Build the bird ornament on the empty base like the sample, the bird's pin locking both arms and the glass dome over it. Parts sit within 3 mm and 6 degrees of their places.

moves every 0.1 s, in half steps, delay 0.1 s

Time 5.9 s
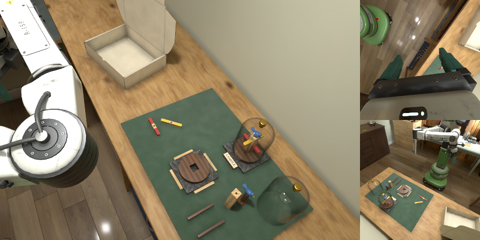C554 R404629368491598516529487595094e462586296

hold
B502501500
B507504500
B513508500
B519512500
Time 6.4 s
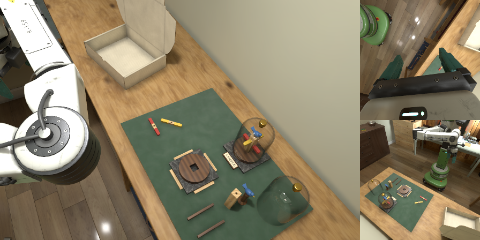C554 R406629371491598516529487595094e463586299

B524515500
B529518499
B532520499
B534521500
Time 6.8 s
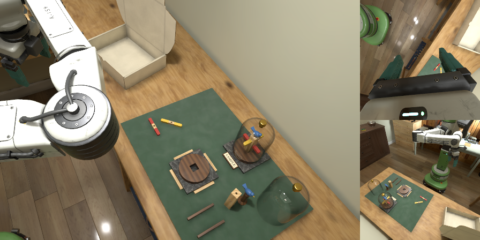C554 R413629384491598516529487595094e470586312

B535522500
B535522499
B533521499
B530519500
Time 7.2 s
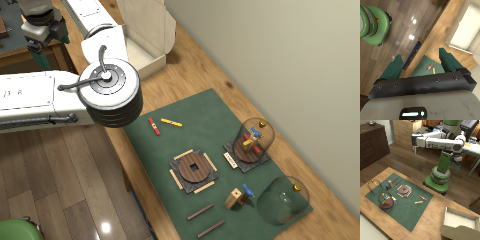C554 R422629400491598516530487595094e479586328

B526516500
B522513500
B516510500
B509506500
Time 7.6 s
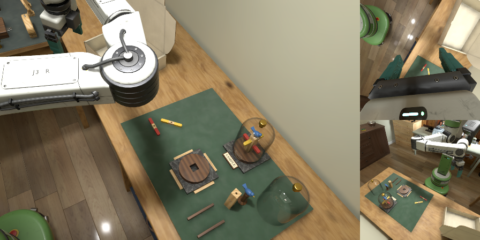C554 R428629410491598516530487595094e485586338

hold
hold
hold
hold
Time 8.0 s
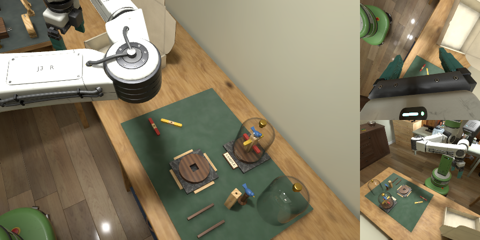C554 R428629411491598516530487595094e485586338

R512502497500510502460
R528504497502524504460
R549508494501538506460
R561512491503550508500
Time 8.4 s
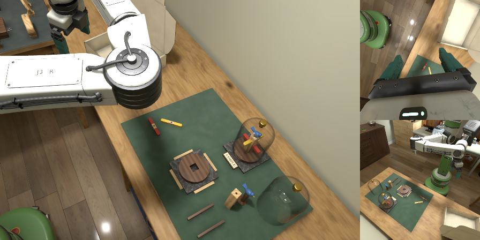C554 R434630410491598519545487588090e485587333

R569514490505556510460
R573514492505558510460
R575512493507558509464
R575512491507558509500
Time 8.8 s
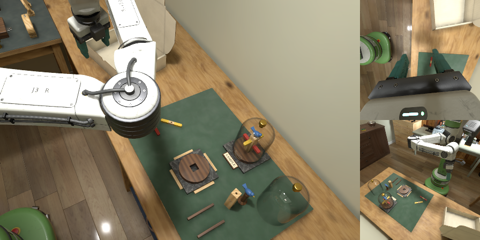C554 R449633408493596526578489561054e485591318

R575514491509558507500
R575514493510558505500
R575514491510560505500
R575512487510560505500e490518459
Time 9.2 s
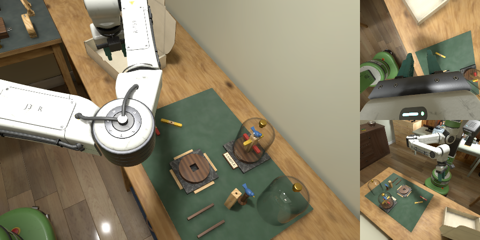C554 R463635407500594533596491527036e484594310

R574512484512558503500e487522461
R574512480512558501500e487516465
R573512474510558499500e487512463
R573514470510558497500
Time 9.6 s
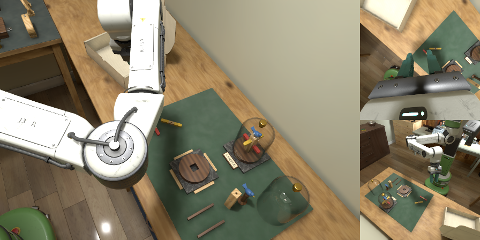C554 R480638403514592538598493482036e481598301

R571512468512558497500
R569512464512558497500
R568512458510560495500
R566512454509560493500
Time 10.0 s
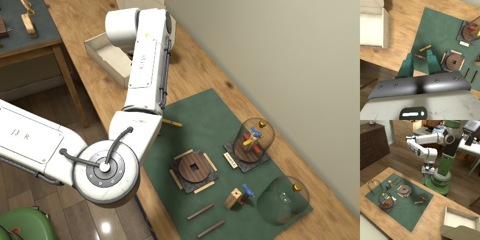C554 R497642394534588534578494437036e477602292

R565512450509558493500
R565512446509558493500
R563512441507558491500
R562512437505560490500
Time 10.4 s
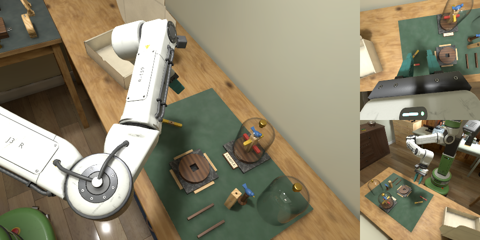C554 R511644383551583521544496410036e475604288

R558512431505560490500
R557512429505558490500
R555512427503558488500
R550512430501556488500
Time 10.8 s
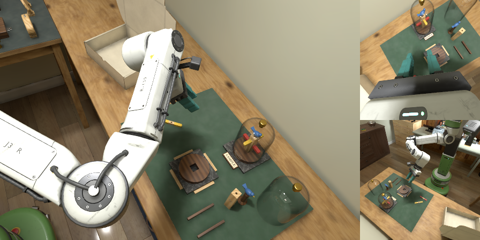C554 R523647368562579499501498400036e474607287

R532506457499536492500
R511500485
R500498498
hold
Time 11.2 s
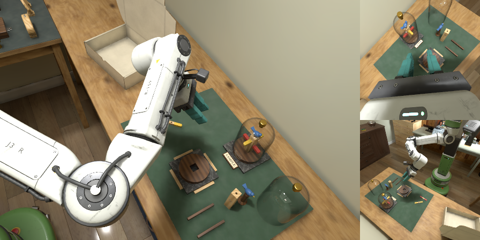C554 R528648362563577488485498401036e474607287

R502500496500504500500
R521506470500524496500e506476501
R542510439501546492500e513444507
R551512424499556490500e518428520
R549510426497558490500e519438530
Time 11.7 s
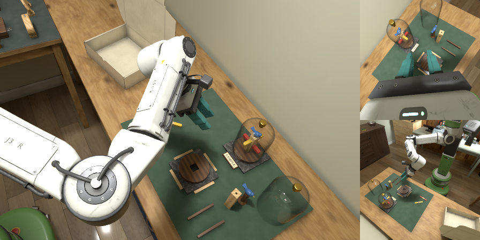C554 R534650353562574474463499407036e477598289

R544510432495552490500e515460529
R537508441497544492500e513472531
R526506458497534494500e512482523
R514504473498522498500
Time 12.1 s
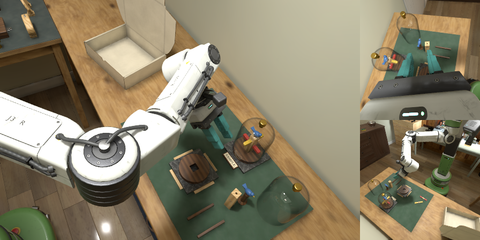C554 R543652339553569451432500427036e479591295

R507498487498510498500
hold
R500500502500500500500
hold
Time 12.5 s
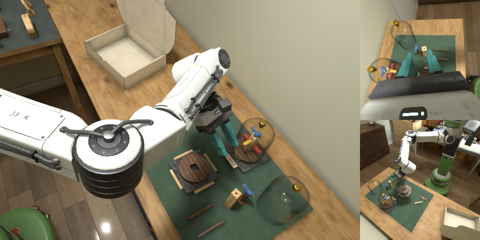C554 R544653337550568446427500432036e480591296

hold
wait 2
R505522492
R510548483
R515580471
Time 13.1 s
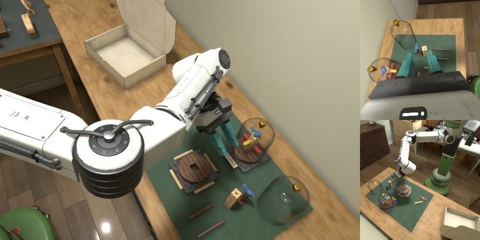C554 R545656336550568446427500432036e480594296

R519600466
R519604466
R517592469500500500500
R510570477
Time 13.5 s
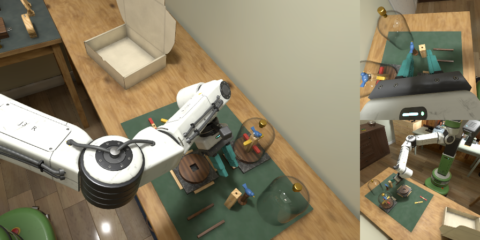C554 R549676329550568446427500432036e478606296

R505546484
R503520492
hold
R500500500
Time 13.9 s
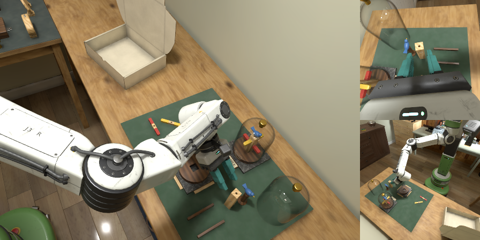C554 R550685326550568446427500432036e478609296

hold
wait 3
R511514487
R522530474
R531542465
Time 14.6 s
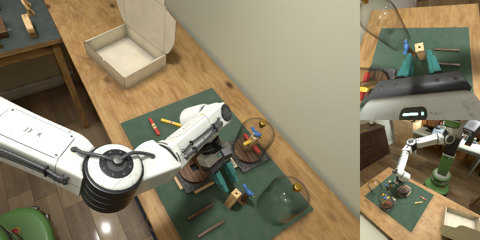C554 R552688324549568446426500432036e477611296

R533542465
R527536470
R518524480
R509512491
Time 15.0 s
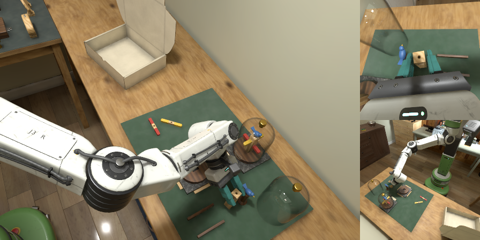C554 R558696317549568446427500432036e477616298

hold
R500498500
R498498498500500500464
R500498498
R500498500
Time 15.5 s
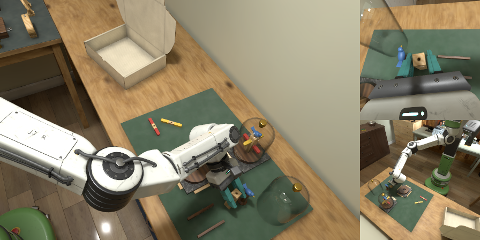C554 R559697317550568446427500432036e477616298

hold
hold
hold
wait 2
R498478500500498500500
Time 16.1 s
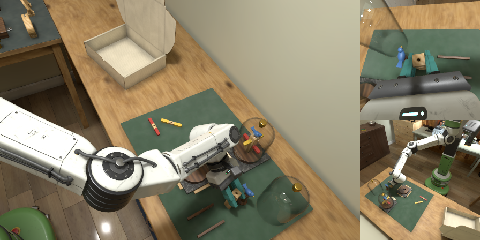C554 R559696317550568446427500432028e477616298

R496456504500494500500
R485448511500482500500
R470456521500468500500
R455462530500454500500
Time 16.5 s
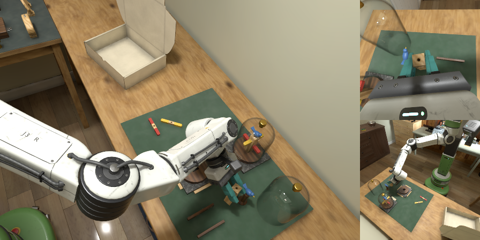C554 R555687319557568453436500423028e475609290

R444468537500444500500
R438476541500438500500
R434484544500436502500
R430492546500436502500
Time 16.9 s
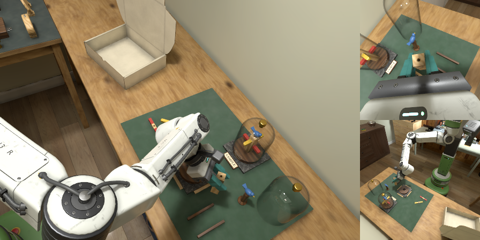C554 R542682328571568482476499403028e468600274

R428500546500436500500e464466449
R428506546502436500500e469466461
R428508546502438500500e471470465
R432510542500442502500e467492465
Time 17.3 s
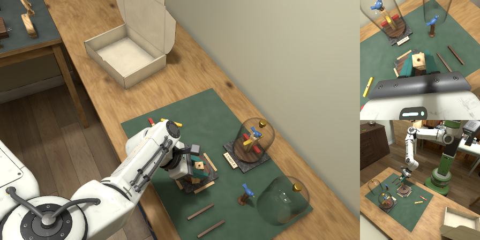C554 R529682337572568512516500401028e462595267

R441512535500450502500e465510465
R456510526500462500500e468520471
R472504518500476500500e478516480
R487502509502488500500e489508491
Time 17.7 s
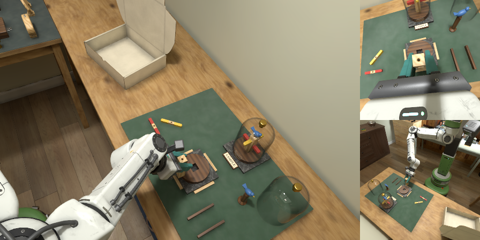C554 R517684344564569535549499413028e454596259

hold
hold
hold
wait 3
R517500510e507512509
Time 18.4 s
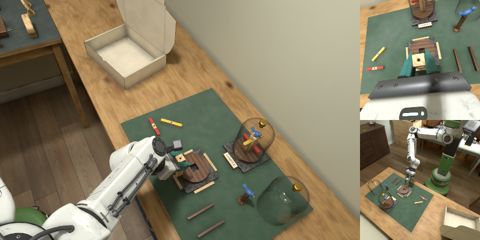C554 R516684344563568537550500414028e454597258

R536502519e515524517
R550504527498502500500e529518531
R552504527e537506537
R544506526e533504535
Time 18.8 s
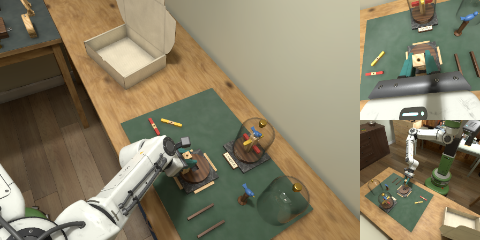C554 R524685348563569536550500413028e459600264

R533508517e524506528
R519510510500500498500e513506515
R508512503e503512506
R500512500e500512502
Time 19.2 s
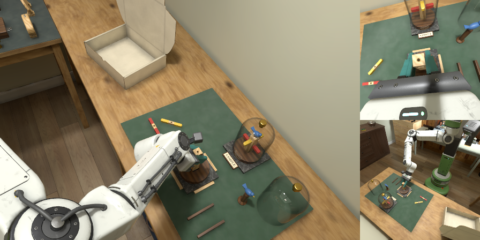C554 R530687351564568536549499413028e463600268

R500512500e498512500
R500514500e500510502
R500516500e498512500
R498518500e494520497
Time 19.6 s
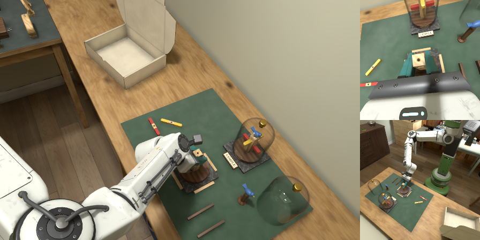C554 R531690352564568536550499413028e463604269

R498518500e492526497
Re494516497
R500502500
hold
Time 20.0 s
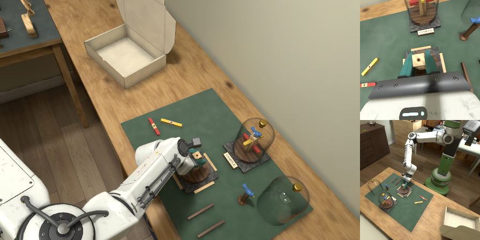C554 R531693352564568536550499413028e461607268

hold
hold
R500500500500500500518
hold
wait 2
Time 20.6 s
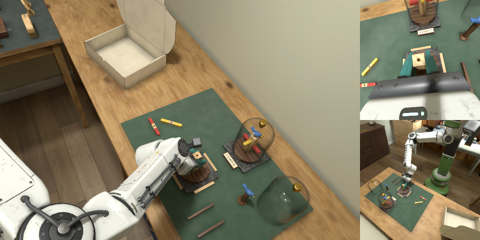C554 R531693352564568536549499413037e462607268

hold
hold
R490490495
R477476486
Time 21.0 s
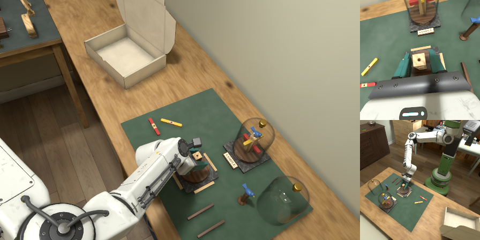C554 R530693352564568536549499413046e461607268

R468452481500502500486
R468424481500504502500e481446470
R475402488500508502500e488426477
R488386495500512502500e497414490
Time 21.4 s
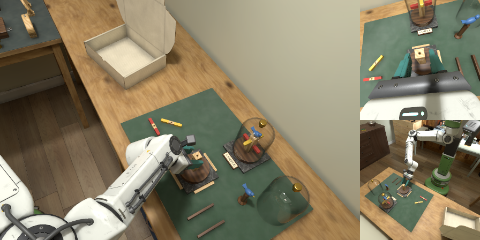C554 R524681348564569534548499412040e457597261

R496378500500512502500e500408498
R498374502498512502500e498404502
R500374502498514502500e497402510
R500376502500514502500e491404511
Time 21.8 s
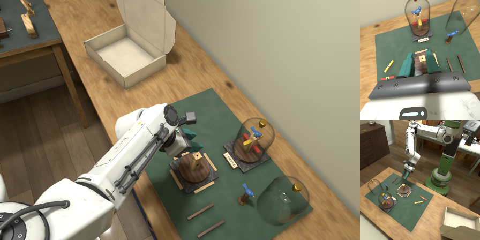C554 R523655348566570527539499408032e456576262

R495378510500514502500e490404519
R488380521500516502500e494428520
R478396544500516502500e513460529
R466418567500516502500e538482548
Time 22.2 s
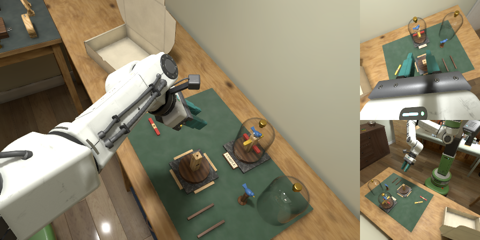C554 R521629351568571520528500404032e456561266

R454444588500516502500e560496572
R445472600500516502500e570492599
R442490605500516502500
R442498609500514502500
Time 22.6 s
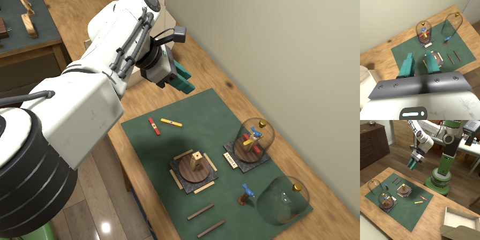C554 R511619370568572512517500401032e469559286

R442506607500514502500
R442516605500516502500
R447538596500516504500
R455568580500516504500e529536631
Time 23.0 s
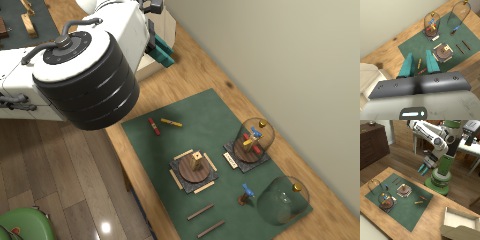C554 R498621393568573504505500400032e480560316

R467594555500516502500e518542610
R481612532500516502500e515558584
R491620513500514502500
R496624504502514502500
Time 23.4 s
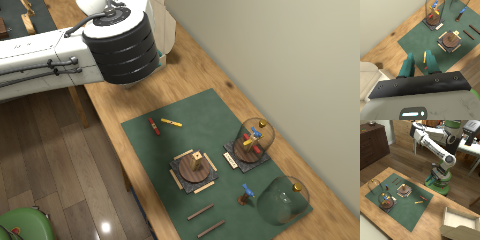C554 R493642403567574495493500400032e484572335

R496624500502514502500
R496624500502512502500
R496622502500512502500
R498622500500514502500
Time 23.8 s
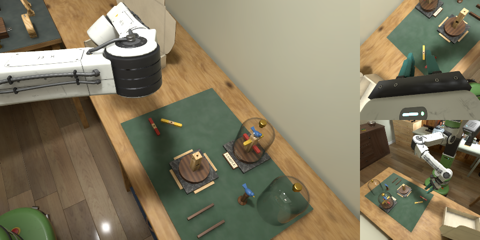C554 R492666404565575490484500401032e485587341

R498616500502512502500
R496606500502510502500
R496584500502508502500
R498558502500506502500
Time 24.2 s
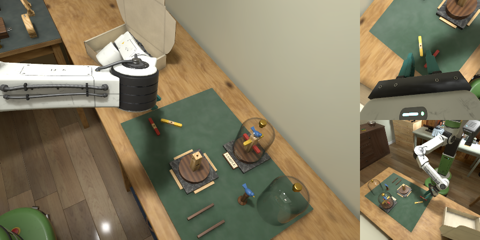C554 R491694404563576483474500403032e482608347

R500532500
R500512500
R498502500502500500500
hold
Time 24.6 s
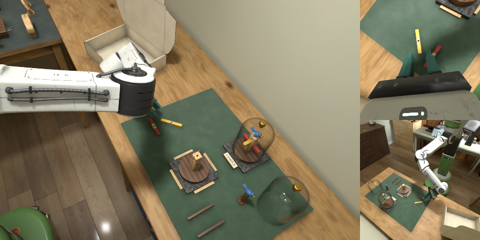C554 R491700404562577482472500404032e481611348

hold
hold
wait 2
R512514497
R524528496498502500500
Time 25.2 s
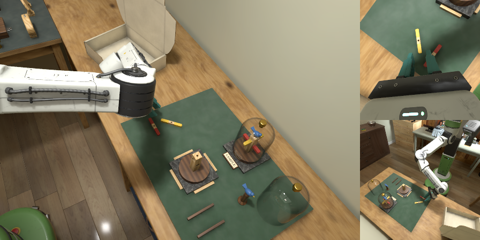C554 R492701404562577483472500404032e481612348

R531538493
R531538495
R527534494
R518524496
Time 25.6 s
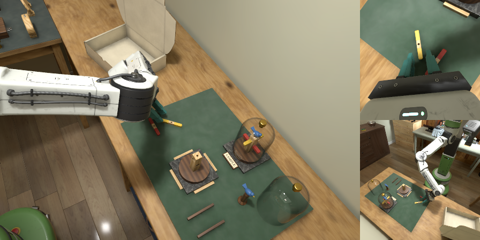C554 R498708403562577481471500404032e480615348

R510512497
hold
hold
R498498498500500500468
hold
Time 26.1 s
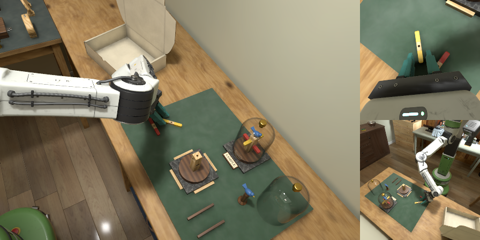C554 R500711402562577481472500404032e479617347

R500498500
hold
hold
R500500500
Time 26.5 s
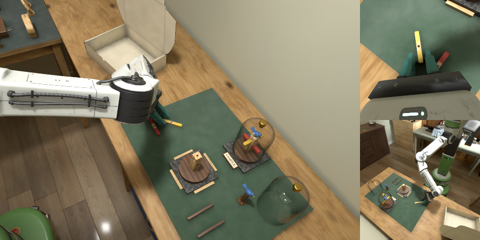C554 R500710402562577481472500404021e479617347

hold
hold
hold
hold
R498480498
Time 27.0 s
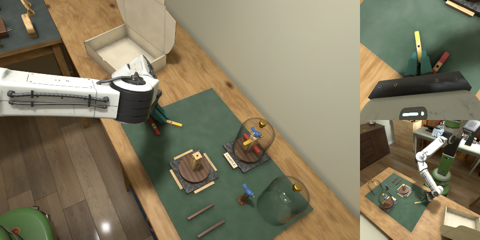C554 R500710402562577481472500404011e479617347

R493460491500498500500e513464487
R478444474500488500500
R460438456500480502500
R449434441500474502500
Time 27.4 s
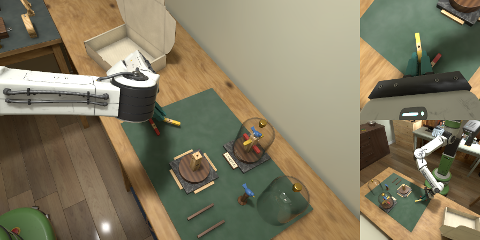C554 R496702398562577485478500403012e482610344

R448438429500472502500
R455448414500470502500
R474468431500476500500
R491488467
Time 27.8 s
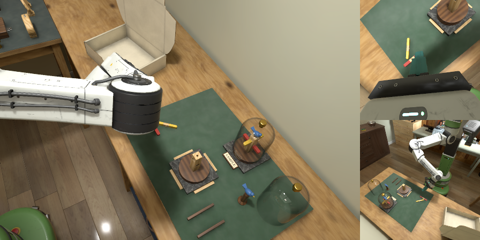C554 R486689381563577500500500400000e485595324

hold
hold
R513506513500504496540
R530516529501508490500
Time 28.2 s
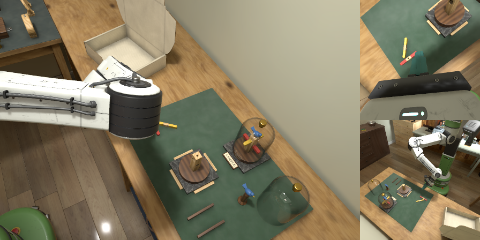C554 R487689381564577500500500400000e485595324

R548528546499514484500
R559536557498518480500
R555538557498518482500
R544534544499514484500
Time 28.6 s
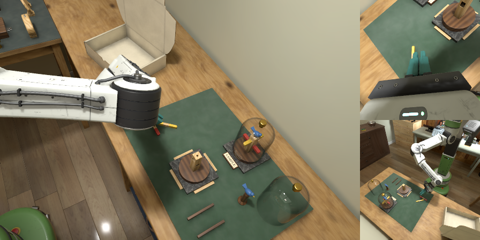C554 R498697392573568491488500401016e484606338

R528532527499508490500e488532543
R511534511498504496500e489526529
R504538504
R500536502
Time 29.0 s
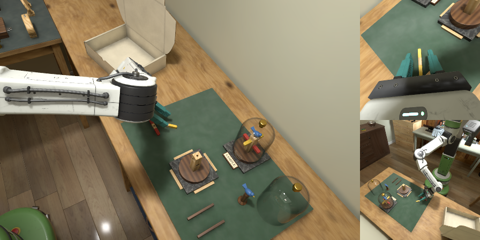C554 R502703396575564487484499401040e482611344

R500526502
R501514506
R501504508
R499498508
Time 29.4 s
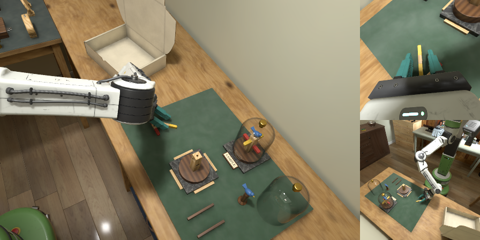C554 R502708397575564487484500401040e480615345

R499494508
R501494508
R501496508
R501498508
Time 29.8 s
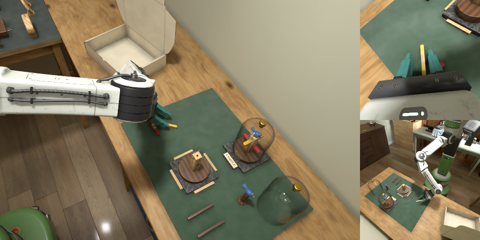C554 R503707399576564488484500401040e480615347

R501498508
R501498508
R501498508
R499496508
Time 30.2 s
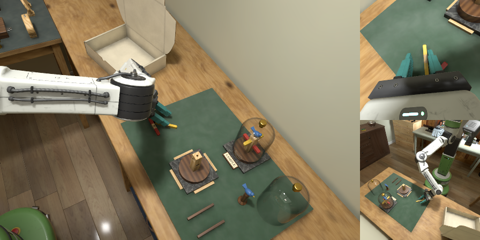C554 R503707401575564487484500401040e480615348

R499486508
R497478506
R480480500
R458484494
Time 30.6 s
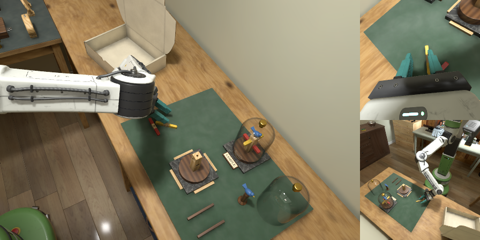C554 R501704402575564488484500401040e480613348

R437486490
R427486489
R439490491
R459494492
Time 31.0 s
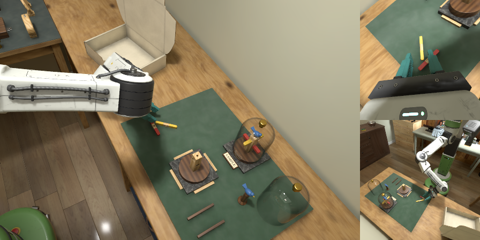C554 R488701400576564488484500401040e480614350

R480496494
hold
hold
R500500500
hold
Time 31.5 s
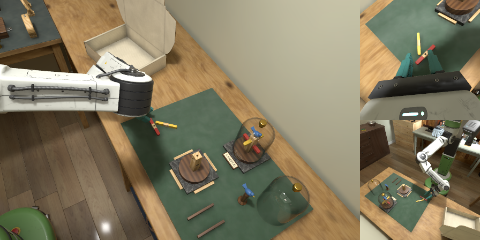C554 R485701399575564488484500401040e479614350

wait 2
R520496500500502500500
R546494500502504500500
R570492500502506500500
R578492501500508500500
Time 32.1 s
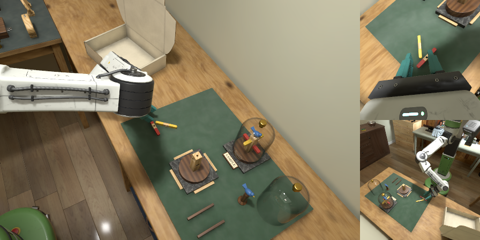C554 R492700399575565486482500402040e481613348

R566502502e505488494
R542516502500504498500
R518530502
R506536501
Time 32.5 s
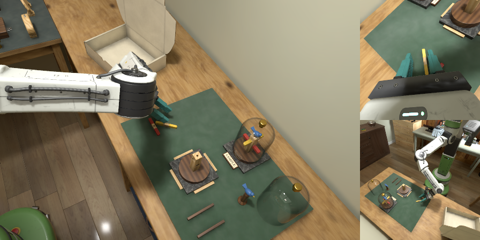C554 R504702400575564483478500403040e480613348

R502532502
R500524504
R499512506
R501500508
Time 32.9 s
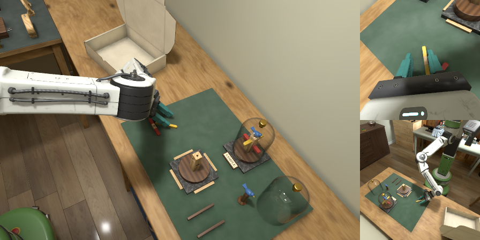C554 R504708400575564483478500403040e479617349

R501496510
R501496508
R501496508
R501496508
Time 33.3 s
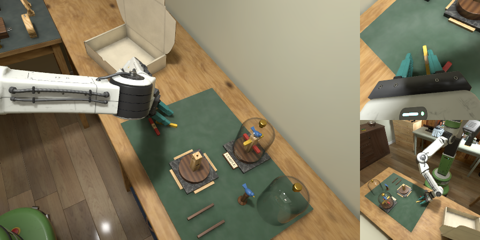C554 R505708402575564483478500402040e479617351

R501496508
R501498508
R501498508
R501496508
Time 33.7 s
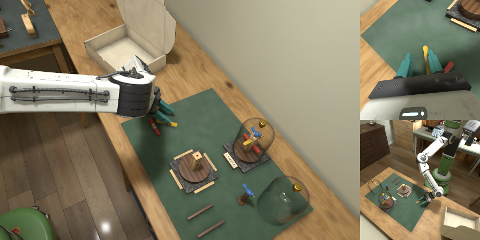C554 R505707404575564483478500402040e478617351

R501488508
R499480508
R482480502
R462484499
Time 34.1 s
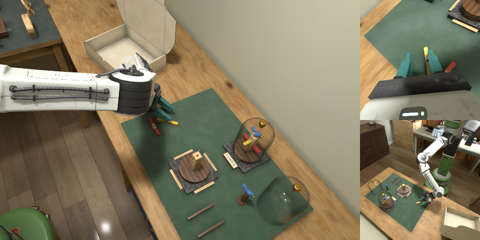C554 R505704406575564483478500402040e479615352

R438484495
R424484493
R434488492
R456494494
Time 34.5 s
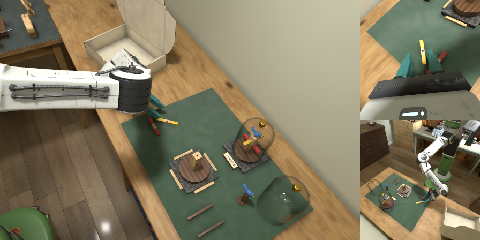C554 R491701405575564484478500402040e478615354

R478498496
hold
hold
hold
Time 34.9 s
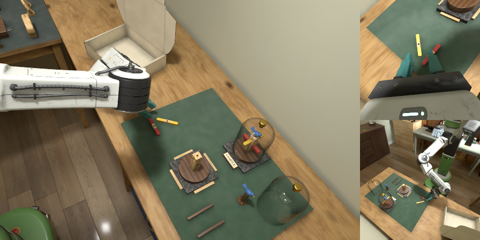C554 R487701404575564483478500402040e478616354

hold
R500498500
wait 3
R502498502503500510480
R504498504504500520500
R512504503506500525500
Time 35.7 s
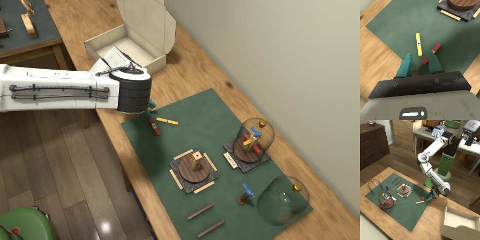C554 R488700404570569484478500402040e479615351

R518516500504500522500
R524532496503500514500
R529544493
R527540492
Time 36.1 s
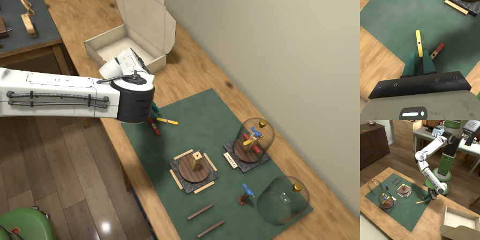C554 R492706404562577486478500403020e480615347

R520526496
R510512499
hold
hold
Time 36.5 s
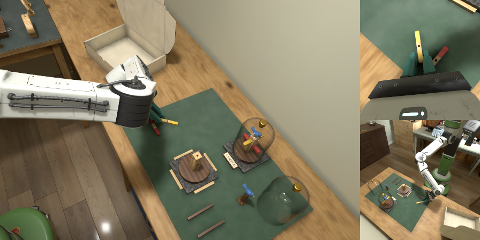C554 R495710403562577486478500402020e479618346

R500500500500500500480
hold
hold
hold
hold
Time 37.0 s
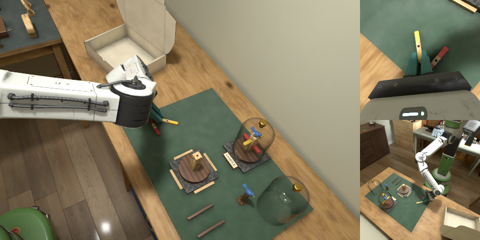C554 R495711403562577486478500402011e479618346

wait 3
R496480498
R493458491500496500500
R478442472500488500500e519452468
R464438451500482500500e523442448
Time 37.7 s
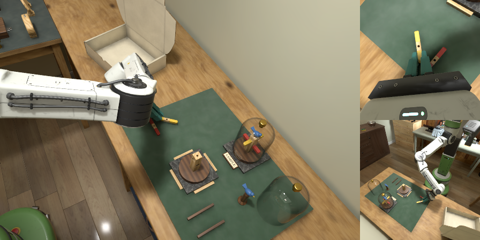C554 R494705402563577487480500402011e482613342

R454436434500478502500e520438435
R453438424500474502500
R462448410500472502500
R475462399500470502500
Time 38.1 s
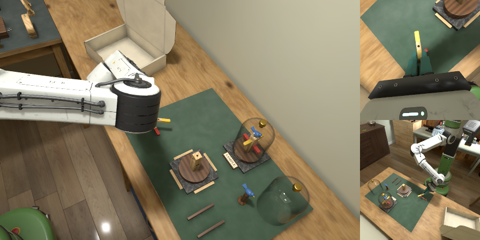C554 R486693390563577497495500400011e485602331

R491478393500470502500e494430391
R506490392500472502500e484428390
R522496391498472502500e465440368
R535498395498472502500e445456347
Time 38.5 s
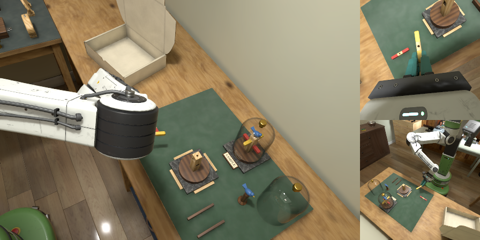C554 R484687365561578513520500402011e481585300

R549504402500470502500e427468345
R562498413500470500500e422464365
R567498428500474500500e434472406
R563498443500480500500e453478442
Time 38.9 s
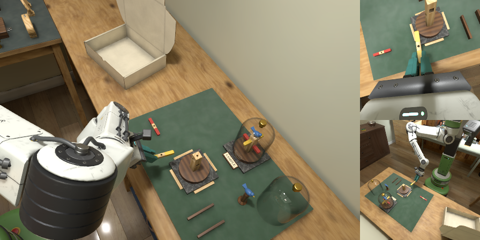C554 R495688344556579524540500408011e466578273

R548498462500484500500e467486461
R532498477502490500500e480498478
R517498489e489500487
Re496502496
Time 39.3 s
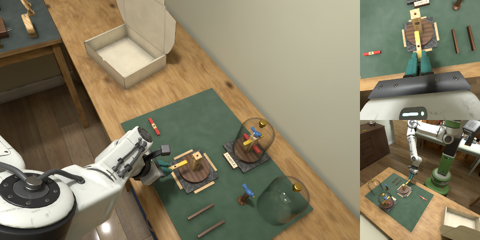C554 R505687337554579530549500413011e461576267

hold
hold
hold
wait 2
R508500505e502504500
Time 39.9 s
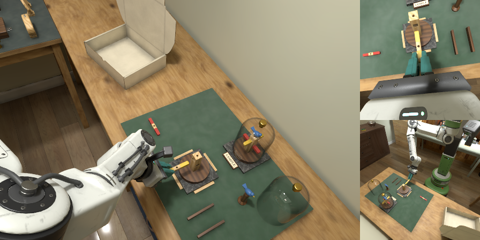C554 R505687337553579531549500413011e461577267

R515502509e506508505
R519502512e507510507
R517500512e506508505
R521498512e506508505
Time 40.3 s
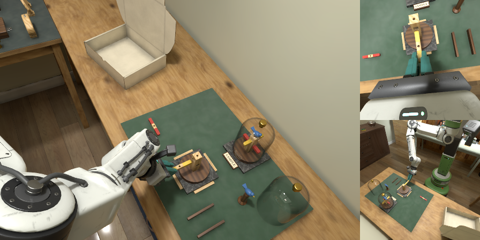C554 R507688338553579530549500413011e462578268

R523498514500498500500e509510511
R527498516e507512507
R531498517e509516509
R533500517e509520509
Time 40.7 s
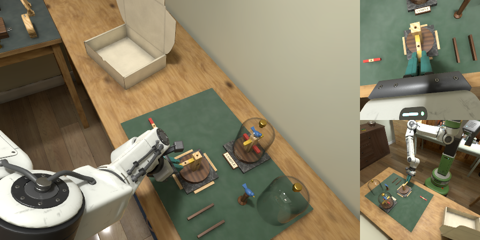C554 R512687341553579531550500413011e464580269

R531502517e507522507
R529500515e506520505
R525498514e509514511
R513500509e505508507
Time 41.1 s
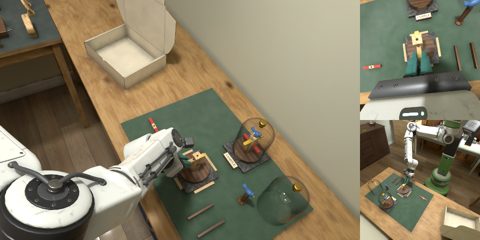C554 R520688345553579531550500413011e466584271

R504502502e504506504
Re500502500
hold
hold
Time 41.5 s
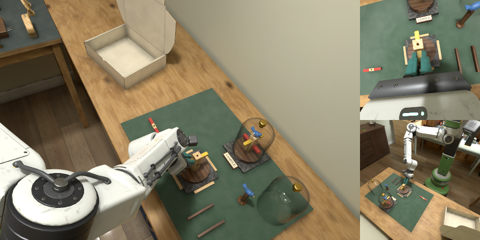C554 R521688346553579531550500413011e466585272

hold
hold
R498500500500500500519
hold
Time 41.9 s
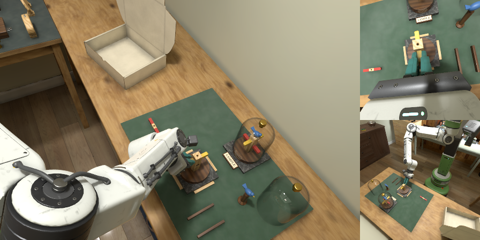C554 R521688346553579531550500413011e466585272

R500500500
hold
hold
hold
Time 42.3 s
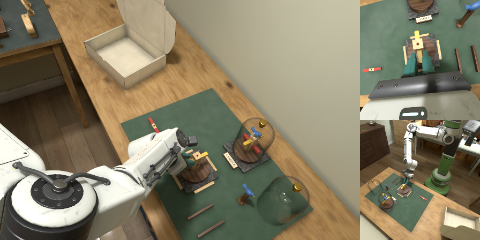C554 R521688346553579531550500413026e466585272

hold
hold
R494490497
R483476492500502500500
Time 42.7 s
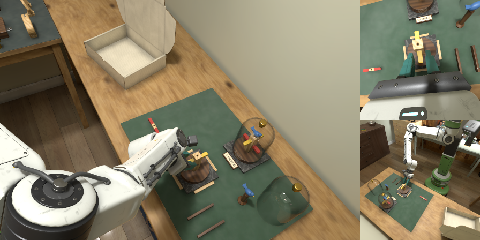C554 R521687346553579531550500413030e466584271

R478468494500506500500
R482470504500510500503
R482478520500518500500
R478486540500528500500e517540516
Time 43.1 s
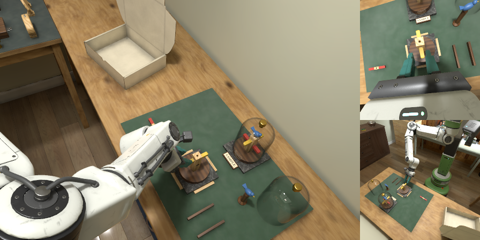C554 R516682347555579526543500410030e464584269

R470492562500540500500e534560541
R462496583500552498500e553582579
R454500592500560498500e562590610
R451498594500562498500e560584636
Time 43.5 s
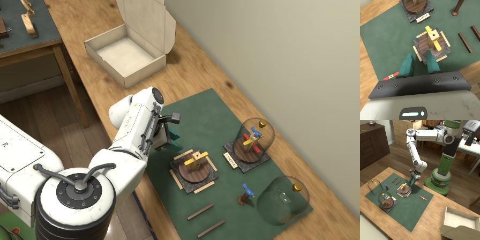C554 R509680363562579506508501400033e474599284

R449502594498564498500e552576655
R448508592498564500500e545544677
R448518588498562500500e532514684
R450526586498562498500e514504680
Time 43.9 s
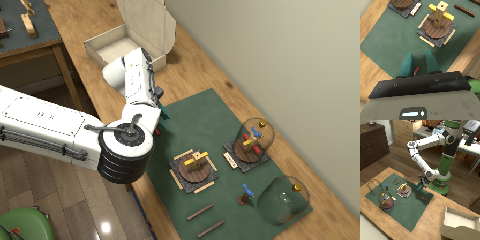C554 R498682382558578477463500407033e483609319

R451538582498562498500e495508670
R451546580500560498500e478514657
R455552572500558498500e464536631
R460554565500552500500
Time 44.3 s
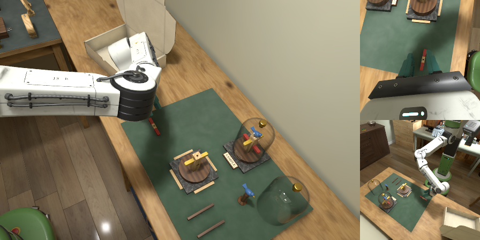C554 R489690397545577455430500429033e481611346

R468548549500540500500
R479532532500528500500
R488518517500516500500
R495508508
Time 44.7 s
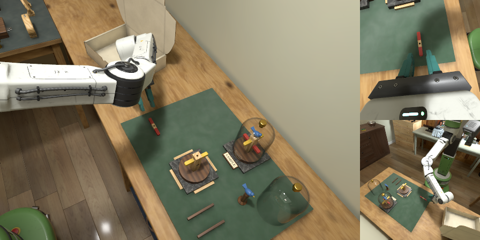C554 R482700407531577443412499452033e472621364

hold
hold
hold
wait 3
R505514490
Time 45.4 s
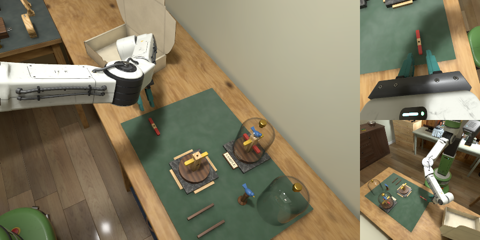C554 R482700407531577444412500452033e472622365

R512530483
R514540477
R512538477
R512532479502500498500
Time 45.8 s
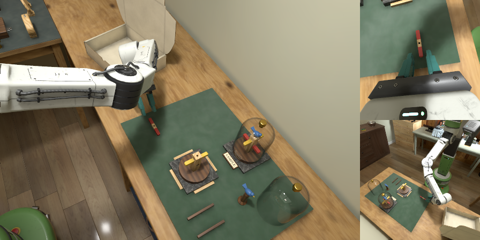C554 R485706404531577444412499452033e471625362

R510522483
R503512490500500500500
hold
R500500500
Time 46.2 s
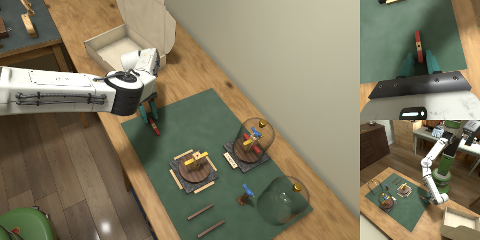C554 R486710401531577444412500452033e472626360

R500500500500500500467
hold
hold
R500498500
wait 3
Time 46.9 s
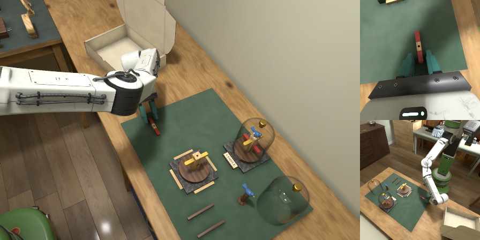C554 R486711401531577444412500452026e472626361

hold
hold
hold
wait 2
R502482498
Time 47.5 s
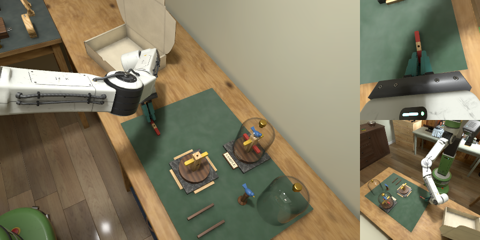C554 R486711401531577444412500452011e472626361

R507466493
R522460476
R538464459502500500500
R555468441
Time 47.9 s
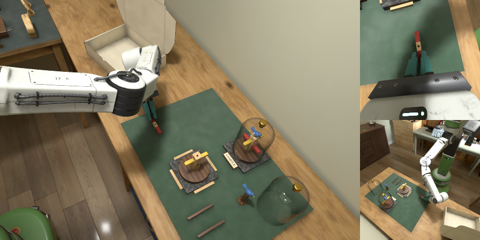C554 R490704397531577444413500452011e476622354

R566470430502500502500
R569472424502498502500
R569472426
R562474435
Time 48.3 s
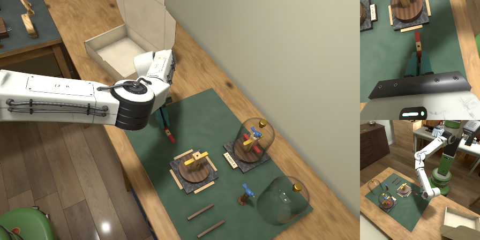C554 R503698382531578446413500451011e481615338

R551478446500500500500
R536484461502500500500
R522490474
R511494487
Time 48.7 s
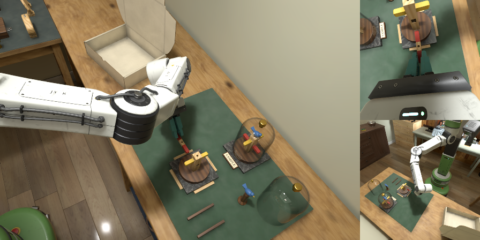C554 R513694372531579447413501451011e483611330

R504498496500498500500
hold
hold
hold
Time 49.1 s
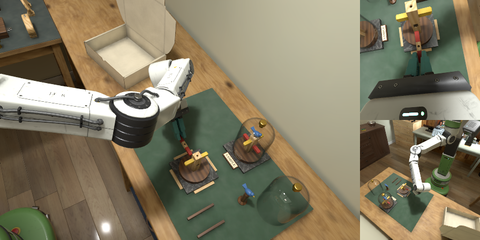C554 R514694371531579447413501450011e483611329

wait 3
R503500492
R507500485
R512498481
R512498479
R512500477
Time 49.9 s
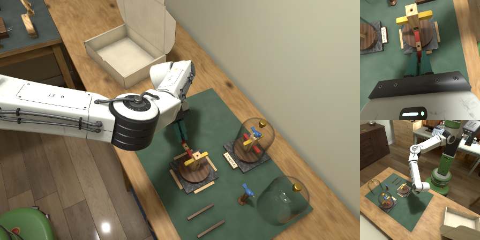C554 R516694368531579447413501450011e483610326

R512500477
R514498473
R517498469
R519500468
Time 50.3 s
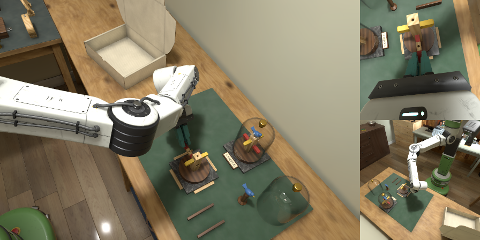C554 R519694363531579447413501450011e483609321

R517500467
R515500471
R514500477
R509500487
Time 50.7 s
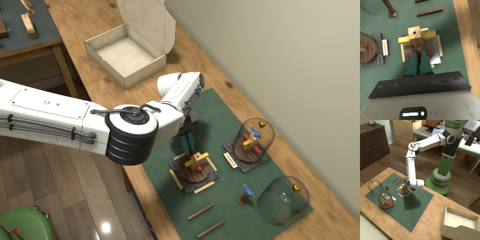C554 R522694357531579447413501450011e483608318

R503502494
hold
hold
hold
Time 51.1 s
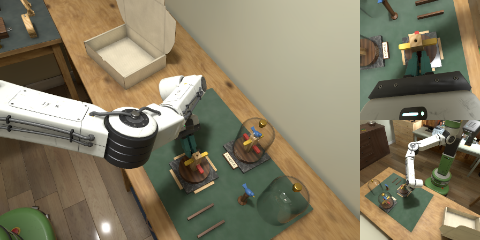C554 R523694355531579447413501450011e483608317

hold
hold
R500500500500500500519
hold
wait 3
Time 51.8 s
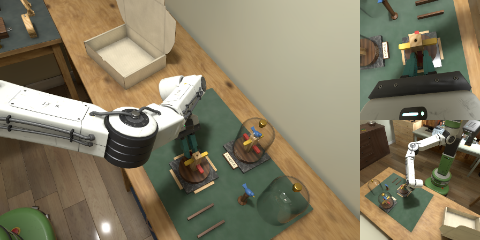C554 R523694355531579447413501450029e483608317

hold
R495488506500500500512
R491470513
R495444514498500500500
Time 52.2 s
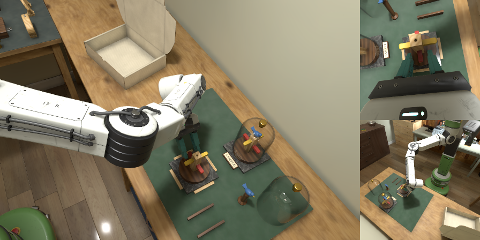C554 R523693356531579447413501450042e483608317

R506420505496500500500
R527420486494502497500
R551444466494502495500
R575470448492500495500
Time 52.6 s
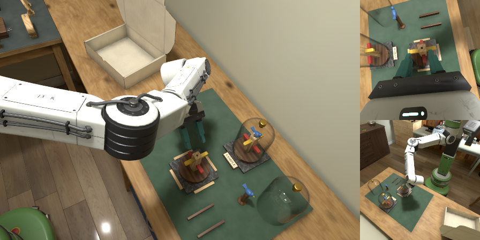C554 R526678355532577444413500451042e484599316

R590488438492500497500
R598502432492500497500
R600516433492500495500
R594526438492498495500
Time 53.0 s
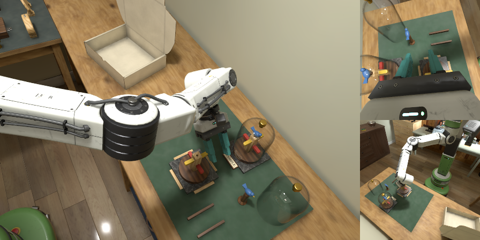C554 R549677340534572439413499451042e484598316

R581536447492498495500
R562536457494500495500
R541530473496500496500
R524518484498498498500
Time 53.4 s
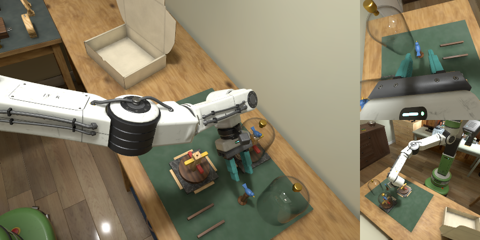C554 R563684330535569436413500451042e484605322

hold
hold
hold
hold
hold
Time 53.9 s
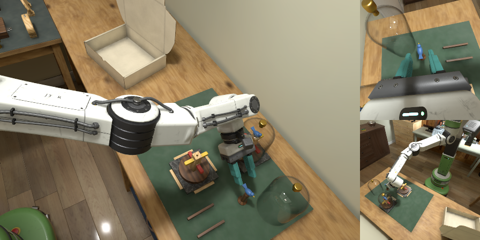C554 R564685330536568437413499450042e484606323

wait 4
R500498502
hold
hold
R500500500
hold
R500502498
R507512489
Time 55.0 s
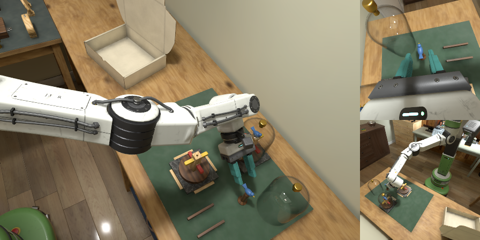C554 R564685330536568437413499450042e484606323

R514522477
R517530471500500498500
R517532469
R514528475
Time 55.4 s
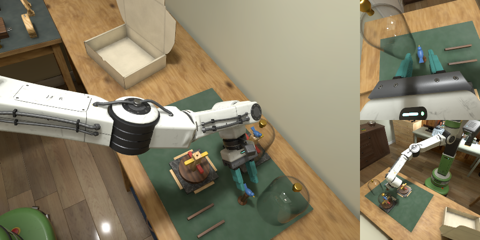C554 R567690325536568436413500451042e483611325

R510520483
R505510490
R502502496
hold
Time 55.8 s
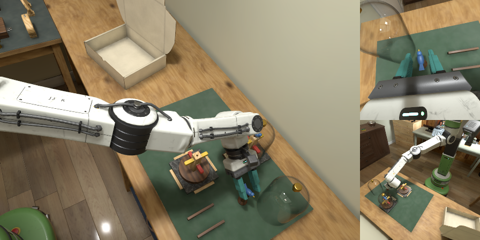C554 R568694322536568436413500451042e482613326

R500498500500500500460
R498500500500500500460
R500500500500500500460
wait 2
R498498500500500500465
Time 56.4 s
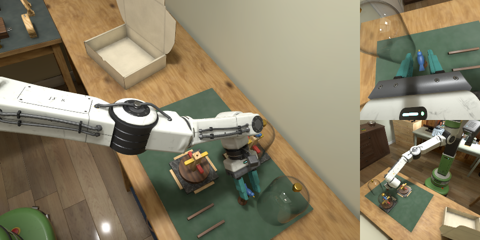C554 R569694322536568436413500451031e482613327

hold
hold
R500500500
hold
hold
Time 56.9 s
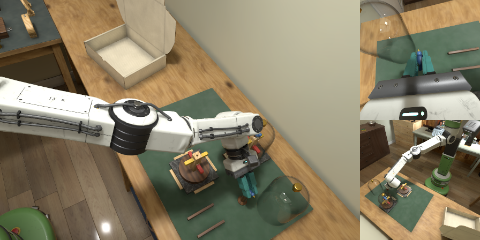C554 R569694322536568436413500451016e482613326

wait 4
R500478500
R500454500
R500434498
R498428500
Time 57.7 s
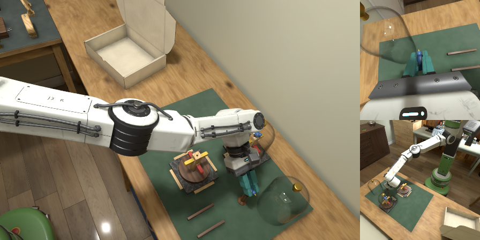C554 R569687322536568437413500450016e484607322

R492426503
R481426510
R460422525
R438422539
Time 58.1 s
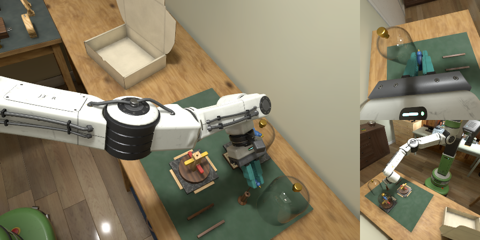C554 R566671324537568437413500450016e484595314

R428440546
R428462544e499472484
R443482535
R457492528
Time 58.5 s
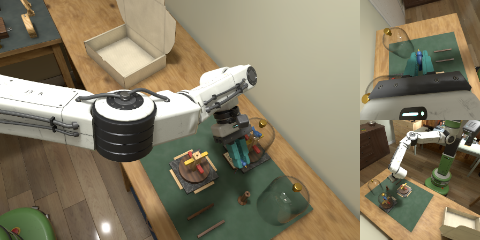C554 R553661332537568437413500450016e484588309

R451502532
R436506541
R426510548
R425512550
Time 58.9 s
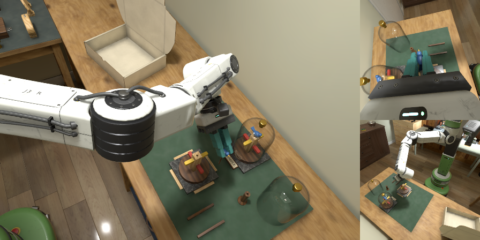C554 R539660340537568437413500450016e484587310

R438512539e504498522
R460508525e504484524
R481504512
R494500503500500500500
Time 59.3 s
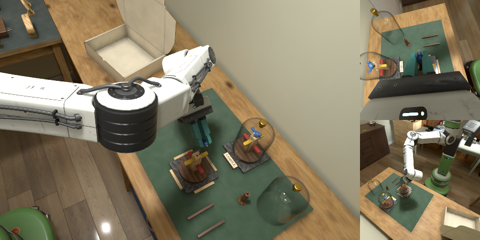C554 R528662347537568436413500450016e484585314

hold
hold
hold
R502500500
R500504500
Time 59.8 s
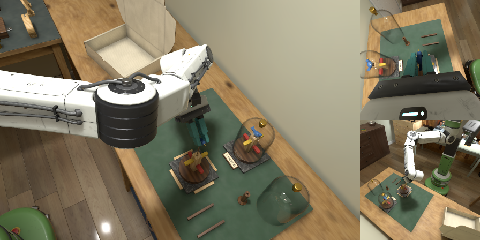C554 R528663348536568436413500450016e484586314

R500510500
R500512500
R500510500
R498510500
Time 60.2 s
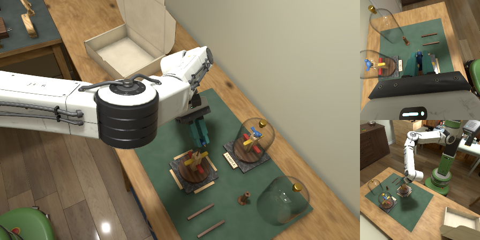C554 R528665348536568436413500450016e484587315

R498512500
R500512500
R500510500
R500510500
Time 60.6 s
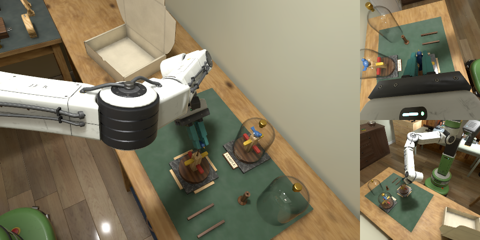C554 R528667348536568436413500450016e485589315

R500510500
R500510500
R500512500
R500512500
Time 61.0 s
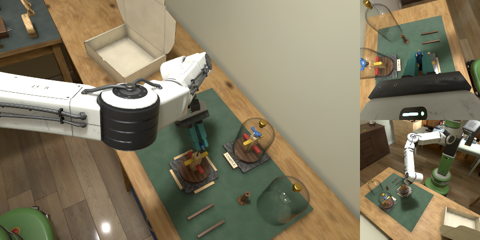C554 R528670348537568436413500450016e485590316

R500512500
R498510500
R498510500
R500510500
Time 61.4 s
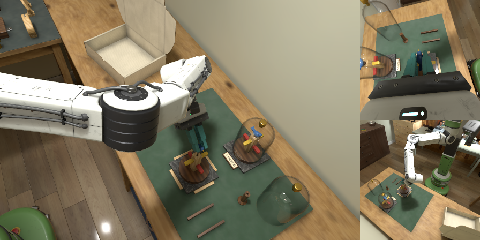C554 R528672348536568436413500450016e485592316

R500512500
R500512500
R500510500
R500510500
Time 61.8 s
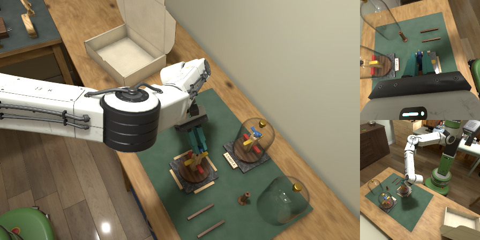C554 R528675348536568436413500450016e485594317

R500510500
R500510500
R498510500
R498512500
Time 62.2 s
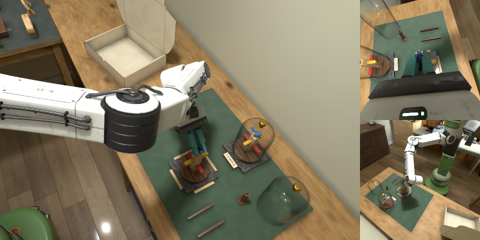C554 R528677348536568436413500450016e485595317

R500512500
R500510500
R500510500
hold
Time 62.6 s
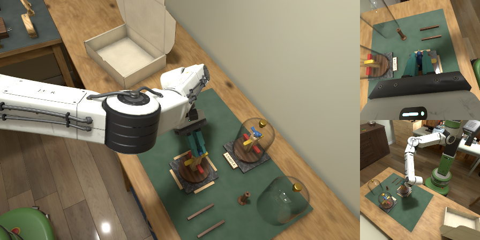C554 R528680348536568436413500450016e485597318

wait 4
R500500500500500500520
hold
hold
hold
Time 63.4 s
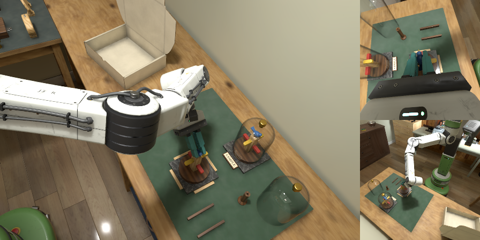C554 R528680348537568436413500450017e485597318

hold
hold
R498496502
R491484513
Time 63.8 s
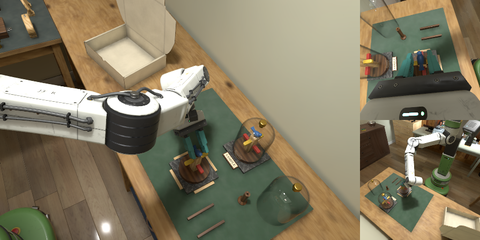C554 R528680348537568436413500450037e485597318

R490468523500498500516
R505454516498492500500
R526446498496486498500
R554436477494478495500
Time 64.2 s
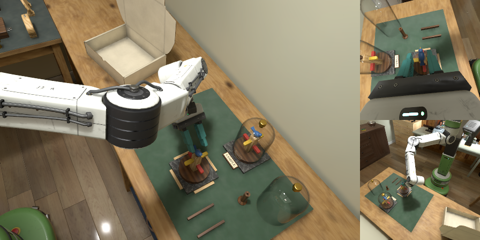C554 R528673351539567437415500447037e485591318

R576434463494470495500
R593442452494466495500
R599456447493464493500
R605474445493464493500
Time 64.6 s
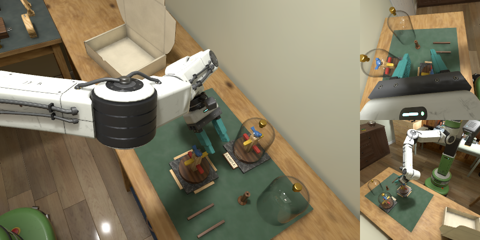C554 R542662344552564444427500432053e484582311

R607488445495464493500
R607500443495464491500
R605506445497466492500
R595510452497470492500
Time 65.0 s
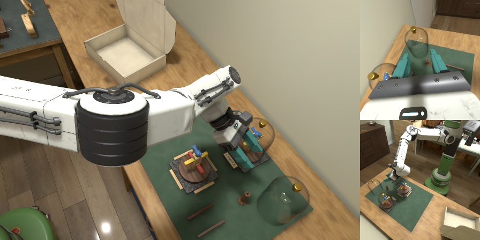C554 R568659331570558458450499414053e481581301

R580510459499474492500
R555510471498480496500
R536506481498486496500
R517504493
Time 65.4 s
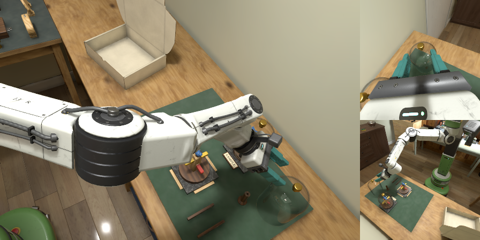C554 R583660323579554470465499406053e480585298

hold
R500500500502500500500
hold
hold
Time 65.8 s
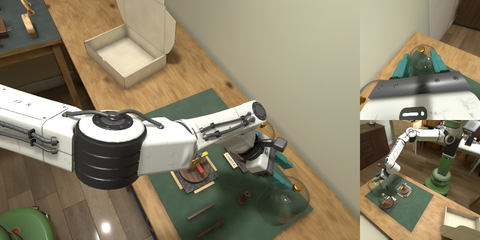C554 R585661322580553472467500406053e480586297

hold
hold
R513510493
R529520487
R540526481
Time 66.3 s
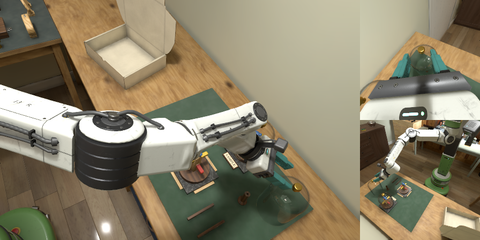C554 R587662321580553472467500406053e481589299

R542526482
R535522485
R525516490
R512506495
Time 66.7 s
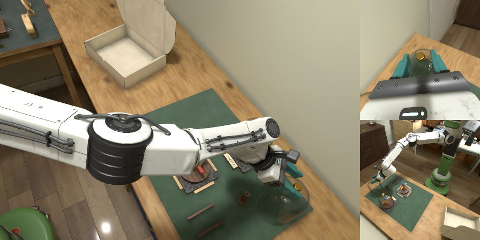C554 R595667318580554472466500406053e482596304

hold
hold
R498500500500500500460
R498500500500500500460
R500500500500500500460
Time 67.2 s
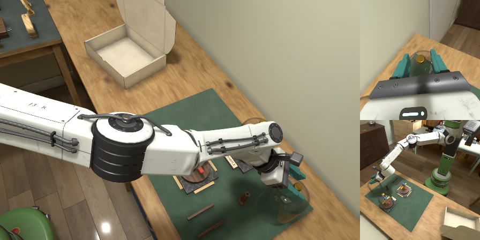C554 R596668318580553472467500406053e482596305

R500498498
R500498500500500500460
R498498500500500500465
hold
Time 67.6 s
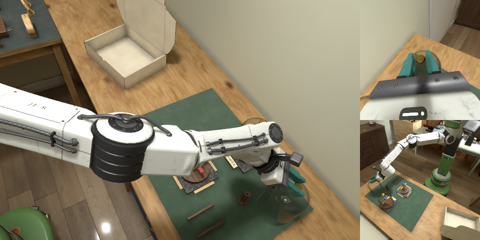C554 R596668317580553472467500406026e482596305

R500500500
hold
hold
R498480502
R496458502
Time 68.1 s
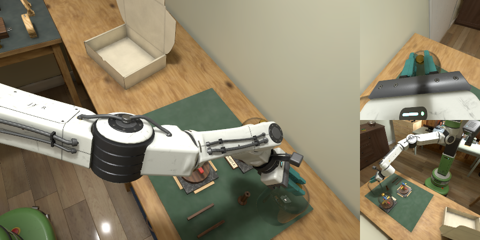C554 R595667318580554472467500406023e482596304

R488430505500504500500
R473418510500508498500e495428484
R460406519500512498500
R448398521500516500500
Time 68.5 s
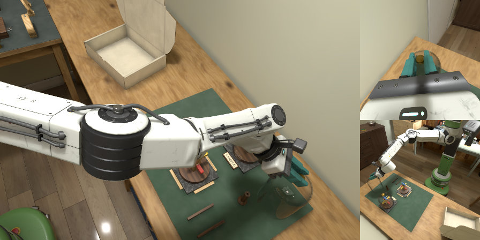C554 R592654319579554469463500407023e481586301

R444396525500516500500
R439400527500516498500
R429412530500518498500
R421428535500518500500
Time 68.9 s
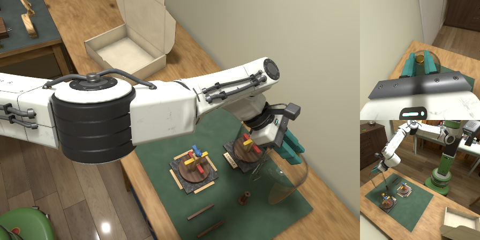C554 R577631325574554459451500413023e477565299

R425452535500514500500
R435474530500512498500
R450488524500508498500e500498500
R458494520500506500500e502508496
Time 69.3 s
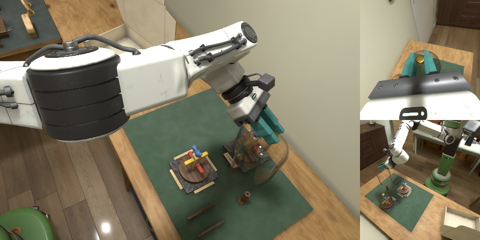C554 R563624332570554452444500417023e476559300

R448498523500508500500e502500504
R429500534500512498500e502488520
R410502544500514498500
R399506547500514500500
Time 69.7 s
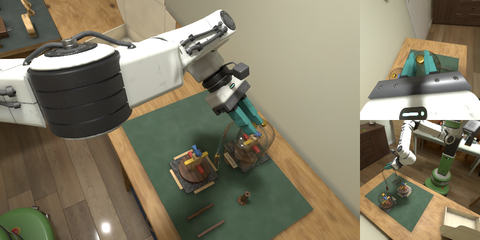C554 R548625339566553447438500422023e476558303

R404508544500514500500
R418508537498514500500
R439508529498510500500
R458506520500506500500
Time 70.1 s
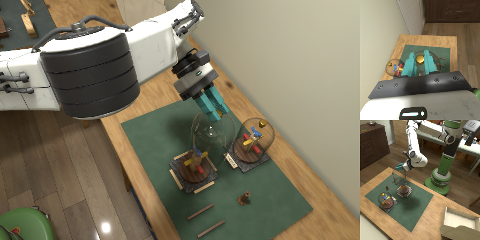C554 R532627346561553442431499427023e477558308

R479500508
hold
R500498500
hold
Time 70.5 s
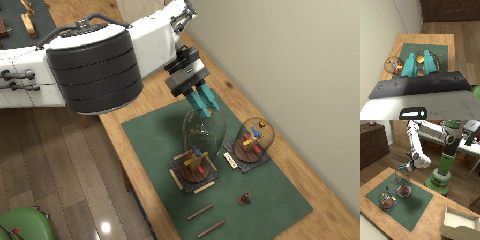C554 R529627348560554441430500429023e478558310

hold
hold
R498518500
R498542502
R498558502
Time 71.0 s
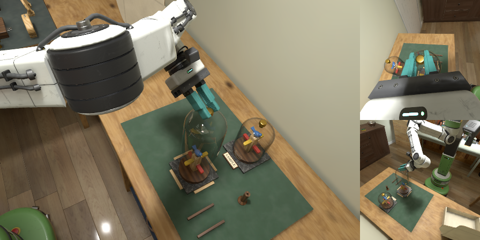C554 R529629348560554441430500429023e479559310

R498564502
R498570500
R498570500
R500568502
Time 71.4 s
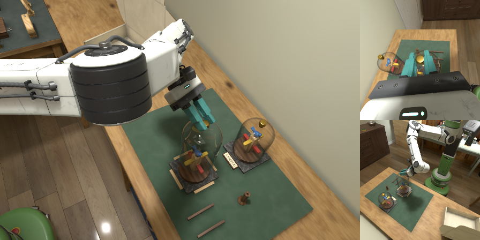C554 R528643348560553441430500429023e482569313

R500564502
R498552502
R498536500
R498522500
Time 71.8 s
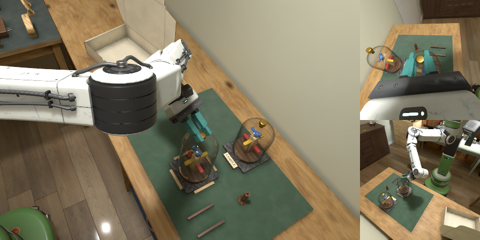C554 R528658348560553441430500429023e484580315

R498516500
R500512500
R500514498
R500516498
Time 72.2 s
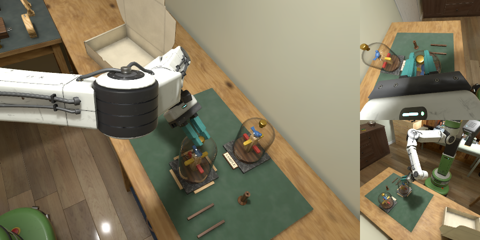C554 R529662348560553441430500428023e484583316

R498514498502500500500
R500508500
hold
hold
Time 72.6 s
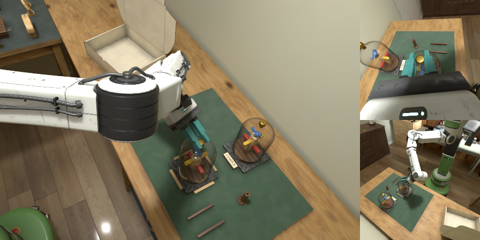C554 R529665348560554441430500429023e485584316

hold
hold
R500498500500500500500
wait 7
R500500500500500500519
hold
hold
hold
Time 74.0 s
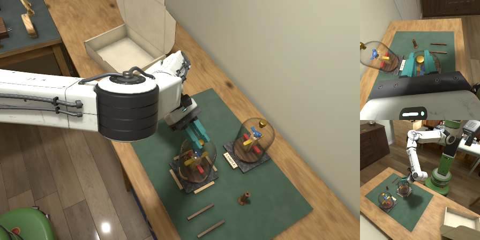C554 R529665348560554441430500429033e485584316

hold
hold
R496496502
R487488513
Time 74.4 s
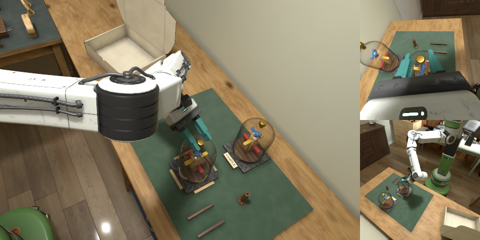C554 R528665348560554441430500429042e485584316

R474478526500500500518
R456464542
R445454555e500456548
R445456555e497444560
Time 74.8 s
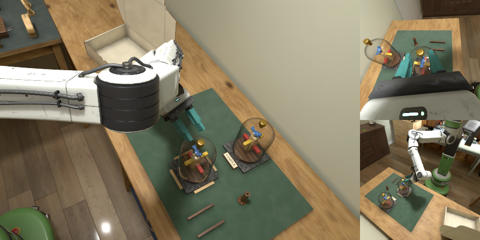C554 R520658356560554441430500428053e485579322

R452462548e495452560
R463474533e494466542
R476482522e496482524
R489492511e499496508
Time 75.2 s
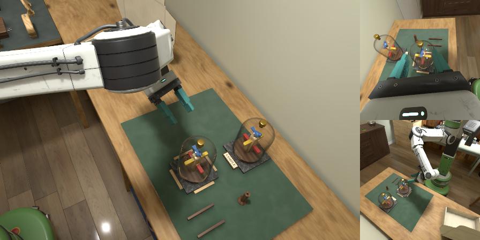C554 R512652364560554441430500429060e484572332

R498496504
hold
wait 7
R500500498
hold
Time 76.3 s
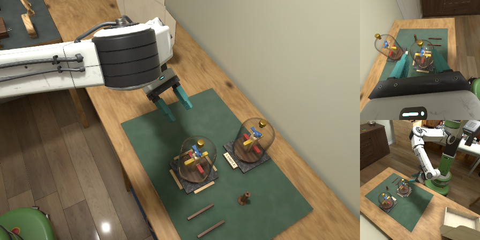C554 R512651364560554441430500429060e484572332

hold
R498498500
hold
hold
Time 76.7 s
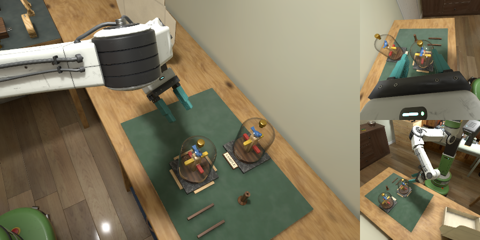C554 R512651364560554441430500429060e484572332

hold
hold
hold
hold
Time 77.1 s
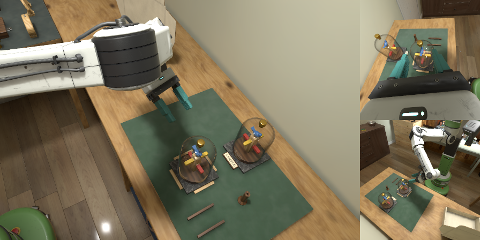C554 R512651364560554441430500429060e484572332

done
